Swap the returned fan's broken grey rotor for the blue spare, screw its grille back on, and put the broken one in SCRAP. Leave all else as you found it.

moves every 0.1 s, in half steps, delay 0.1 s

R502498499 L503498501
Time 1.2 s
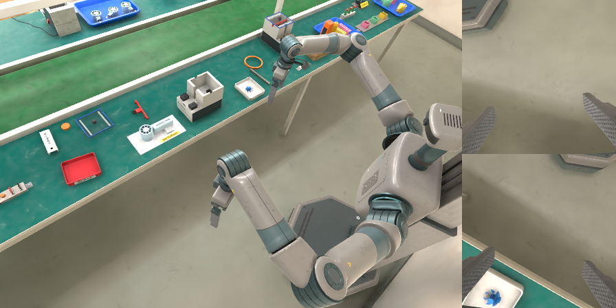C556 R580741497500600500454500411128e659686525 L520727344500600500454500411128e572674278

R508490493
R518478480
R535460462
R551442441
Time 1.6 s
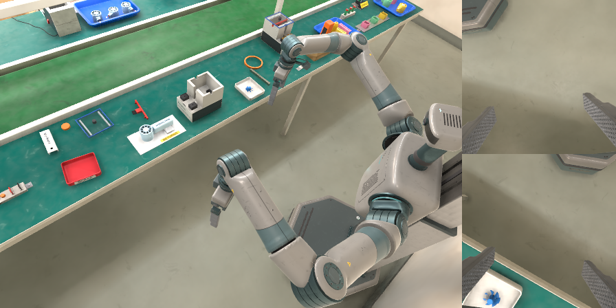C556 R581739495500600500454500411128e660685525 L520727344500600500454500411128e572674278

R559430429
R562424426
R557434434e515456488
R545448449 L502498499
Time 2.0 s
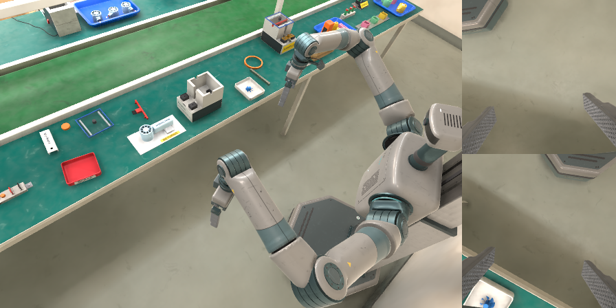C556 R591727483499600500454500411128e663679524 L520727344500600500454500411128e572674278

R529468470
R516484486
hold
hold
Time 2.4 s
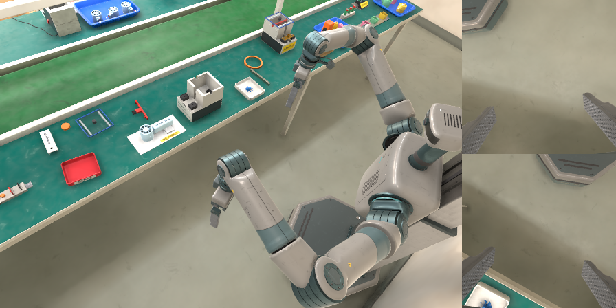C556 R595722478500600500454500411128e665674523 L520727344500600500454500411128e572674278

hold
hold
hold
hold
R504498500
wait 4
B503503499
B507507497
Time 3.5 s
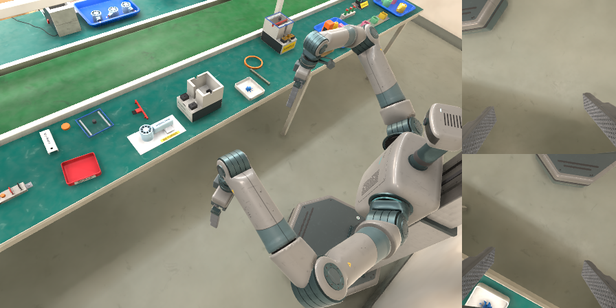C556 R595722477500600500454500411128e665673523 L520727344500600500454500411128e572674278

B511513494
R497500499 B516518492
B520522489
B525526487
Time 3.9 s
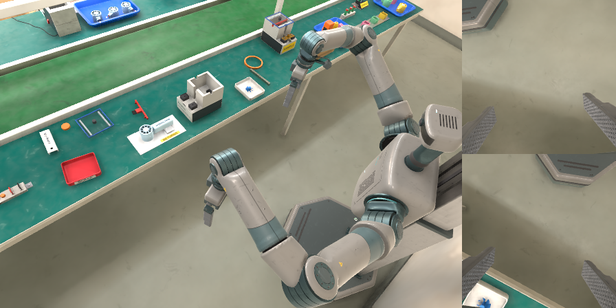C556 R591722477500600500453500412128e661674521 L513727345500600500453500412128e564674277

B528531486
B532535484
B535538482
B539542481
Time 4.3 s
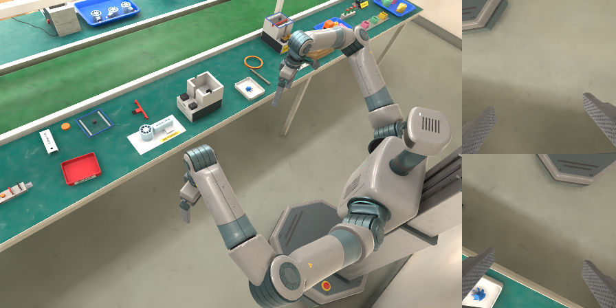C556 R579722475500600500449500414128e651674516 L496727346500600500449500414128e543674277

B542545479
B544547478
B546549477
B548550476
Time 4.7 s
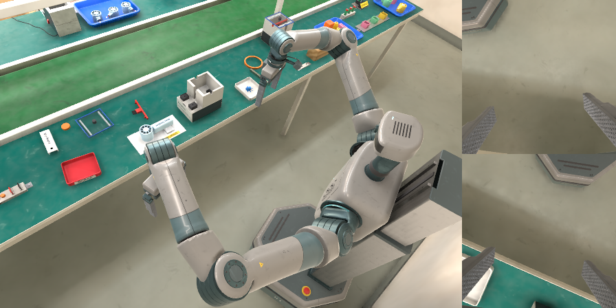C556 R560722474500600500444500417128e635674510 L469727350500600500444500417128e513674279

B549552475
B549553475
B550553475
B550553475
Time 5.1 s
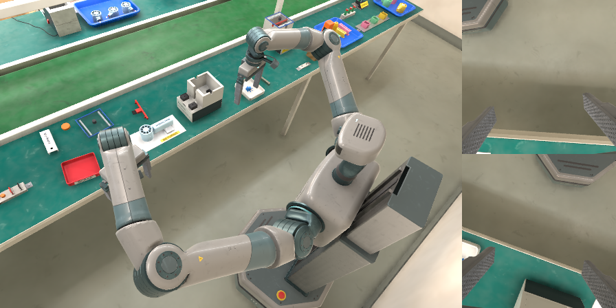C556 R539722474500600500438500422128e616674505 L439727358500600500438500422128e477674283

B550553475
B549552475
B547550476
B545548478
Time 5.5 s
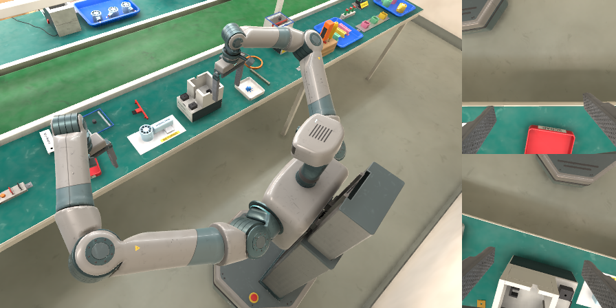C556 R517722475500600500432500427128e596673500 L408727367500600500432500427128e441674290

B543546479
B541544479
B538541480
B534537483
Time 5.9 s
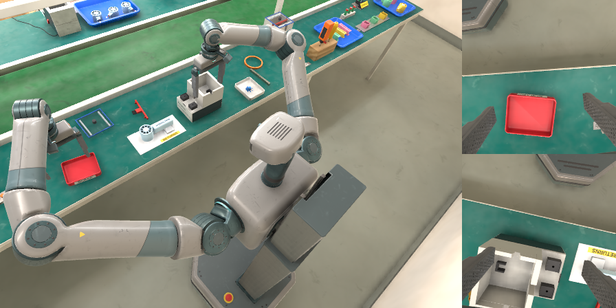C556 R498722478500600500427500431128e579673498 L382727377500600500427500431128e409674298

B530533485
B527529486
B523525488
B519521490
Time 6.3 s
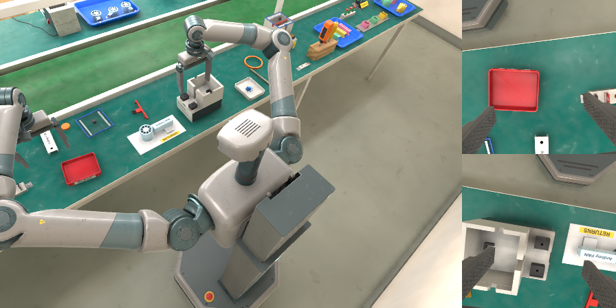C556 R484722481500600500424500435128e566673497 L364727386500600500424500435128e387674305

B515516493
B510511495
B505506497
hold
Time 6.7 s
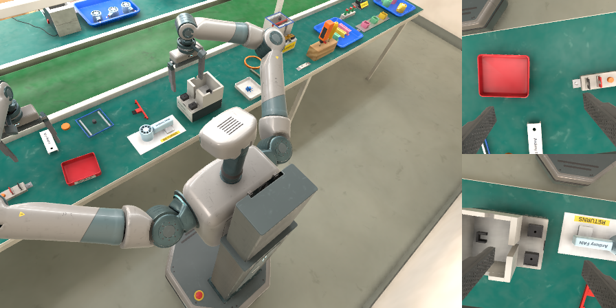C556 R477722483500600500423500437128e559673496 L355727390500600500423500437128e376674309

hold
hold
hold
hold
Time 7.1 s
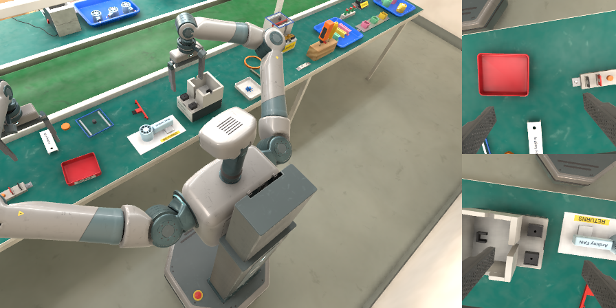C556 R478722483500600500422500437128e559673496 L355727391500600500423500437128e375674309

hold
hold
E500501
E494517
E484545
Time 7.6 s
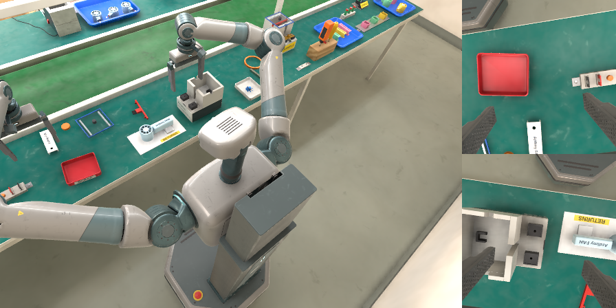C556 R477722483500600500422500437128e559673496 L355727391500600500423500437128e375674309

E473578
E465601
E464604
E470587
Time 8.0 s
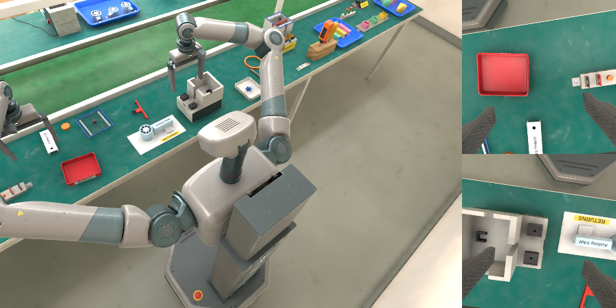C556 R477722483500600500422500437128e559673496 L354727391500600500423500437128e375674309

E481554
hold
hold
hold
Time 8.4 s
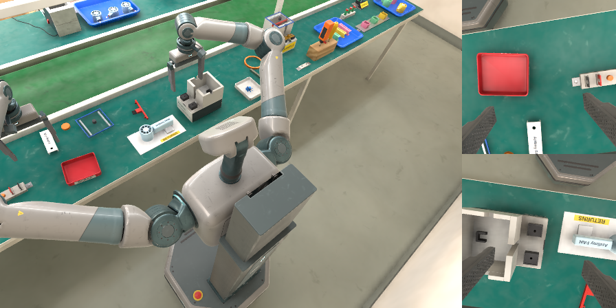C556 R477722483500600500422500437128e559673496 L354727391500600500423500437128e375674309

hold
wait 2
R494504491500508500497 L511502505499494494500
R483512483500516500492 L524508512500488490494
R467522470500526500500 L541518521498480482500
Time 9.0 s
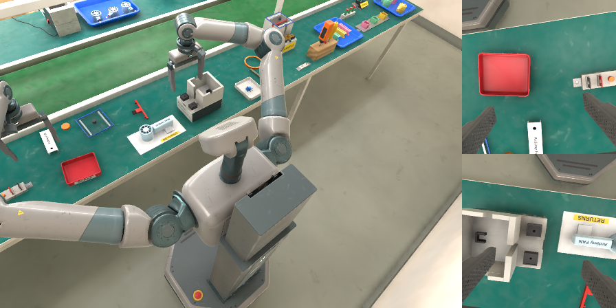C556 R477722482500600500421500439120e559673496 L355727391502600500424501435128e375674310

R457528460500536500494 L553524529497474476494
R450532453500542500500 L563528536495468472500
R446534448500546500494 L566528538496466471496e494508537
R446536448502546501500 L569528538497464469500e493510531
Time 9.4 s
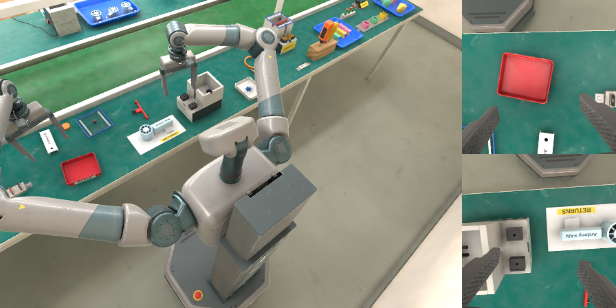C556 R469727476501600500410501457108e552673495 L364732396516599499436509424114e374675314

R446536448502546501494 L569528538497464469496e493514524
R444536447501546503500 L569528541497466469500e492518526
R443536449499546502494 L569528541497466469495
R445536450499546502500e435494477 L568528542497466469500
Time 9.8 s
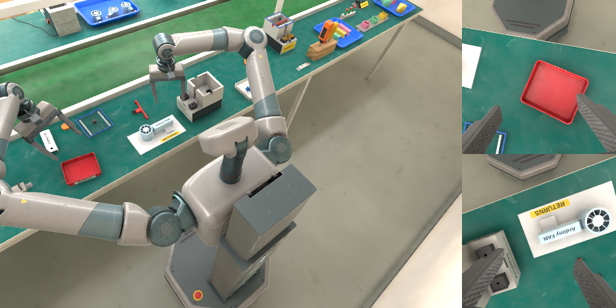C556 R459734466501600501401501484096e541671492 L376737403534594502456518412105e373677318

R445536450499546502494 L566526541497464469496
R446536448499546502500 L566526541496464468500e484542513
R444536447499548502494 L566526541496464468496e483552507
R443536449502548501500 L565526543497464469500e484548509
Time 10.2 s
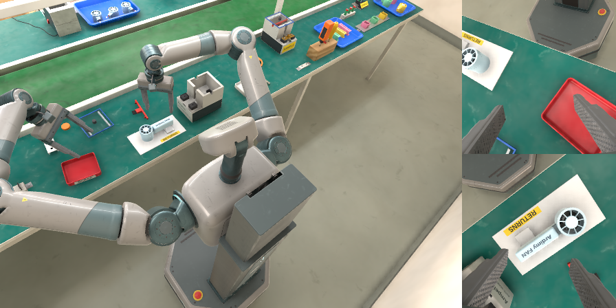C556 R449741458501600500401501512084e529670488 L387742410549587509479521404097e371682321

R445536450502546501494 L565526543497466469495e489536505
R446534451501544503500 L565524543497466469500e489540502
R451532454499542502500 L565524543497464469496e486554500
R460526463499534502500 L564524544497464469500
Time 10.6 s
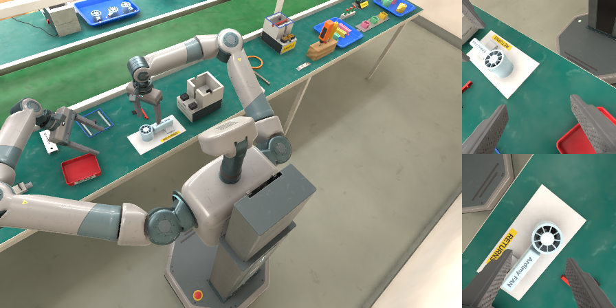C556 R439747449500600500408500539078e518670482 L398747418562576518504520402088e369689321

R472518473500524500500 L563526543498464467496
R487508484502514501500 L563524543498464467500e489556495
R496502492501506503497 L561524545497464469496e490558493
R499500497499502502497 L561524545497464469500e490568493
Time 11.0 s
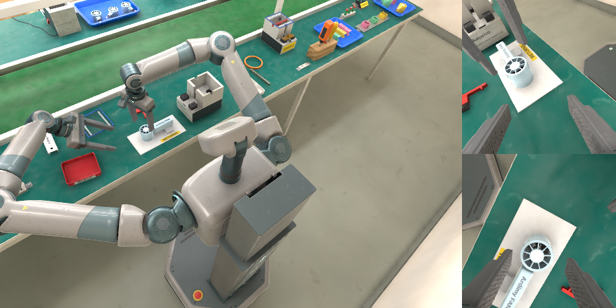C556 R434750445501600501414500552078e511670478 L409752425570564531528515405080e367698320

L560526544497466469496e491574492
R503498499 L558524543497466469500e493576493
L552522541498468472500e495570497
L543516532499474477500e497556501
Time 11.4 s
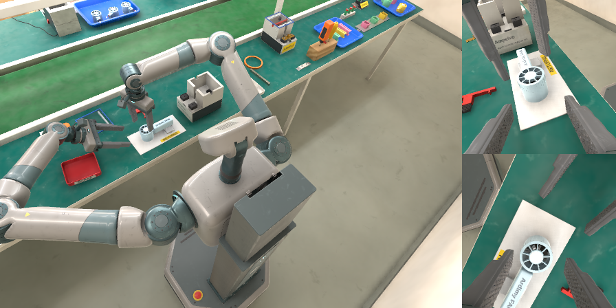C556 R433751444500600500415500552075e511671478 L419757433573552545549506413076e366709319

L532512524499480484500e498540499
L518506513500488490500
L509502504499494494497
L504498501501498498497
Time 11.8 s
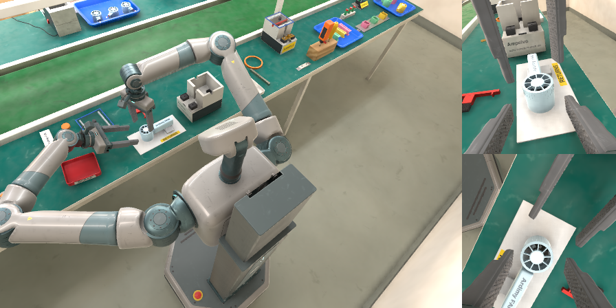C556 R433750444500600500414500552075e511670478 L423759437572546552559500419076e365717318

L503496499500500500500
hold
hold
hold
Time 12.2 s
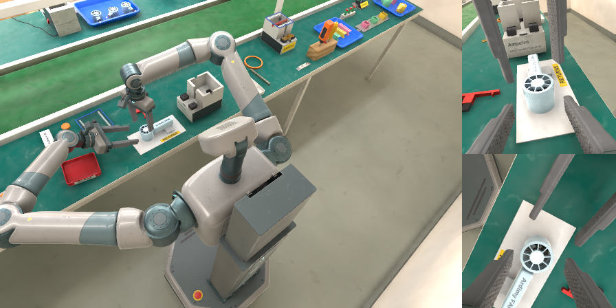C556 R433750444500600500414500552075e511670478 L423759437572545553559500419073e365717318

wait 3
L504498501
hold
hold
L504496501
hold
hold
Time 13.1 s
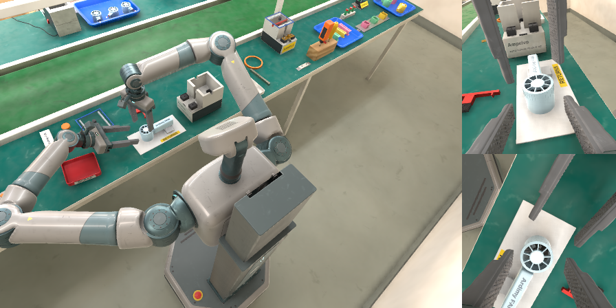C556 R433750444500600500414500552075e511670478 L424759437572545552559500419073e365717318

L503498499
R503506502500500500497 L508504503
R507520505 L516512509
R510532507 L529524518
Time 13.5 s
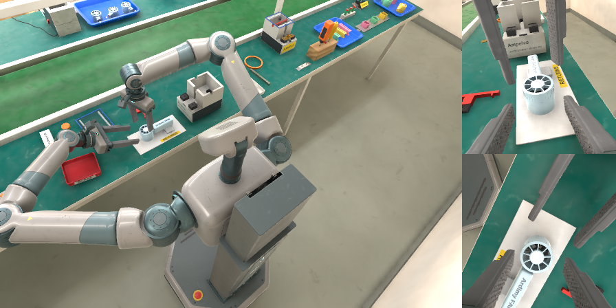C556 R434751444500600500414500552072e511670478 L424759438572545552559500419073e365717318

R511538505 L541532526
R509536504 L546536529
R507532500 L542532527
R503524499502500501497 L534524521
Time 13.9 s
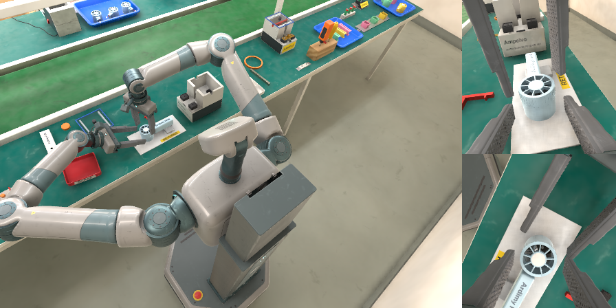C556 R435757445500600500414500552072e511674480 L431765442572545552559500419073e365719324

R503514499 L527518517
L521512512
L513506509
hold
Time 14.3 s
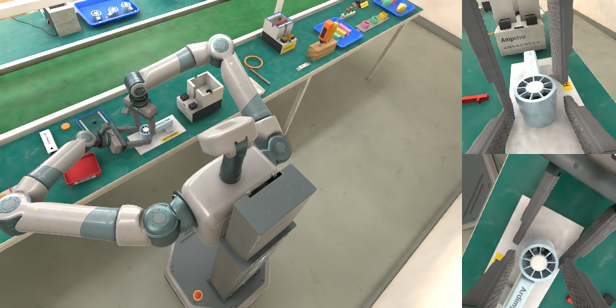C556 R435760445500600501414500552069e510675481 L435768445572545552559500419073e365721328

hold
L503498499
R503498499500500500460 L503498499502500501460
R503498499500500500460 L503498499502500501460
R503498499500500500460 L503498499500500500460
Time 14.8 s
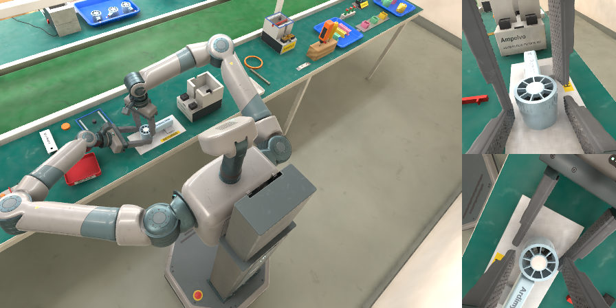C556 R435760445500600501414500552060e510675481 L435768445572545553559500419061e365721329

R502498501500500500490 L503498499500500500490
R502498501500500500490 L503498499500500500490
R502498501500500500490 L503498499500500500490
hold
hold
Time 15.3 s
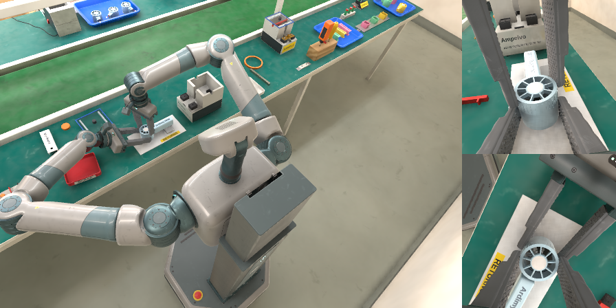C556 R435760445500600500414500552055e510675481 L435768445572545553559500419055e365721329

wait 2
R503498499499456502500e499510504
R503498499499414502500
R501498498500402500500
R503498499500418500500
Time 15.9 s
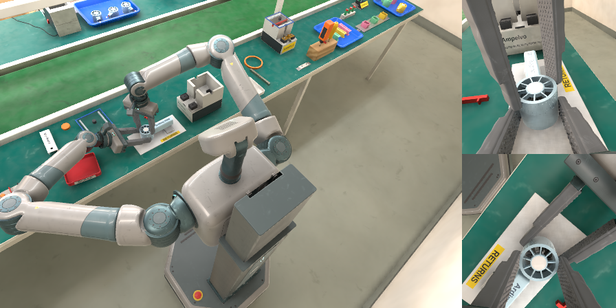C556 R435760445500600500403500525055e511676481 L435768445572545553560500420055e365721329

R502498501500452500500
hold
hold
R503498499500498500500
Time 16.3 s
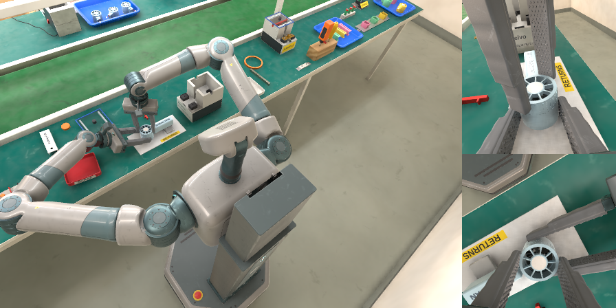C556 R435760445500600500400500497055e510680483 L435768445572545553559500419055e365721329

hold
hold
R501498498500456500500
R501498498500412500500e497522508
R502498501500378500500
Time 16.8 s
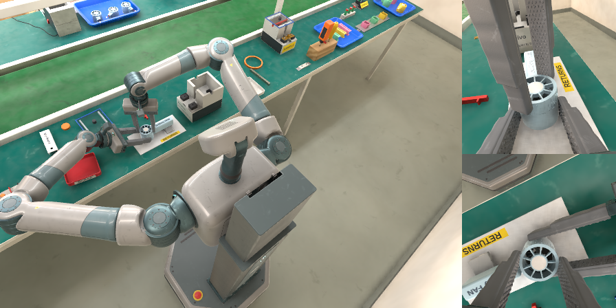C556 R435760445500600500401500483055e510680483 L435768445572545553559500419055e365721329

R502498501500368500500
R503498499500366500500
R503498499500366500500e496534509
R503498499500366500500
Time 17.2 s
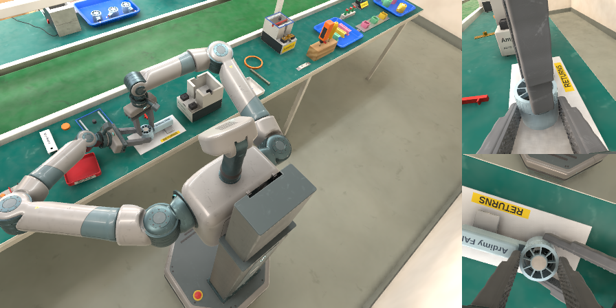C556 R435760445500600500442500419055e510686485 L435768445572545553559500419055e365721329

R503498499500366500500
R503498499500366500500e495528507
R502498501500366500500
R503498499500366500500
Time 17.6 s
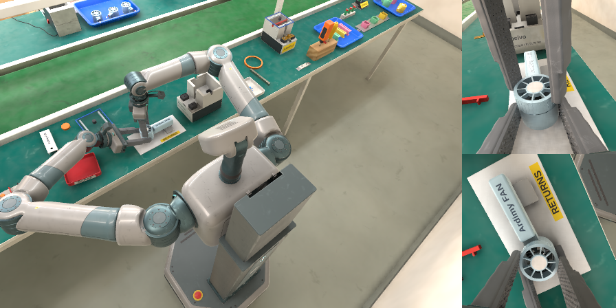C556 R435760445500600500518500402055e510691487 L435768445572545553559500419055e365721329

R501498498500366500500e493526503
R503498499500366500500
R503498499500368500500
R502498501500366500500e496520502
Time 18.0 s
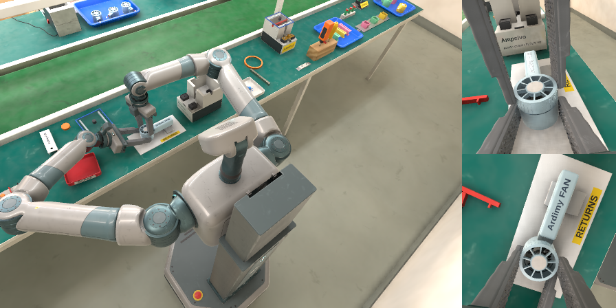C556 R435760445500600500583500444055e509695487 L435768445572545553559500419055e365721329

R502498501500366500500
R502498501500366500500
R503498499500366500500
R503498499500366500500e493522500
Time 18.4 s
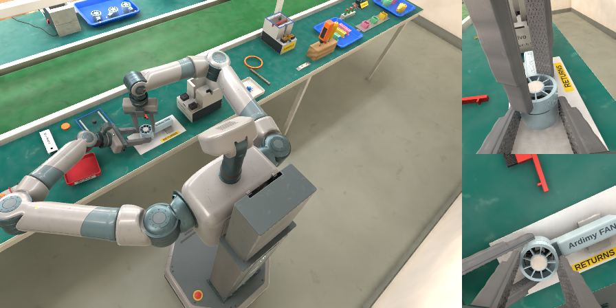C556 R435760445500600500598500521055e508699488 L435768445572545553559500419055e365721329

R503498499500366500500
R503498499500366500500
R502498501500366500500e496514499
R502498501500366500500
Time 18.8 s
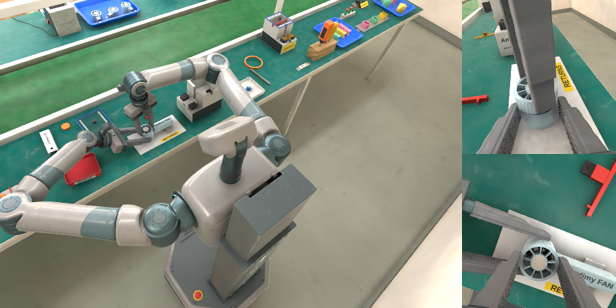C556 R435760445500600500553500585055e508702488 L435768445572545553559500419055e365721329

R502498501500370500500
R503498499500392500500
R503498499500418500500
R503498499500452500500
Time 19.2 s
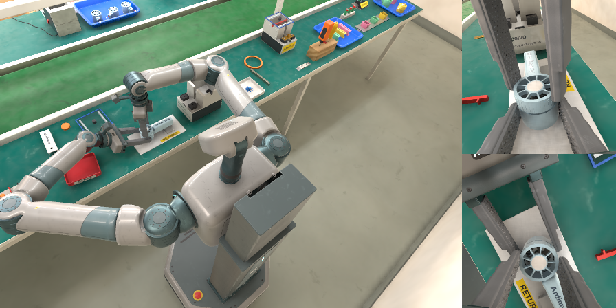C556 R435760445500600500483500599055e507705488 L435768445572545553559500419055e365721329

hold
hold
R502498501500498500500
hold
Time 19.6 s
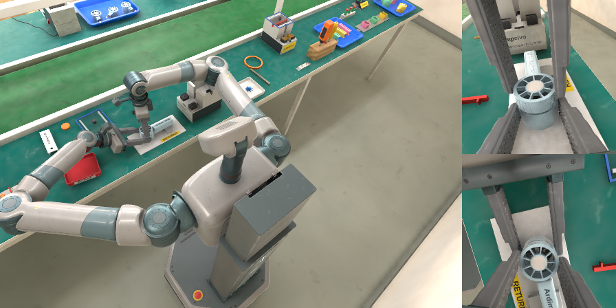C556 R435760445500600500469500595055e507706488 L435768445572545553559500419055e365721329

hold
hold
R503498499502500501510
hold
hold
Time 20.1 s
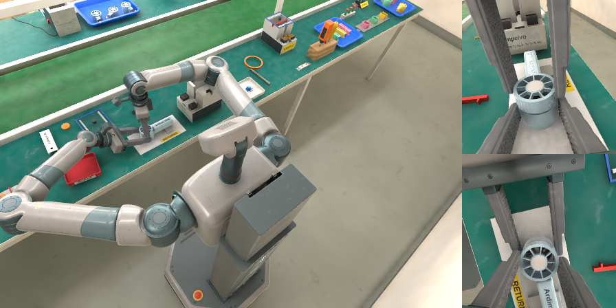C556 R435760446501600500469500595057e507706488 L435768445572545553559500419055e365721329

hold
R501498498500522500500e498496499
R501496498500562500500
R503496499500598500500e501484498
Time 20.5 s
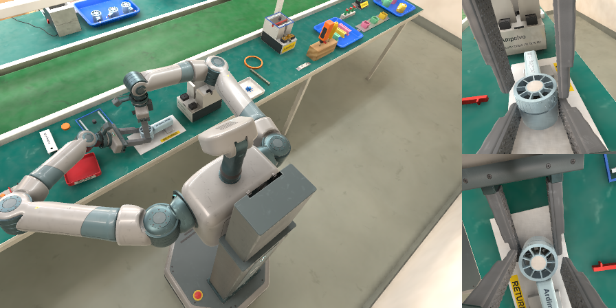C556 R435760446500600500471500596065e507705488 L435768445572545553559500419055e365721329

R503496499500618500500
R502494501500624500500
R502494501500626500500
R503496499500626500500e501486498
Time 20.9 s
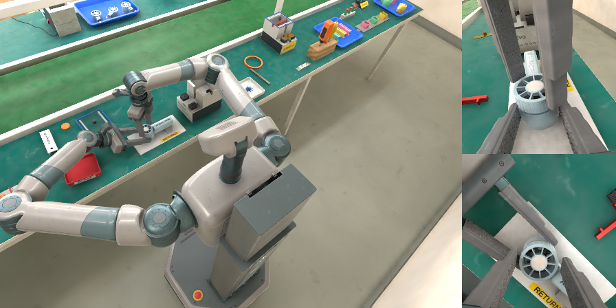C556 R435759445501600500533500594065e507703488 L435768445572545553559500419055e365721329

R503496499502624501500
R503498499502624501500
R503498499502624501500e506480499
R503500499500626500500
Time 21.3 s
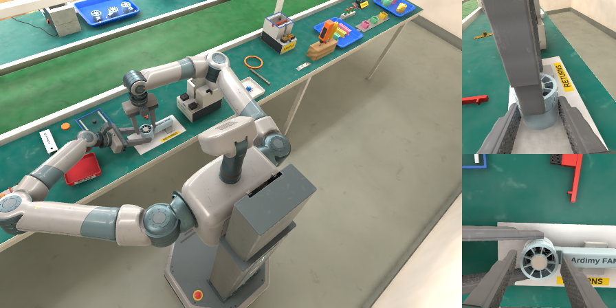C556 R435759445500600500589500546065e508700488 L435768445572545553559500419055e365721329

R503498499500626500500
R503500499500626500500
R503500499500624500500e502482497
R503502499500612500500
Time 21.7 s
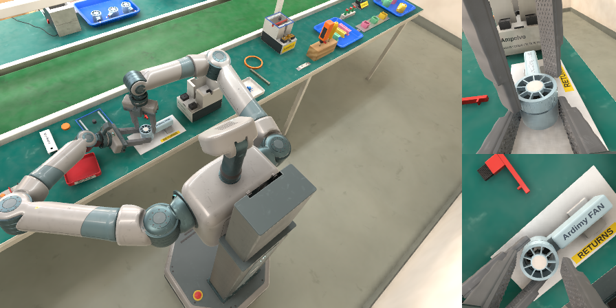C556 R435759445500600500596500473065e508697487 L435768445572545553559500419055e365721329

R503500499500590500500
R503500499500562500500
hold
hold
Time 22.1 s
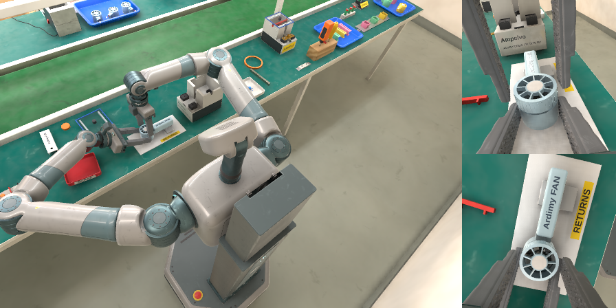C556 R435759445500600500566500425065e509694487 L435768445572545553559500419055e365721329

hold
R501498498500500500460
R501498498500500500460
R501498498500500500460
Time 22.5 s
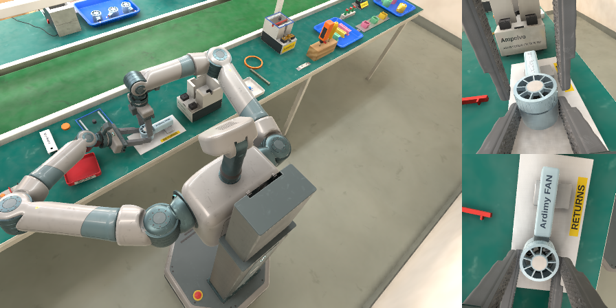C556 R435759445500600500562499421056e509694487 L435768445572545553559500419055e365721329

R502498501501500503490
R502498501499478502490
R502498501499438502490
R503498499500402500500e496516502 L503498499500500500500
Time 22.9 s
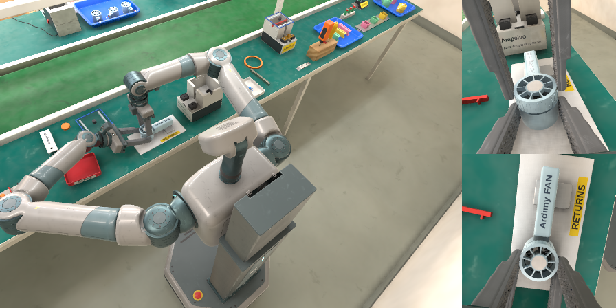C556 R435759445500600500564500423055e509694487 L435768445572545553559500419055e365721329

R503498499502382501500
R503498499500376500500
R503498499500374500500e496520502
R502498501500374500500
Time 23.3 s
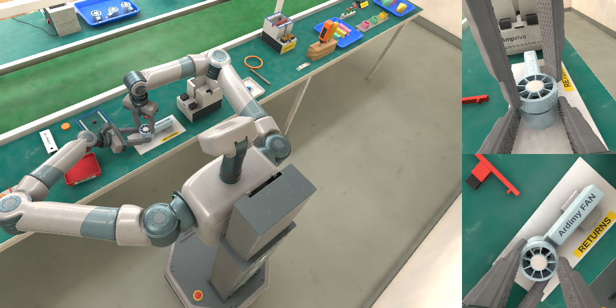C556 R435759445500600500597500476055e508697487 L435768445572545553559500419055e365721329

R503498499500376500500
R503496499500376500500
R503496499500376500500e499516502
R503496499500374500500 Le499494504
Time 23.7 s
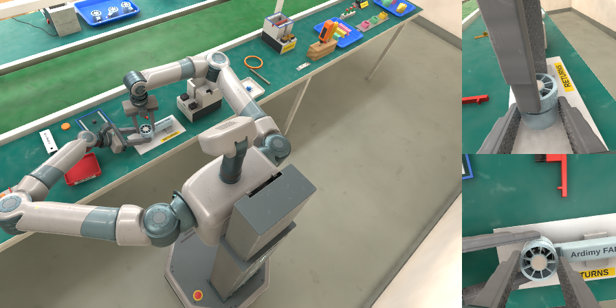C556 R435759445501600500588499548055e508700488 L435768445572545553559500419055e365721329

R503496499500374500500
R503496499500374500500e494518501
R502496501500376500500 Le501504503
R503498499500388500500
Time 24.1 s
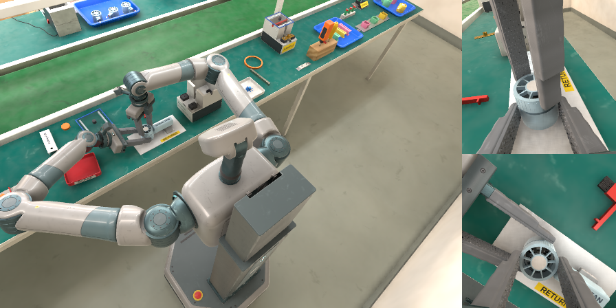C556 R435759445500600500531500595055e507703488 L435768445572545553559500419055e365720329

R503500499500410500500
R503496499500438500500
R503490499
R501488498
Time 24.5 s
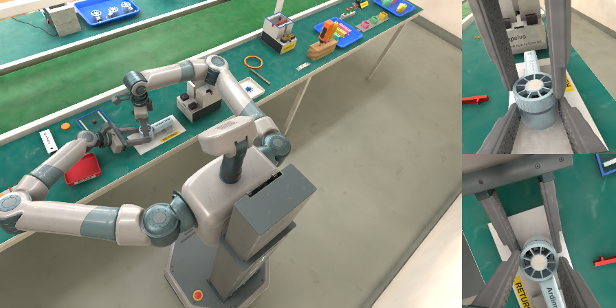C556 R435759446500600501474499597055e507705488 L435768445572545553559500419055e365720329

R501486498
R503488499
hold
R502494501
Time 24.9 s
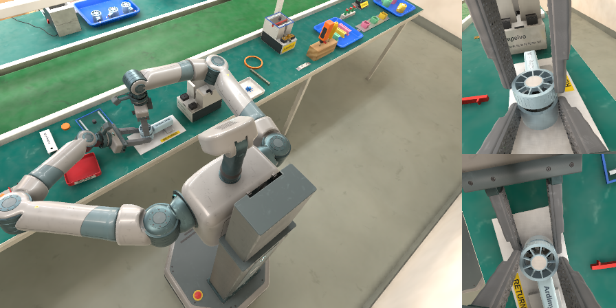C556 R435757445500600501469500595055e507704488 L435768445572545553559500419055e365720329

hold
hold
R503498499
R503496499
R503480499
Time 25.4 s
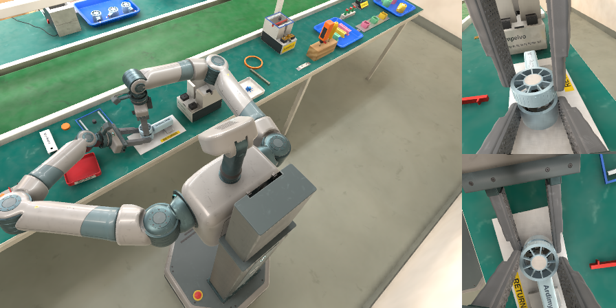C556 R435757445500600501469500595055e507704488 L435768445572545553559500419055e365720329

R504464505e504476498
R508460530500510500500
R512468560500520500500
R516484589500532500500
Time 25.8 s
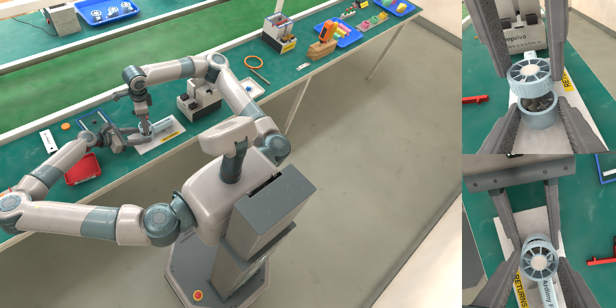C556 R435752447500600501470499595055e508701488 L435768445572545553559500419055e365721329

R517496609500538500500
R520502619500542500500
R521504621500542500500
R522506620502542501500e545504524
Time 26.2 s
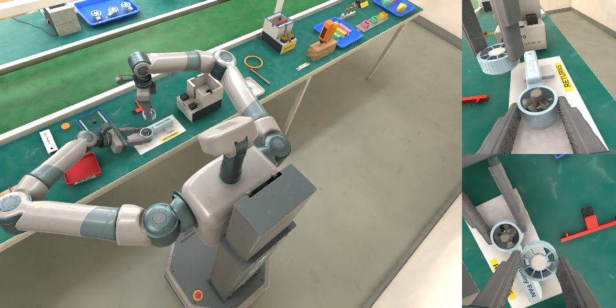C556 R438751464501600500491500600055e515701492 L435768445572545553559500419055e365721329

R520512616502540501500e540506520
R517534595502534501500e532516517
R512558567502524501500
R508572535
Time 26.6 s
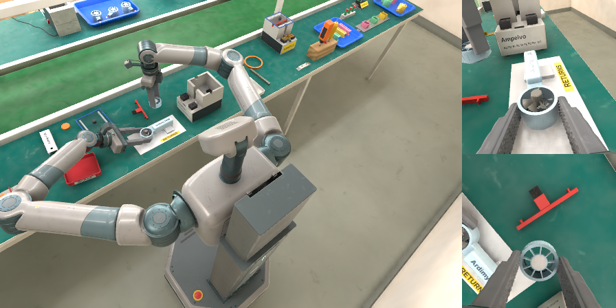C556 R441753484500600500515500599055e523702496 L435768445572545553559500419055e365721329

R504570515
R503554502
R503538499500500500517
R501520498
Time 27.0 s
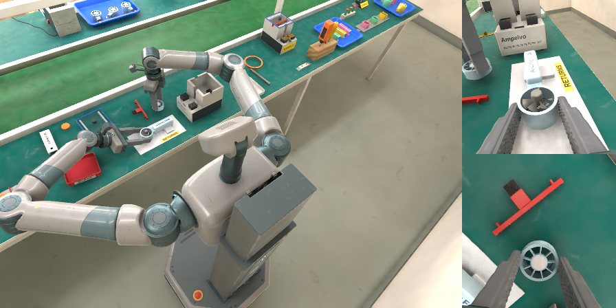C556 R441765488500600500520500598055e525709498 L435768445572545553559500419055e365721329

R501508498
hold
hold
hold
R503476499
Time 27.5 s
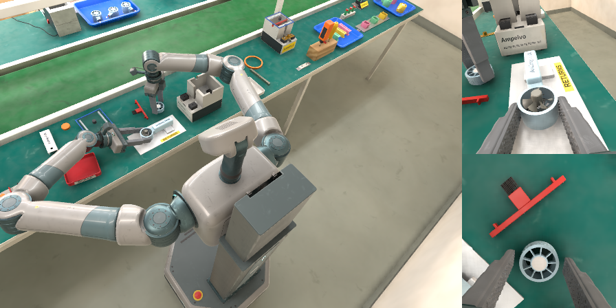C556 R441768488500600500520500598072e525710498 L435768445572545553559500419055e365721329

R502454497500500500496
R500428483500494500500
R496422461500488500489
R491440426500474500500e473464483
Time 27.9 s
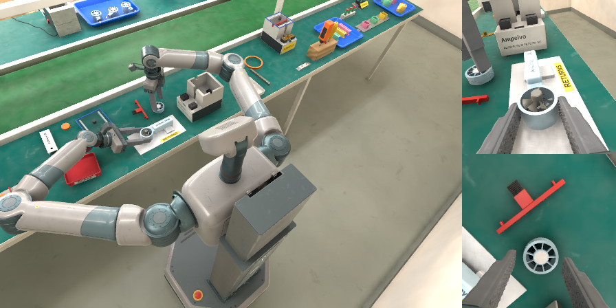C556 R441760487500600500518500598057e525707498 L435768445572545553559500419055e365721329

R486468393500464500488
R484488372500456500500
R481496365500452500489
R482498364500452500500
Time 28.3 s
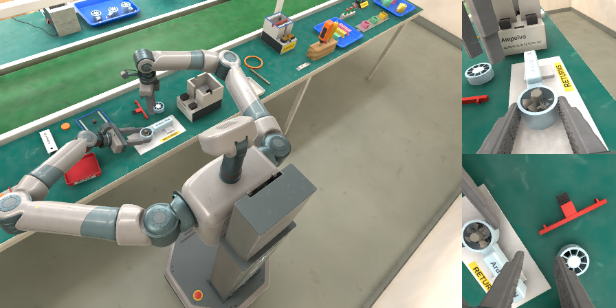C556 R438755469500600501497499600034e519702495 L435768445572545553559500419055e365721329

R485502370498454499496
R488518397498464499500e453508473
R493534429497476501500
R498540464499488502500
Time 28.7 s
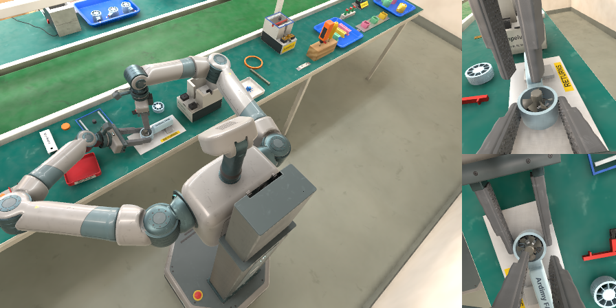C556 R435756448501600501472499596030e509703489 L435768445572545553559500419055e365721329

R500536486
R502524497
hold
hold
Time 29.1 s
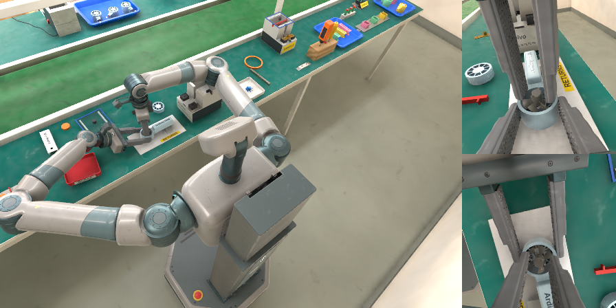C556 R435762445500600500469500595030e507706488 L435768445572545553559500419055e365721329

hold
R501500498500500500471
hold
hold
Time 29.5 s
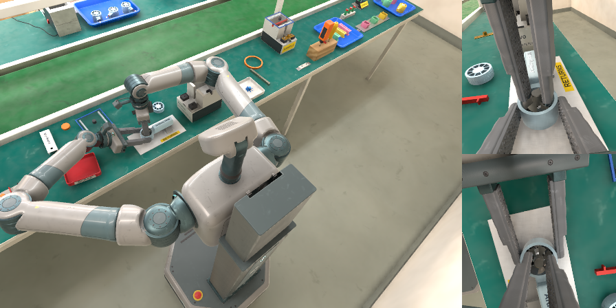C556 R435763445500600500469500595014e507707488 L435768445572545553559500419055e365721329

R503498499
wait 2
L503500499
R503496499 L503502499
R502494501 L503504499
R502490501 L503506499
R502486501
R503482499 L503508499
R503478499
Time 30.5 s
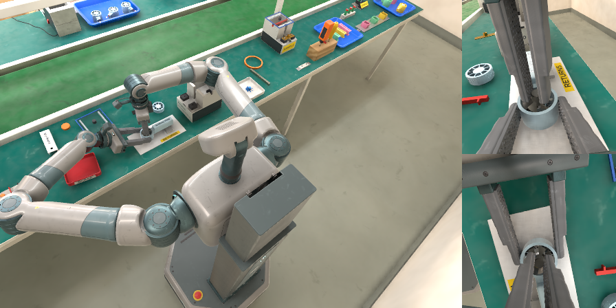C556 R435763445500600500469500595014e507707488 L435768445572545553559500419055e365721329

R501476498
R503484499
R503488499
R503484499 L504502498
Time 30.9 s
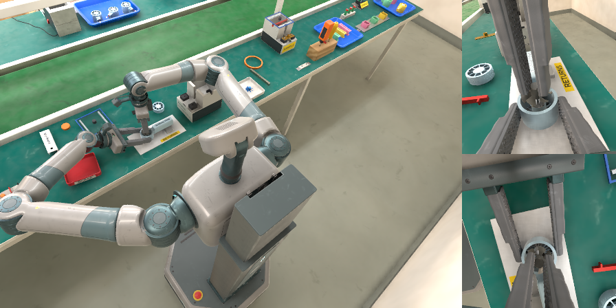C556 R435759445500600500469500595014e507705488 L435768445572544553559500419055e365722329

R502482501 L504498498
R502486501
hold
L503498499
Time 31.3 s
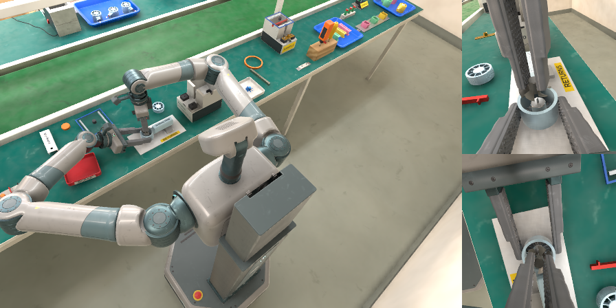C556 R435757445500600500469500595014e507703488 L435768445572545553559500420055e365721329

hold
hold
R497486505500502500500
R488476511500506500500
R470478526500518500500
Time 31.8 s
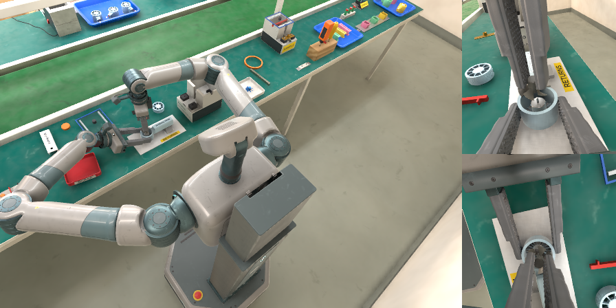C556 R435756446500600500469500595014e507703488 L435768445572545553559500419055e365721329

R453490540500530500500
R436500553500538500500
R427504559502542501500e463498472
R424506564502544501500e461496468
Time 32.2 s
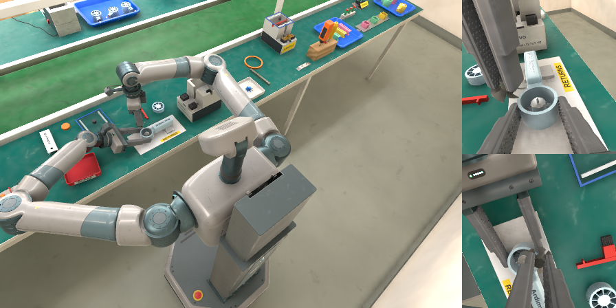C556 R427754452501600500483501599014e503702485 L435768445572545553559500419055e365721329

R424508564502546504500
R433522558502542504500
R444540549503534502500
R464558531502522501500
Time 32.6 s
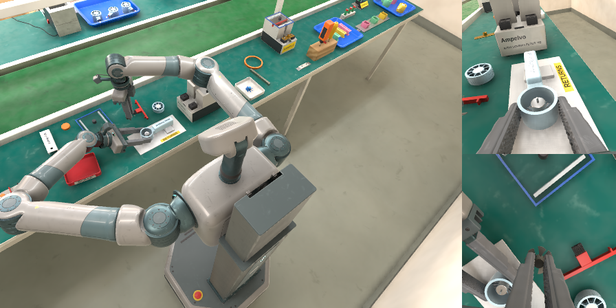C556 R414756462501600499509501600014e496702479 L435768445572545553559500419055e365721329

R483566515
R497560505
R502544501502500501516
hold
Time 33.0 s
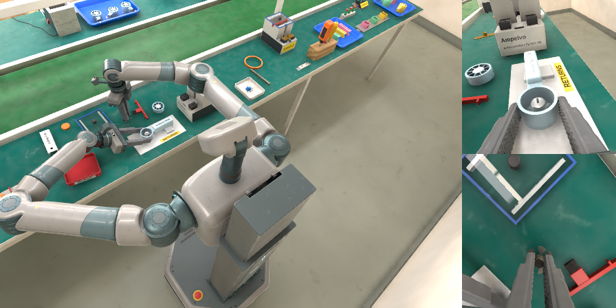C556 R409767466501600500519500598014e493708478 L435768445572545553559500419055e365721329

R503508499
hold
hold
hold
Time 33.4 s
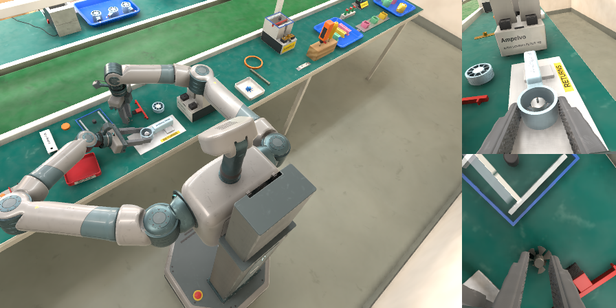C556 R409770467501600501519499598030e493710478 L435768445572545553559500419055e365721329

R503476499
R506454499
R523426509499504502500e516458509
R548414519500506500503e537450523
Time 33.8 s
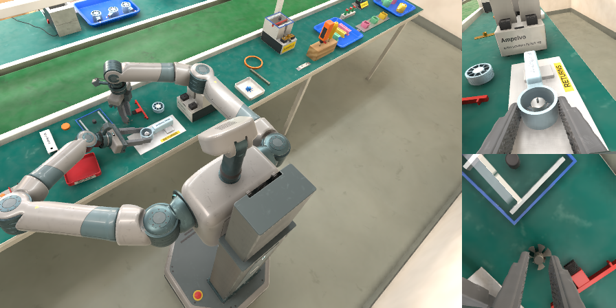C556 R409765467501600500519499598030e493708478 L435768445572545553559500419055e365721329

R578416535500510500500e564454544
R600426542500514500500e581464556
R611436550500516500500e594472560
R616438551498516499505e599474557
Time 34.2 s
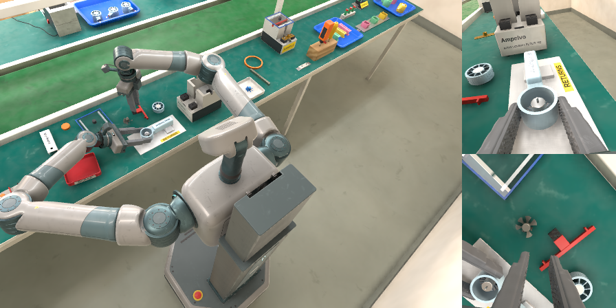C556 R422752472500600501525499597030e503700484 L435768445572545553559500419055e365721329

R617440552498516499500e601472551
R617440552498516499500e607454542
R617440552498516499500e609454536
R618440550498516499500e608458531
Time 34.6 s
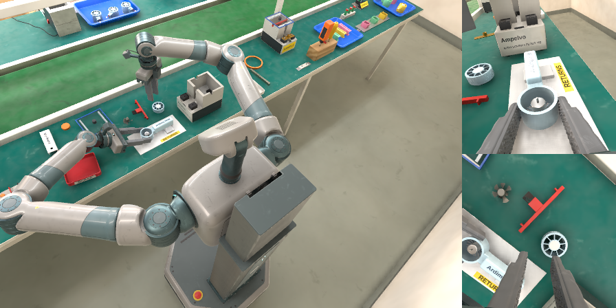C556 R442742482500600500534500594035e522694494 L435768445572545553559500419055e365721329

R618444550499516497500e611458523
R620450551501516498503e612456517
R622458553500516500500e616468515
R623468554498516499504e616488515
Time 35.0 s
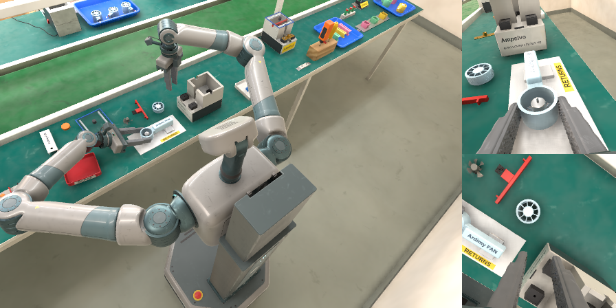C556 R462732490500600501543499590038e542686499 L435768445572545553559500419055e365721329

R625480555498516499500e612506514
R625488555498516499500e612512510
R627494556501516498500e612520507
R627496556501516498500e613510498
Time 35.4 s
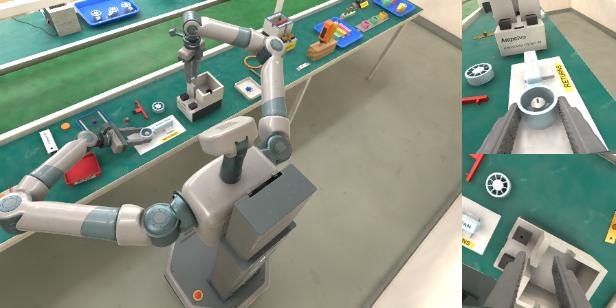C556 R484729500500600500552500585040e563685501 L435768445572545553559500419055e365721329

R627498556501516498500e612510492
R628498554500516500503e610514489
R627504556498516499500e603528488
R625510555500516500500e598530485
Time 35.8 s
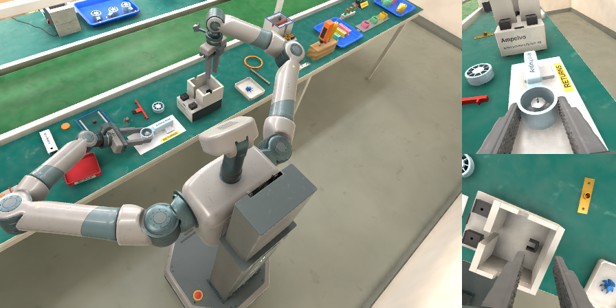C556 R506729510500600500560500580043e584687500 L436768445572545553559500419055e365721329

R622524553501518498500e595538483
R618538550501518498503e591544480
R614556550501516498500e585546479
R608568548498516499500
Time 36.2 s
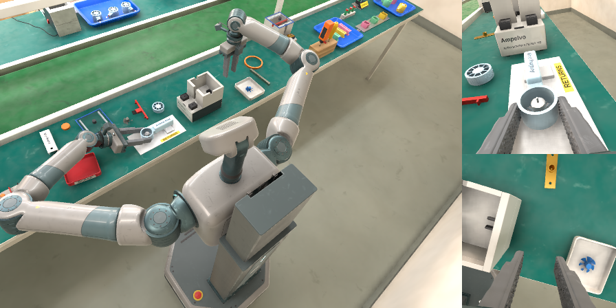C556 R527734519500600500568500573046e602693497 L436768445572545553559500419055e365721329

R603576544500516500500
R601578543501516498500
R598576541501516498500
R592572539501514498503
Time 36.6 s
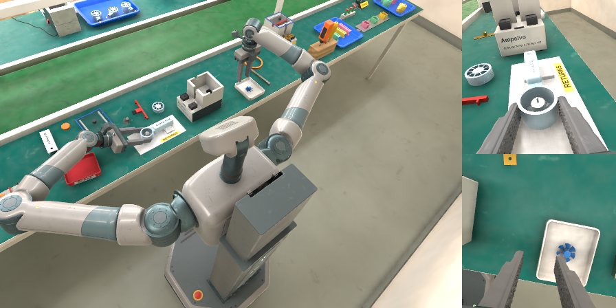C556 R545747528500600500575500567046e616702492 L436768445572545553559500419055e365721329

R573558531500512500500
R553542522
R529522510501504498500
R514508505503502499500
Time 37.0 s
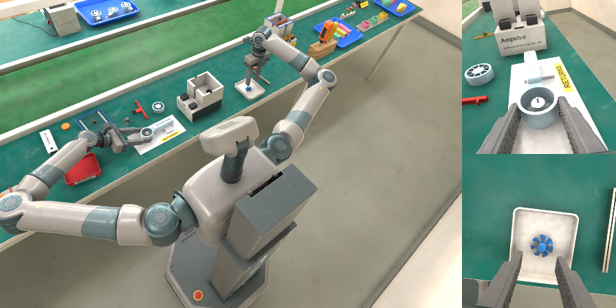C556 R557757533500600499579501562049e625709487 L436768445572545553559500419055e365721329

hold
hold
hold
hold
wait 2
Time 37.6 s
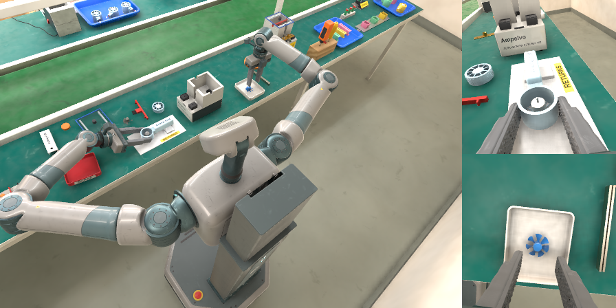C556 R558758534500600500579500561049e626709487 L436768445572545553559500419055e365721329

R499496497
R498496496
hold
R498496496
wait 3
R496514502500500500489
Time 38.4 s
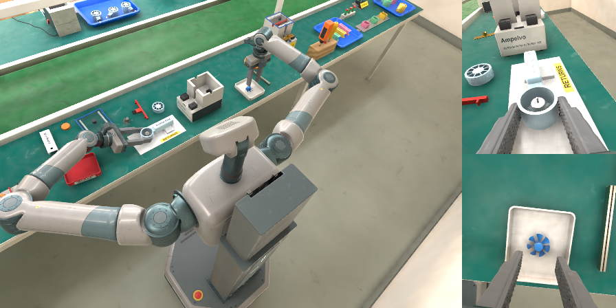C556 R558758533500600500579500561049e626709487 L436768445572545553559500419055e365721329

R491530506500500500481
R490542508
R490542508
R492536504
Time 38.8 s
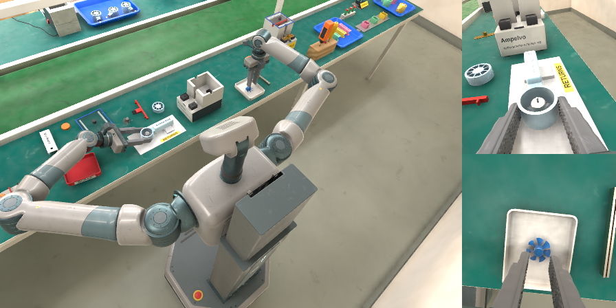C556 R557762534500600500579500561030e626710487 L436768445572545553559500419055e365721329

R497530501
R498520499
hold
hold
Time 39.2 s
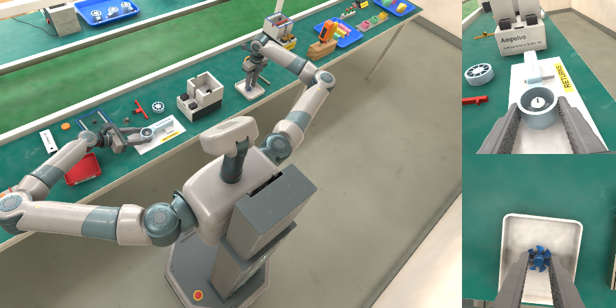C556 R556768535500600500579500561030e625712488 L436768445572545553559500419055e365721329

hold
R501498498500500500470
Re497490501
hold
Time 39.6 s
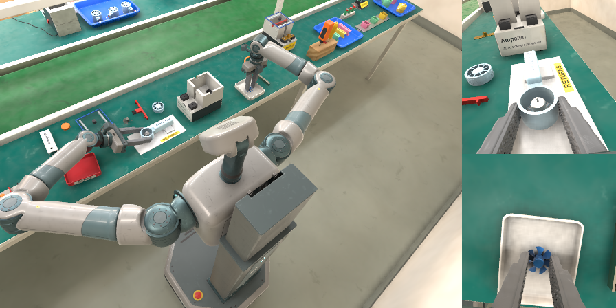C556 R556769535500600500579500561024e625712488 L436768445572545553559500419055e365721329

R499498497
hold
hold
R499478497
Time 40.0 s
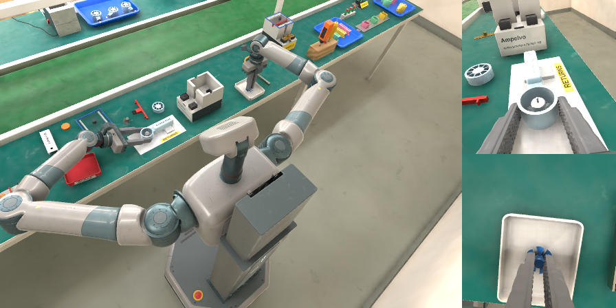C556 R556769535500600500579500561013e625710487 L436768445572545553559500419055e365721329

R499454497
R493420493
R483400486500496500500
R461396468500488500500
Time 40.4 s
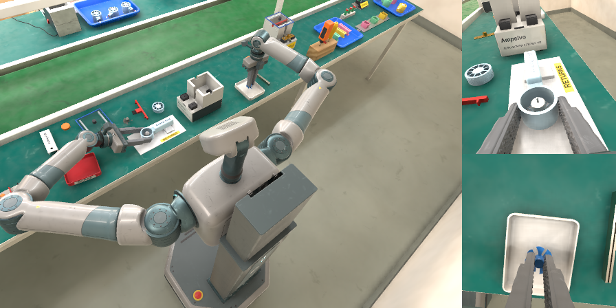C556 R555760535500600500579500561013e625709488 L436768445572545553559500419055e365721329

R441402452500482500500
R423412439498476499500
R416416435498474499500
R415420434498472499500e434450525
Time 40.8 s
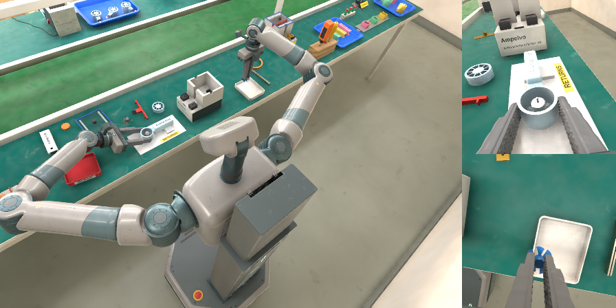C556 R545744527500600500572500570013e619703491 L436768445572545553559500419055e365721329

R413424432500474500500e434450522
R411430429500474500500e428446520
R406440425500474500500
R400454423500472500500
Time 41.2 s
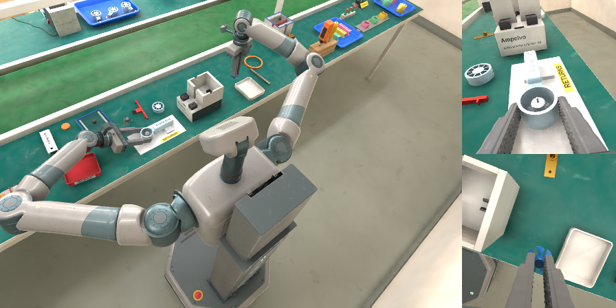C556 R529731516501600500560499580013e607695495 L436768445572545553559500419055e365721329

R398468422499472502500
R395482420499472502500e411466516
R396492418499474502500e408468514
R396496418500474500500e403468511
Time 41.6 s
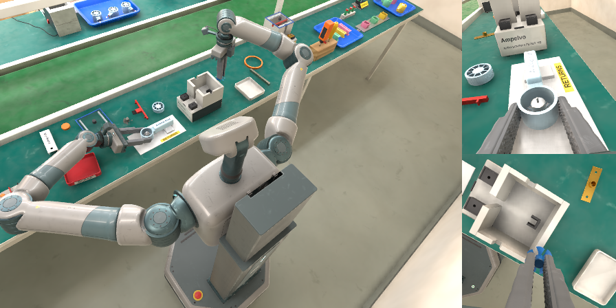C556 R511726502501600500545499589013e593688498 L436768445572545553559500419055e365721329

R396498418499474502500e397476509
R396502418499472502500e392478505
R394504417499472502500e390482501
R396512418499474502500e389486499
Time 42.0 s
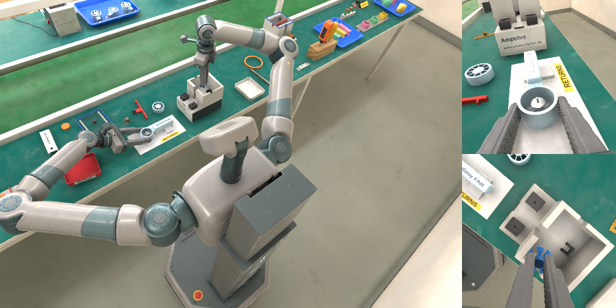C556 R493726489501600501530499595013e576683500 L436768445572545553559500419055e365721329

R398520419499474502500e389494496
R400532423499474502500e388502493
R400540423499474502500e388508490
R401546425499474502500e387516488 L501498498
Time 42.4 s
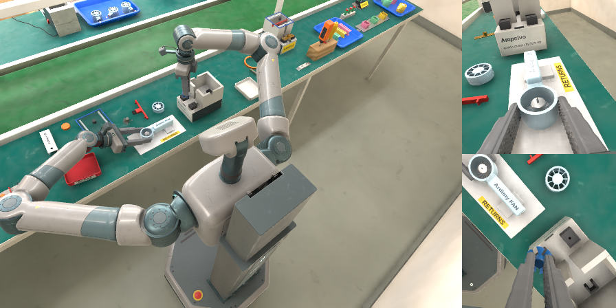C556 R475730475501600500515500599013e556680499 L435768445572545553559500419055e365721329

R403548426500472500500e388518483
R405550427499472502500e391520478
R406550425499474502500
R404550424501474503500
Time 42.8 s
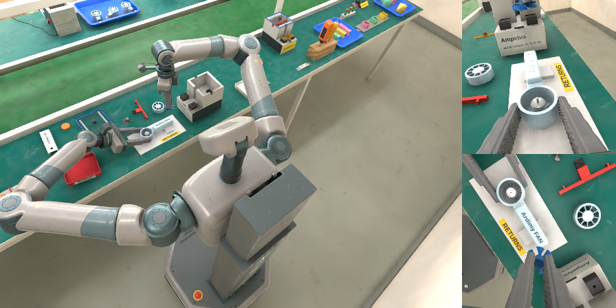C556 R457739462501600500498500600013e536683496 L435768445572545553559500419055e365721329

R406552425501474503500
R408552429501474503500e396530460
R420552437499474502500e406532460
R443548456499480502500e433530471
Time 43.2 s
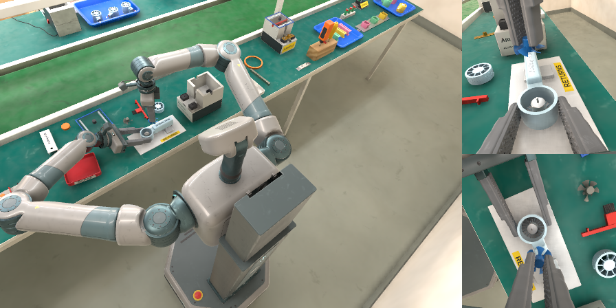C556 R441748450501600500483500599013e517687490 L435768445572545553559500419055e365721329

R469544474499486502500
R490528490
hold
hold
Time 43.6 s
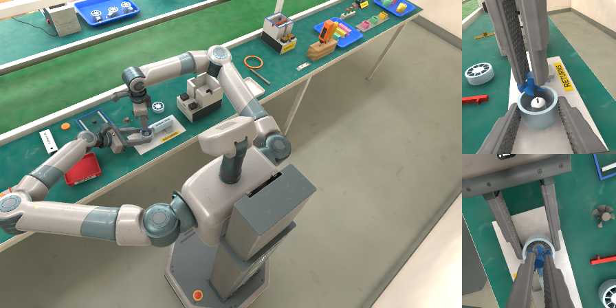C556 R435755445501600500475500597013e509692486 L435768445572545553559500419055e365721329

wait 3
R504498501
R506498502
hold
hold
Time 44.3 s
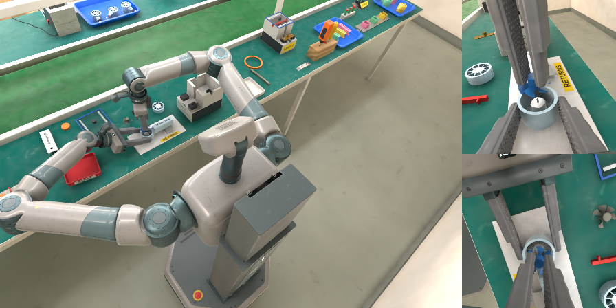C556 R435755445500600500475500597013e509692487 L435768445572545553559500419055e365721329

hold
R500512500
R500524500
R501530498
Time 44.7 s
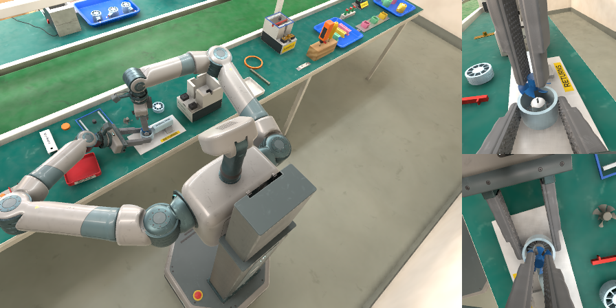C556 R435756445500600500475501597013e509692487 L435768445572545553559500419055e365721329

R503526499
R503524499
R503520499
R503514499
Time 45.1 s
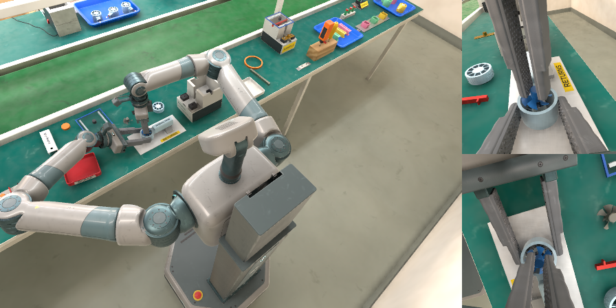C556 R435761445500600500475501597013e509696487 L435768445572545553559500419055e365721329

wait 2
R503508499
R503514499
R503520499
R503524499
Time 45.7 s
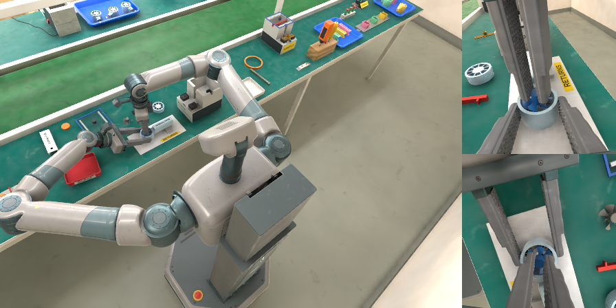C556 R435762445500600500475500597013e509697488 L435768445572545553559500419055e365721329

R502526501
R502528501
R502528501
hold
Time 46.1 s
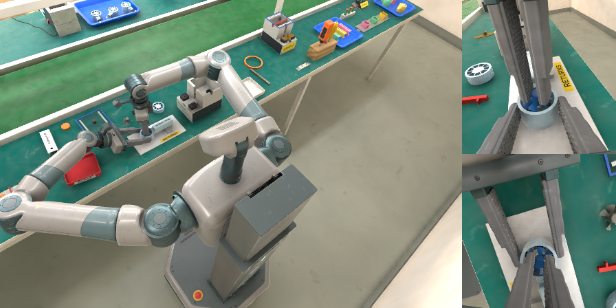C556 R435763445500600500475500597014e508697488 L435768445572545553559500419055e365721329

R503516502
R503506502e498500499
R504498501e499490497
R503490499e499490497
R503488499
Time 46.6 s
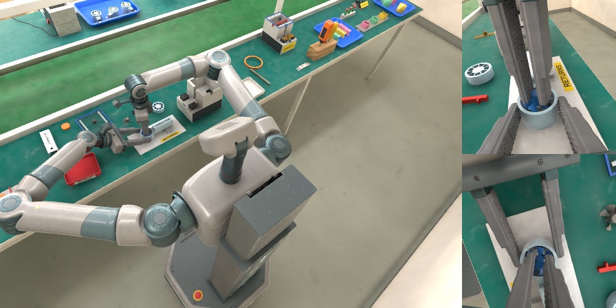C556 R435763445500600500475500597014e509697488 L435768445572545553559500419055e365721329

R503486499
R503488499
hold
hold
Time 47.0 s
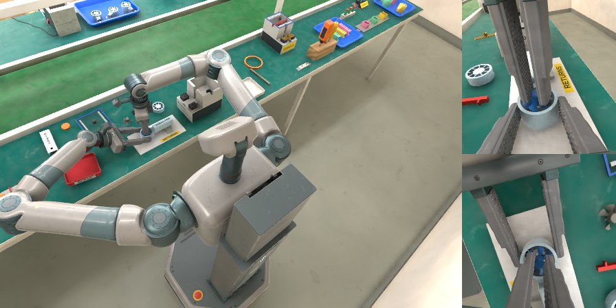C556 R435762445500600500475500597014e509696487 L435768445572545553559500419055e365721329

hold
R503498499
R503502499500498500516
hold
R503502499
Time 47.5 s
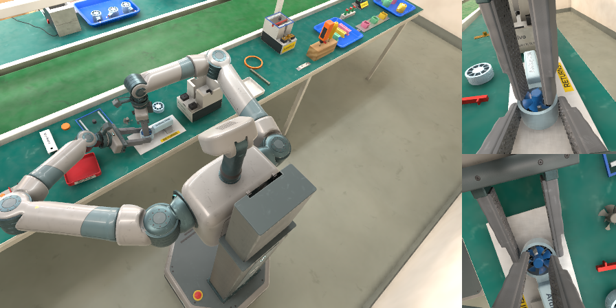C556 R435762445500600500475500597030e509696487 L435768445572545553559500419055e365721329

R503502499
R503498499
R503480499
R502460504500502500508
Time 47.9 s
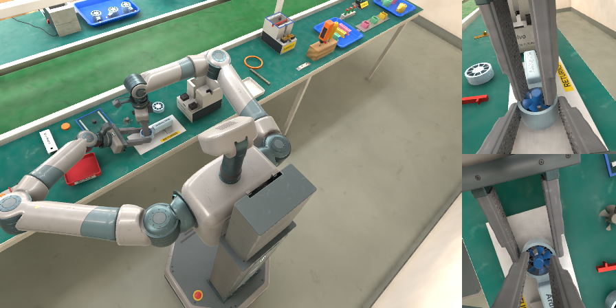C556 R435763445501600500474500597030e509696487 L435768445572545553559500419055e365721329

R506448526502510501500
R511450554500518500512
R516468589500528500500
R519488613500536500512e551498528
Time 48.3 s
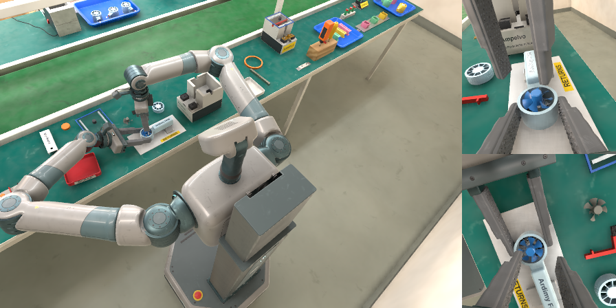C556 R436755451500600500481500598049e511693488 L435768445572545553559500419055e365721329

R521504624500540500500
R522512627502542501511
R521516621502540501500
R521518614502536501504
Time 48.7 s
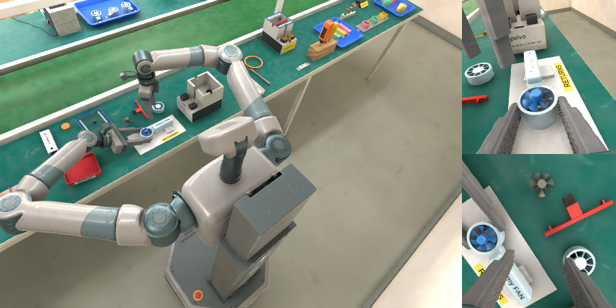C556 R439755472500600500504500600072e520693493 L435768445572545553559500419055e365721329

R518516590500528500500
R513512565501522498500e514508507
R507508536
R504502515
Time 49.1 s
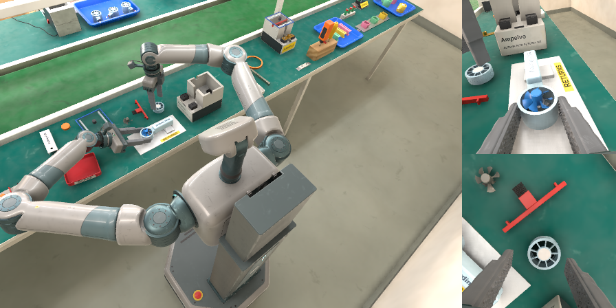C556 R441758487501600499521501598076e525696496 L435768445572545553559500419055e365721329

hold
R503498499502500501500
hold
hold
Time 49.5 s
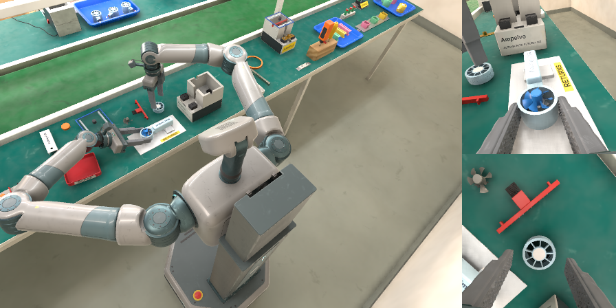C556 R441759488501600500522500597076e526696496 L435768445572545553559500419055e365721329

R503512499500500500496
R503524499500500500494
R503536499
R501536498
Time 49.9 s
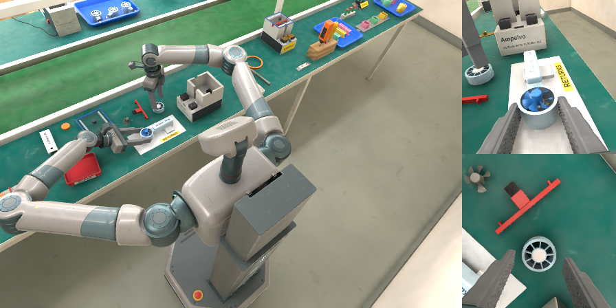C556 R442761488501600500522500597070e526697496 L435768445572545553559500419055e365721329

R501532498
R503526499
R503518499
hold
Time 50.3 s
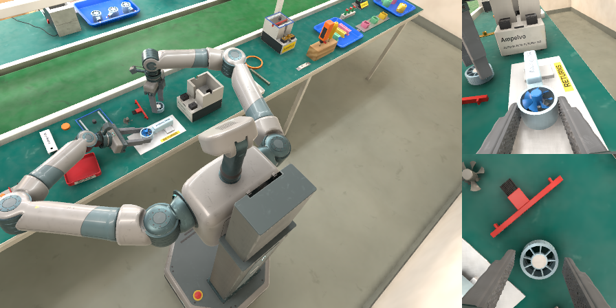C556 R441767488501600500523500597070e526700497 L435768445572545553559500419055e365721329

hold
hold
R503500499499500502460
R503500499499500502460
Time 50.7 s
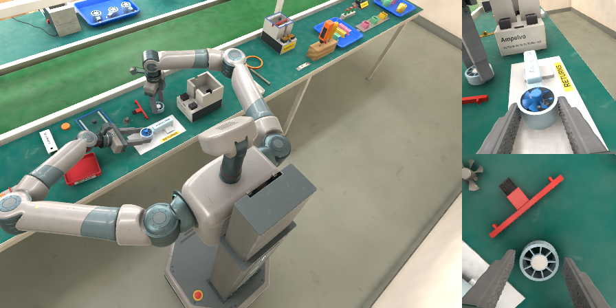C556 R441768488501600500522500597070e526701497 L435768445572545553559500419055e365721329

R503498499500500500460
R503498499500500500490
R501498498500500500490
R501498498500500500490
hold
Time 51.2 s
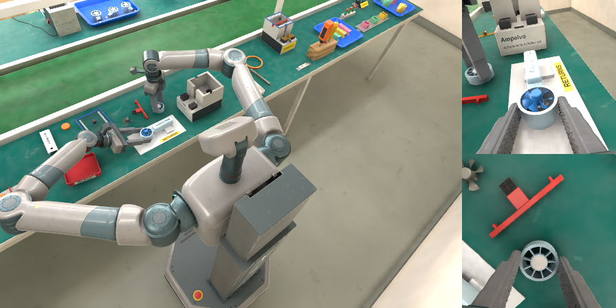C556 R441768488500600500523500597054e526701497 L435768445572545553559500419055e365721329

R503498499
hold
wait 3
R503480499
R501458498e499476494
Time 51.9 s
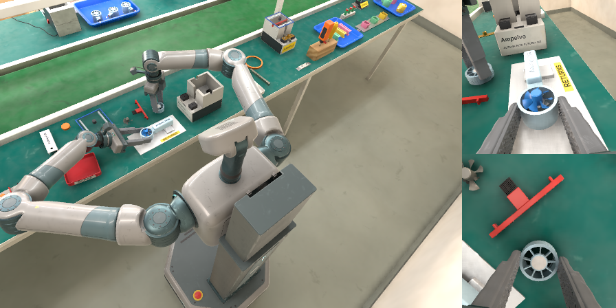C556 R442768488501600500522500597054e526701497 L435768445572545553559500419055e365721329

R502424497e495456489
R501406488502498501500
R496416461500486500500
R491440428500474500500
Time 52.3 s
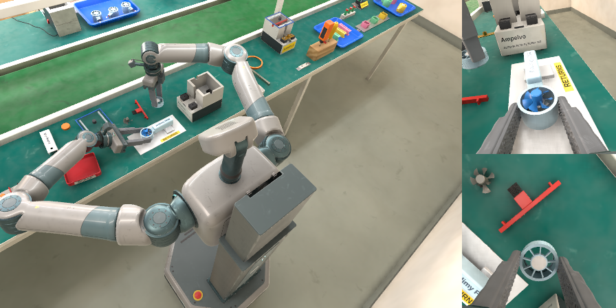C556 R441756487500600500522500598054e526695496 L435768445572545553559500419055e365721329

R488468402500462500500
R486486386500458500500e463488479
R485492380500456500500e455492476
R485494378498456499500e451494473
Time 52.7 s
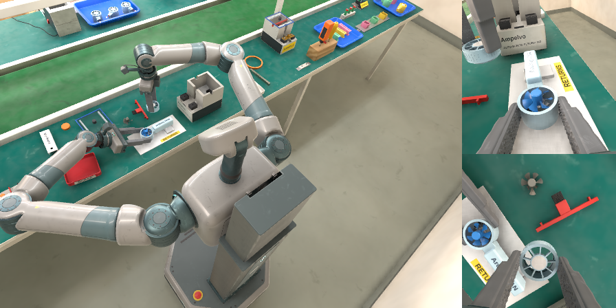C556 R439750471500600501500499600054e522691493 L435768445572545553559500419055e365721329

R485496380497456501500e447496471
R485502388497458501500
R490518413499468502500
R495536443499480502500
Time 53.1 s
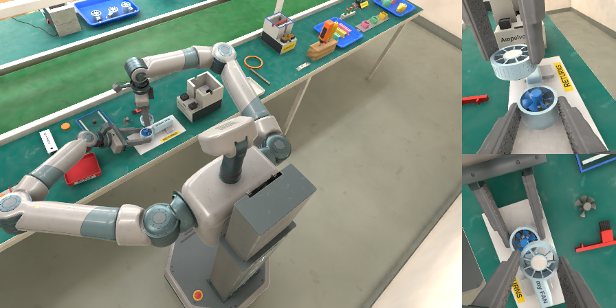C556 R436750450500600500474500597054e513689488 L435768445572545553559500419055e365721329

R499542473
R502538490
R502530497
R501524498
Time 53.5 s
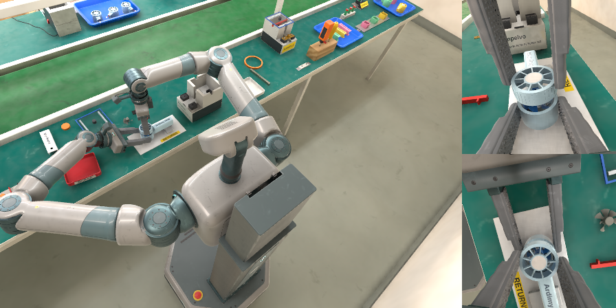C556 R435757445500600500469500595054e509693487 L435768445572545553559500419055e365721329

R503516499
hold
hold
R503504499500544500500e498492496
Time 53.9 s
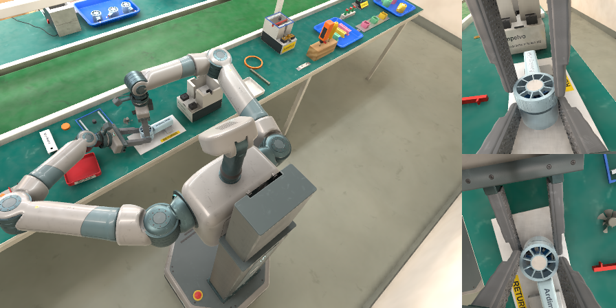C556 R435759445499600500469500595054e509695488 L435768445572545553559500419055e365721329

R503504499500588500500
R503504499500620500500
R503504499501630498500e500476493
R503504499501632498500
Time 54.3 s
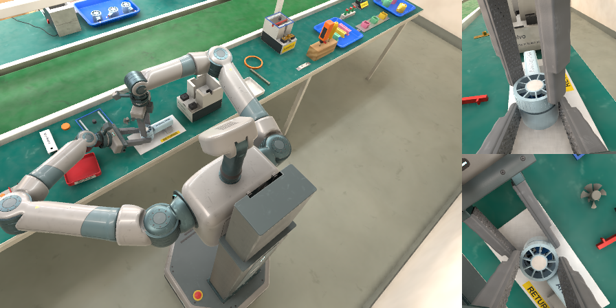C556 R435759445499600500517500598054e510693487 L435768445572545553559500419055e365721329

R503504499500634500500
R503502499500634500500e498476492
R503502499500634500500
R503502499500634500500e498472489
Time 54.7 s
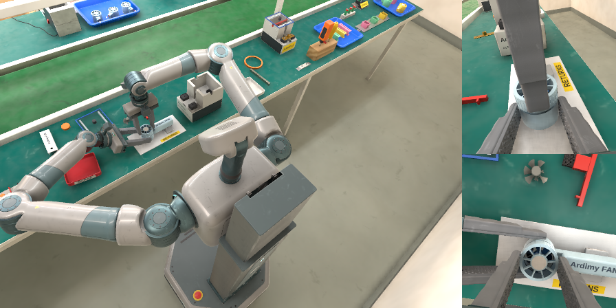C556 R435759445500600500582500557054e510688486 L435768445572545553559500419055e365721329

R503502499500634500500
R503502499500634500500e497470486
R503502499500634500500
R503502499500634500500e497468483
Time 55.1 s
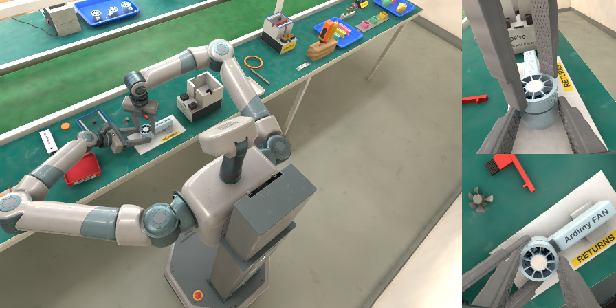C556 R435759445500600500598500481054e510683484 L435768445572545553559500419055e365721329

R503502499500634500500
R503502499500634500500e496466481
R503502499500634500500
R503502499498634499500e496462478
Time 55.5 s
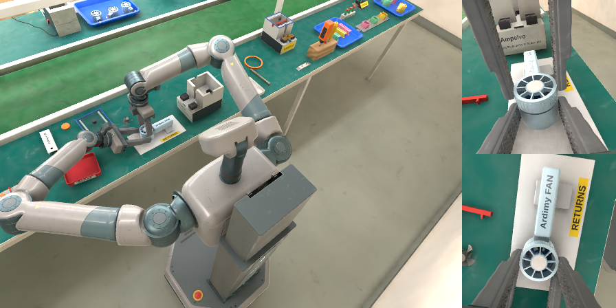C556 R435759445500600500555500417054e511677482 L435768445572545553559500419055e365721329

R503502499498634499500
R503502499500634500500
R503502499500632500500e494464474
R503502499500632500500
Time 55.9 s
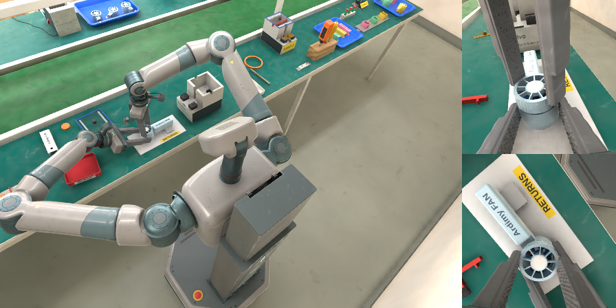C556 R435760445500600500479500402054e511670478 L435768445572545553559500419055e365721329

R503500499500634500500e494458467
R503500499500634500500
R503500499500634500500e491456460
R503500499500632500500
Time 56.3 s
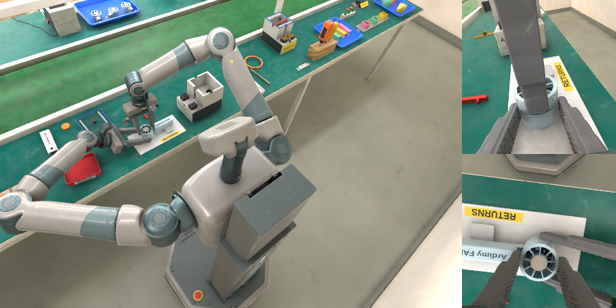C556 R435760445500600500415500447054e510662472 L435768445572545553559500419055e365721329

R503500499500632500500e490456452
R503500499500632500500
R502500501500628500500
R502500501500608500500e490478469
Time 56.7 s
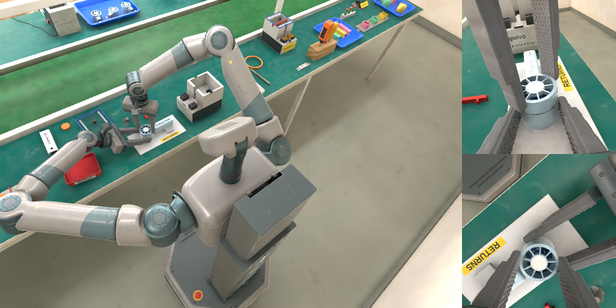C556 R435760445500600500403500523054e509654465 L435768445572545553559500419055e365721329

R502500501500582500510e493490483
R503500499502548501500
hold
hold
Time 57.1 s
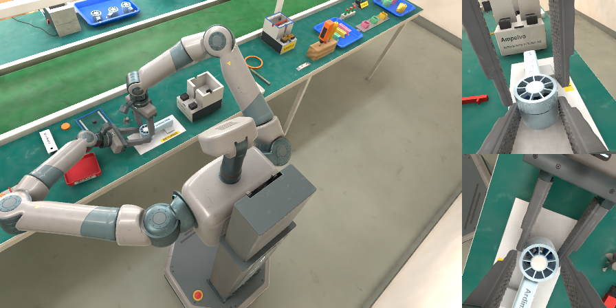C556 R435760445500600500423500564064e508651460 L435768445572545553559500419055e365721329

R503496499500494500500
R502496501500454500500
R502496501500410500500
R503496499500378500500e506550555
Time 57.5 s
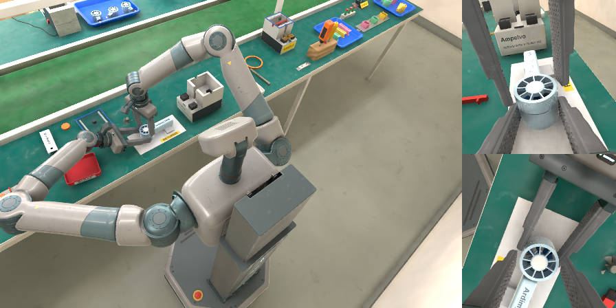C556 R435760445500600500415500553064e509651461 L435768445572545553559500419055e365721329

R503496499500366500500
R503496499500364500500e503552548
R503496499500362500500
R502496501500362500500e500552539
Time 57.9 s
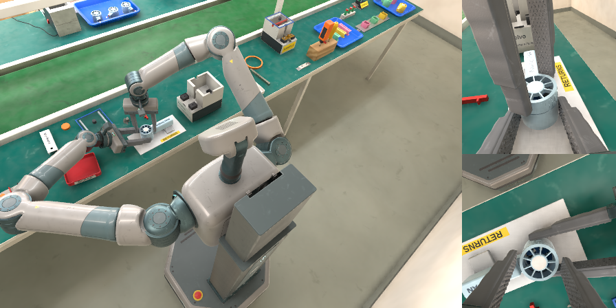C556 R435759445500600500403500477064e510659470 L435768445572545553559500419055e365721329

R503498499500362500500
R503498499500362500500e497550532
R503498499500362500500
R503500499500362500500e495548525
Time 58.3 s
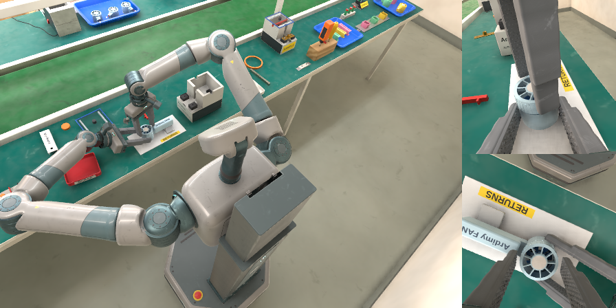C556 R435759445500600500452500412064e511668477 L435768445572545553559500419055e365721329

R503502499500362500500
R503502499500362500500e494544520
R503500499500366500500
R503500499500388500500
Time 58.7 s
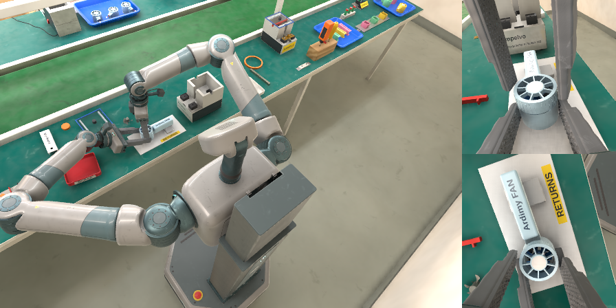C556 R435760445500600500532500405064e511675481 L435768445572545553559500419055e365721329

R503502499500416500500
R502500501500450500500e496514502
hold
hold
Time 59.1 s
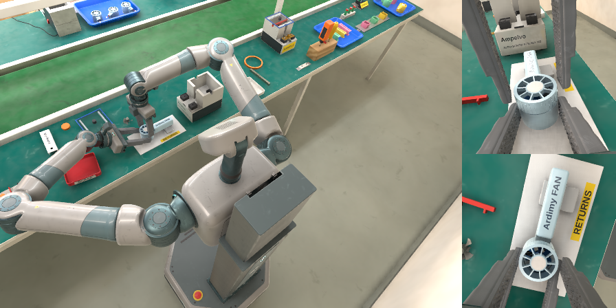C556 R435760445501600500572499430064e510680483 L435768445572545553559500419055e365721329

hold
hold
R503498499500500500460
R503498499500500500460
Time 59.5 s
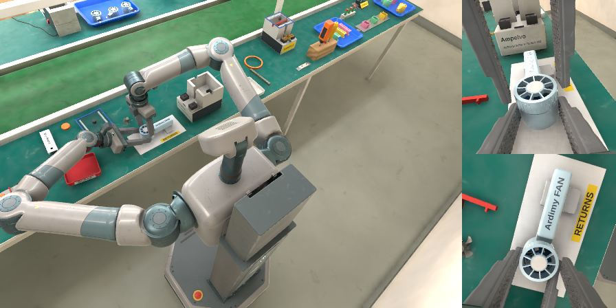C556 R435760445501600500573500431062e510680483 L435768445572545553559500419055e365721329

R503498499500500500490
R501498498500500500490
R501498498500508500490
R503500499500542500500
R503500499500582500500
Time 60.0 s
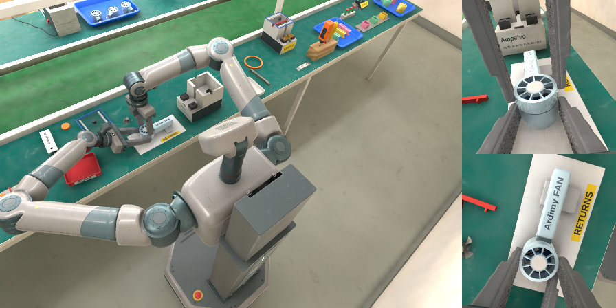C556 R435760445501600500571499429055e510680483 L435768445572545553559500419055e365721329

R503500499502612501500e501472488
R503500499502622501500
R503500499500626500500e499462480
R503500499500626500500
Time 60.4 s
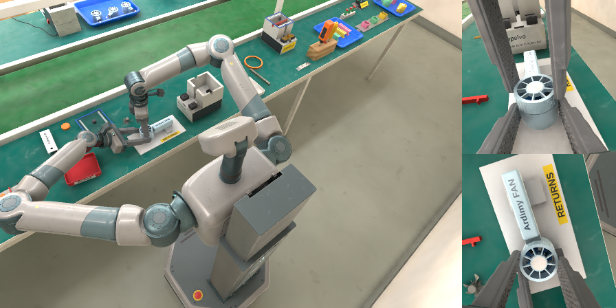C556 R435760445500600500515500401055e510676481 L435768445572545553559500419055e365721329

R503500499500626500500
R503500499500626500500e495464475
R503500499500626500500
R503500499500626500500
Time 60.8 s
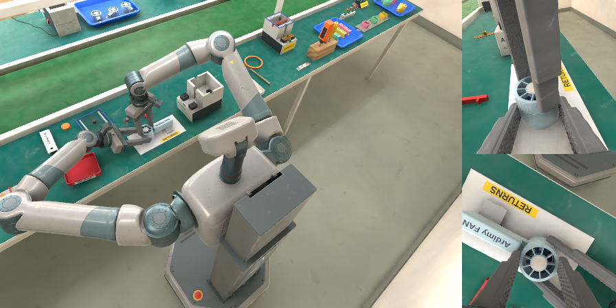C556 R435760445500600499443499418055e511669478 L435768445572545553559500419055e365721329

R502500501501626498500e492460465
R502500501501622498500
R502500501501604498500
R502500501502580501500
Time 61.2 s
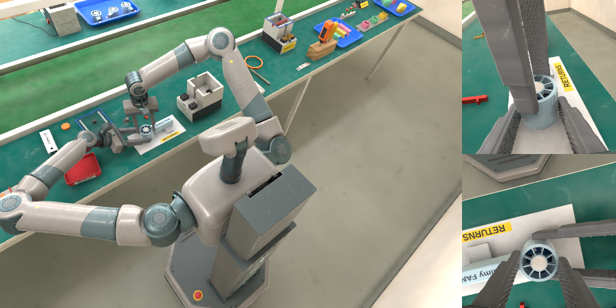C556 R435760445500600499402500478055e510662472 L435768445572545552559500419055e365721329

R502498501502548501500
R503498499
hold
R501498498500506500500
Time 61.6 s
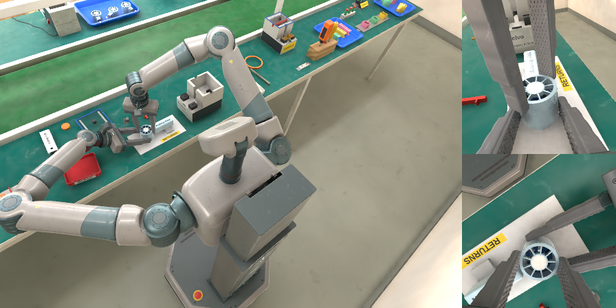C556 R435760445500600500400500504055e510658469 L435768445573545551558500418055e365721330

hold
hold
R503498499500504500517 L502498501500496500519
hold
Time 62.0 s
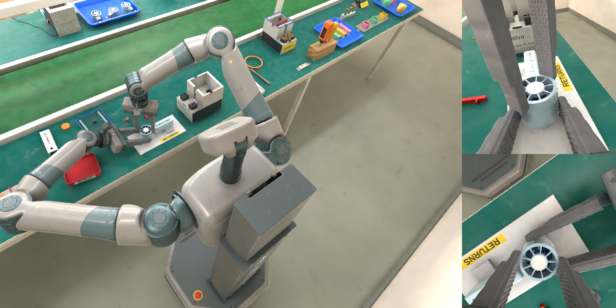C556 R435760445500600500400500505055e510658469 L435768445573545551558500418055e365721329

hold
hold
R502488501 L498494496499498504500
R502470501 L491486492495500511500
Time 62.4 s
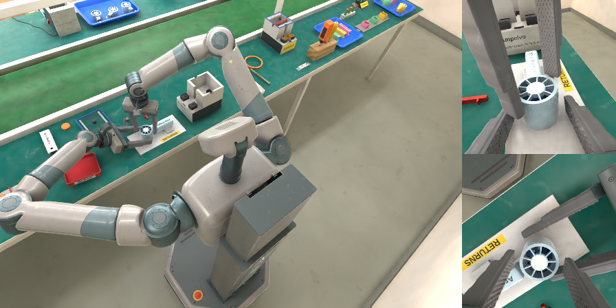C556 R435760445500600500400500506072e510658469 L435768445572545553559500419074e365721329

R515454510e523480502 L483472483489502519500
R539444527e549474514 L471456475481504528500
R565446550e573474528 L464446471476504535500
R584456565e591482541 L461438468474504538500
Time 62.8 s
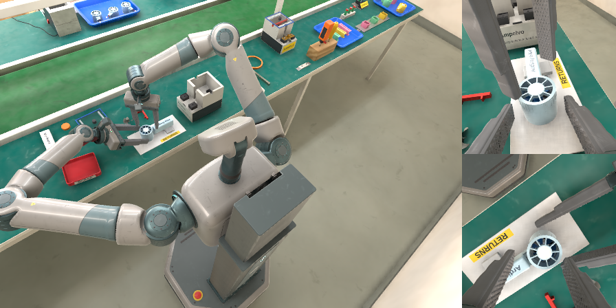C556 R438753448500600500400500506072e514655469 L431763442567557548558501419074e365712329

R594464575e600488545 L459438474474504541497
R599470575e603492544 L461440485474504541497
R595472573e604496540 L464454509474504541500
R592474571e598500534 L465474539472504541495
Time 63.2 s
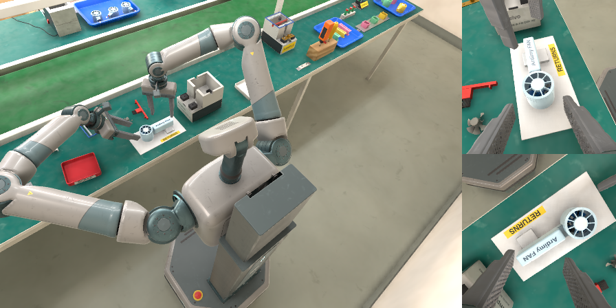C556 R454747461499600500400499506072e531652476 L424753438552577537556502417071e369692331

R579478562e584504526 L466494564472504541490
R561482549e564504520 L467506577472504541500
R540488530e537504513 L467512579474504541494
Re517502507 L466516574474504541500
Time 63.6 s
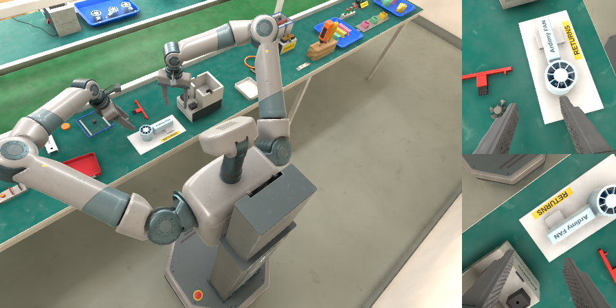C556 R467743471499600500400499506072e547651481 L418752449532592521553501415055e376678349

L467520569475504539495
L469522566475504539500
R501498498500500500500 L472520558479504534500e575490613
L480514547485504529500
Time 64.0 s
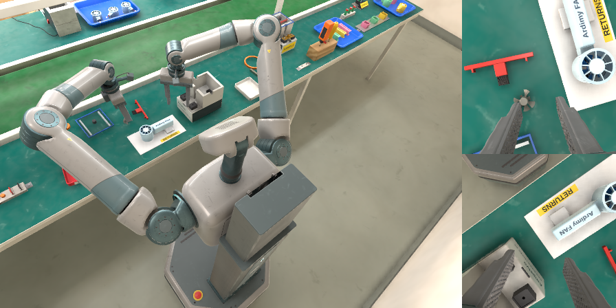C556 R468743472500600500400500506072e550651482 L412756461511599506551499414050e389672372

L487508530492502519500
L493504514496502509500
L496502502499500504497
L500500500500500500497
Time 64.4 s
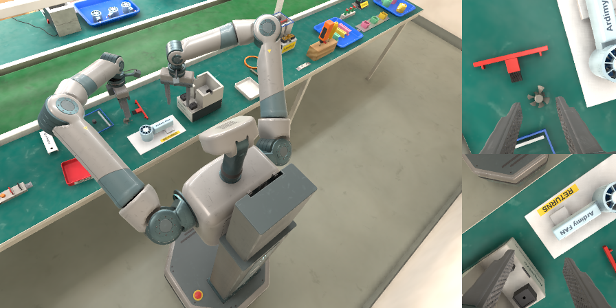C556 R468743472500600500400500506072e550651482 L410757467500600500550500413049e397671384

L501498498
L501498498500500500500
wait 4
R499498497 L501498496
hold
hold
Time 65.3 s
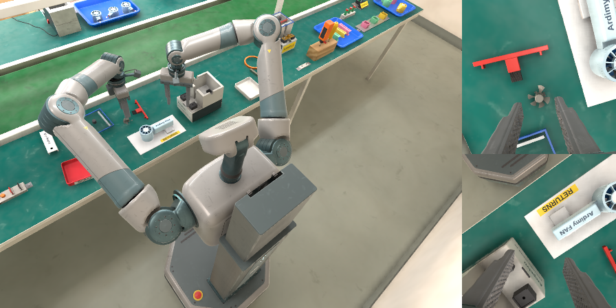C556 R468743472500600500400500506072e550651482 L409758466500600500550500413047e397671384

R499498497 L499498497
hold
hold
L501516498500500500491
L501534498500500500483
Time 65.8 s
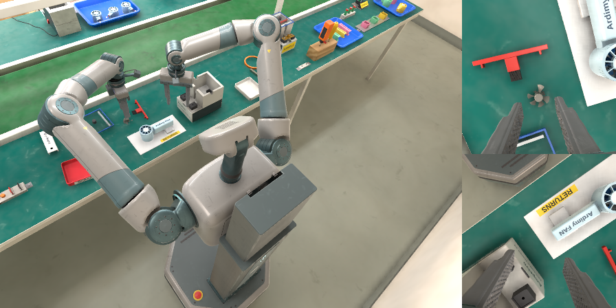C556 R468743472500600500400500506072e550651482 L409758466500600500550500413047e397671384

L501548498
L502548501
L500542500
L501534498
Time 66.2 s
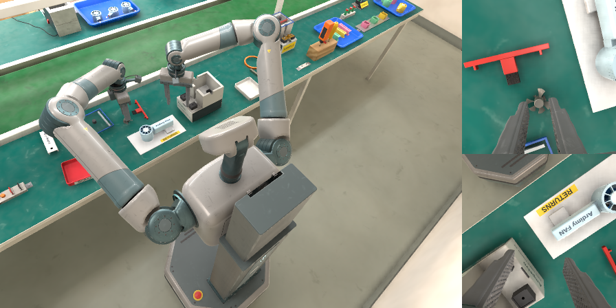C556 R468743472500600500400500506072e550651482 L409766466500600499550499413030e396675385

L501522498
L501512498
hold
hold
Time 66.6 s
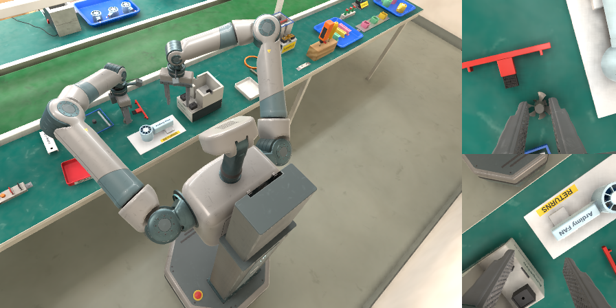C556 R468743472500600500400500506072e550651482 L409770466500600499550500413030e395677386

L501498498500500500470
hold
hold
hold
hold
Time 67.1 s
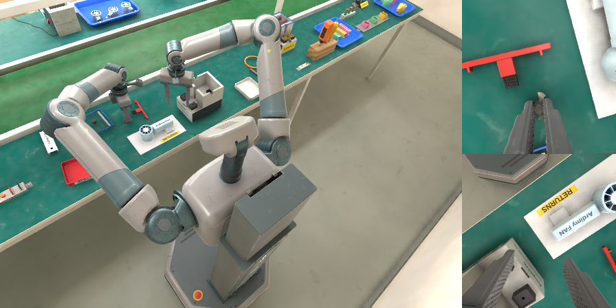C556 R468743472500600500400500506072e550651482 L409770466500600499550499413013e395678386

hold
L499478497
L499456497e507480493
L495426489e507464483
L490414476e503458471
L473428447e482464446
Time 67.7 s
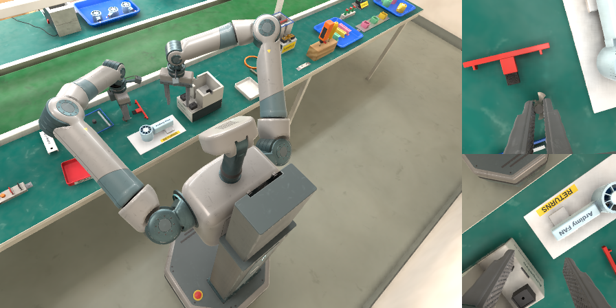C556 R468743472500600500400500506072e550651482 L409764466500600500550500413013e396674385

L456458416e461474419
L445482394e448484403
L440494386e446490395
L440498386e449498394
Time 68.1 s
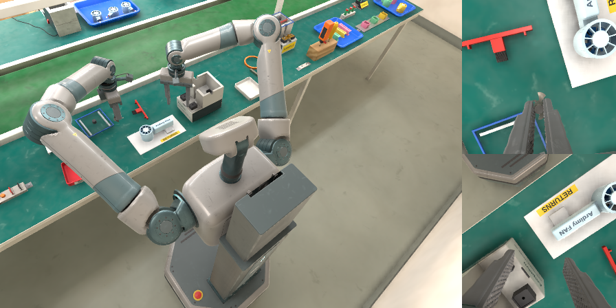C556 R468743472500600500400500506072e550651482 L403755454500600500550500413013e391668372

L440500386500500500500e453502392
L440500386e456510392
L440500386e452528387
L440498386e454538388
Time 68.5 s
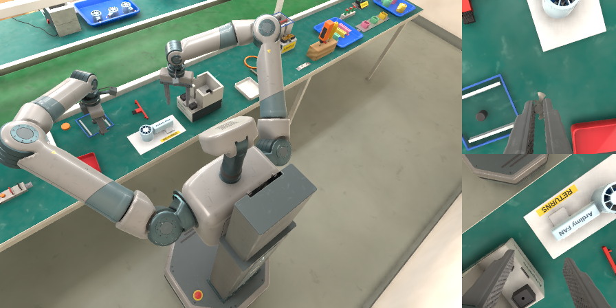C556 R468743472500600500400500506072e550651482 L392755435500600501550501413013e382667352

L440498386e464536387
L440498386e474530390
L442500387e477538389
L446504392e477552396
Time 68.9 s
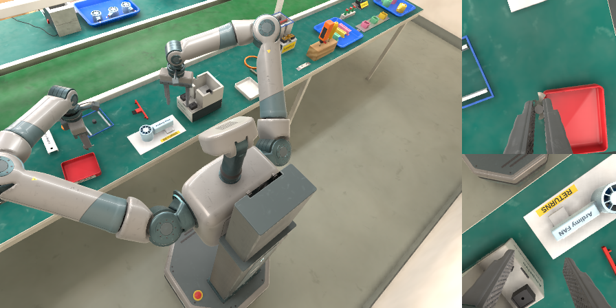C556 R468743472500600500400500506072e550652482 L381755415500600501550501413013e375673331

L451510403
L465522432
L482528463
L495524487
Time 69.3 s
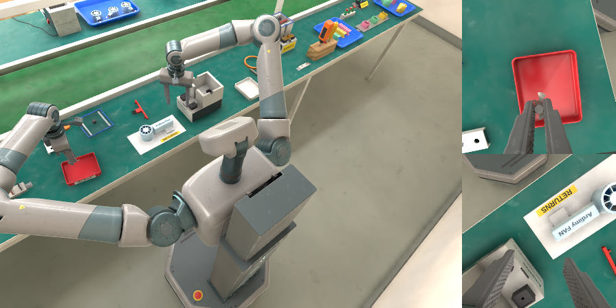C556 R468743472500600500400500506072e550652482 L372757398500600501550501413013e372681313

hold
hold
hold
hold
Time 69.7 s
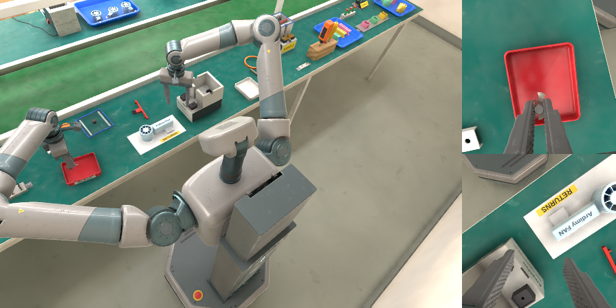C556 R468743472500600500400500506072e550652482 L371760397500600500550500413013e372683312

hold
hold
L503496502
L505496503
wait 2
L503498499
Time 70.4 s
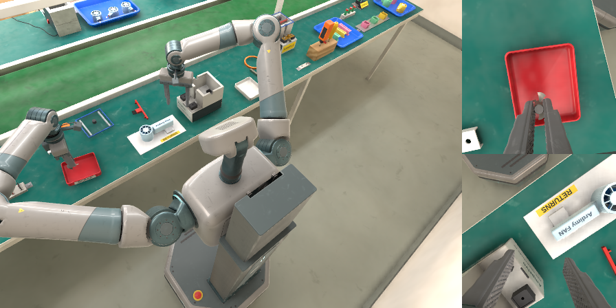C556 R468743472500600500400500506072e550652482 L371760397500600500550500413013e372683312

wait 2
L518506498
L533514498
L536528498
L527538499
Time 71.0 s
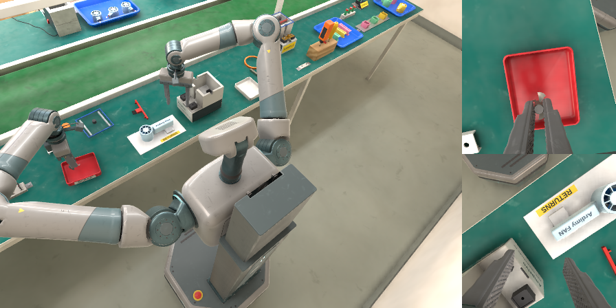C556 R468743472500600500400500506072e550652482 L374761397500600500550500413013e371683312

L517538500
L510532500500500500521
L504518501
hold
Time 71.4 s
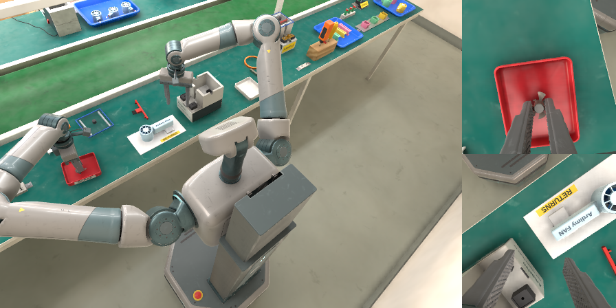C556 R468743472500600500400500506072e550652482 L377768397500600500550500413033e371685313

hold
hold
hold
L501482498
L501462498500500500509
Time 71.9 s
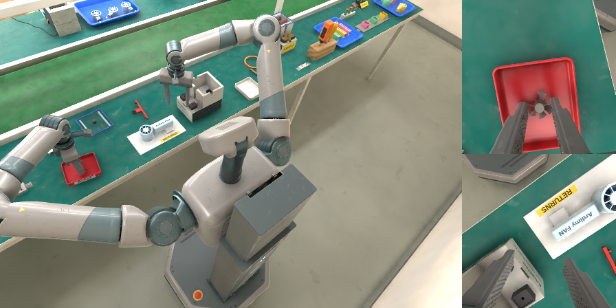C556 R468743472500600500400500506072e550652482 L377769397500600500550500413034e370686313

L503434499e509470497
L503412499500500500513e514462497
L503402499e516458499
L503402499500500500504
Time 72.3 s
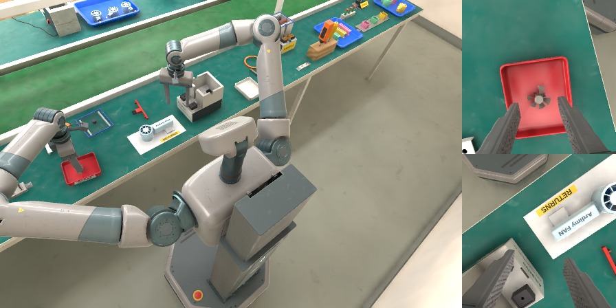C556 R468743472500600500400500506072e550651482 L377757397500600500550500413056e372682312

L503420499
L503442499
L503468499
L503484499
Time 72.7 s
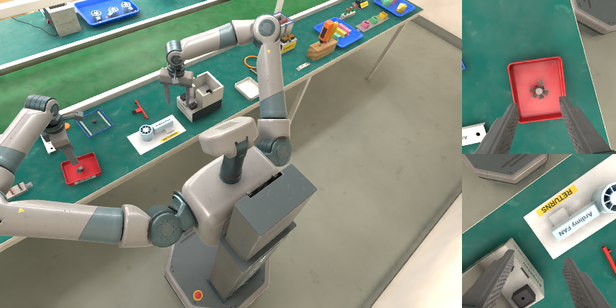C556 R468743472500600500400500506072e550652482 L377745397500600500550500413060e374677311

hold
hold
hold
hold
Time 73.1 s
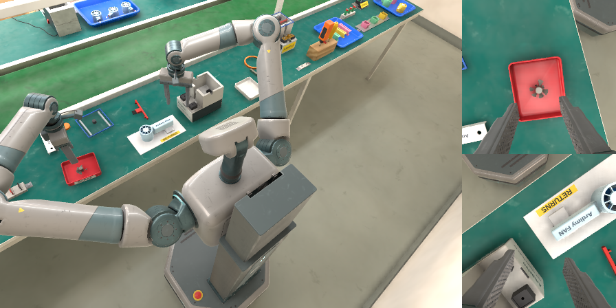C556 R468743472500600500400500506072e550652482 L377744397500600500550500413060e374676312

hold
hold
hold
hold
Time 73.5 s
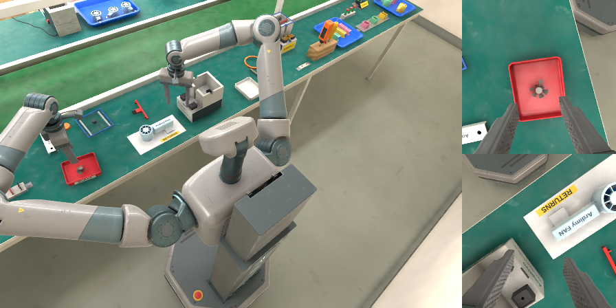C556 R468743472500600500400500506072e550652482 L377744397500600500550500413060e374676312

hold
hold
hold
hold
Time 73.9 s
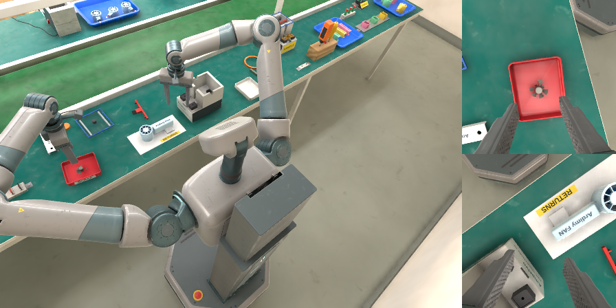C556 R468743472500600500400500506072e550652482 L377744397500600500550500413060e374676312

done
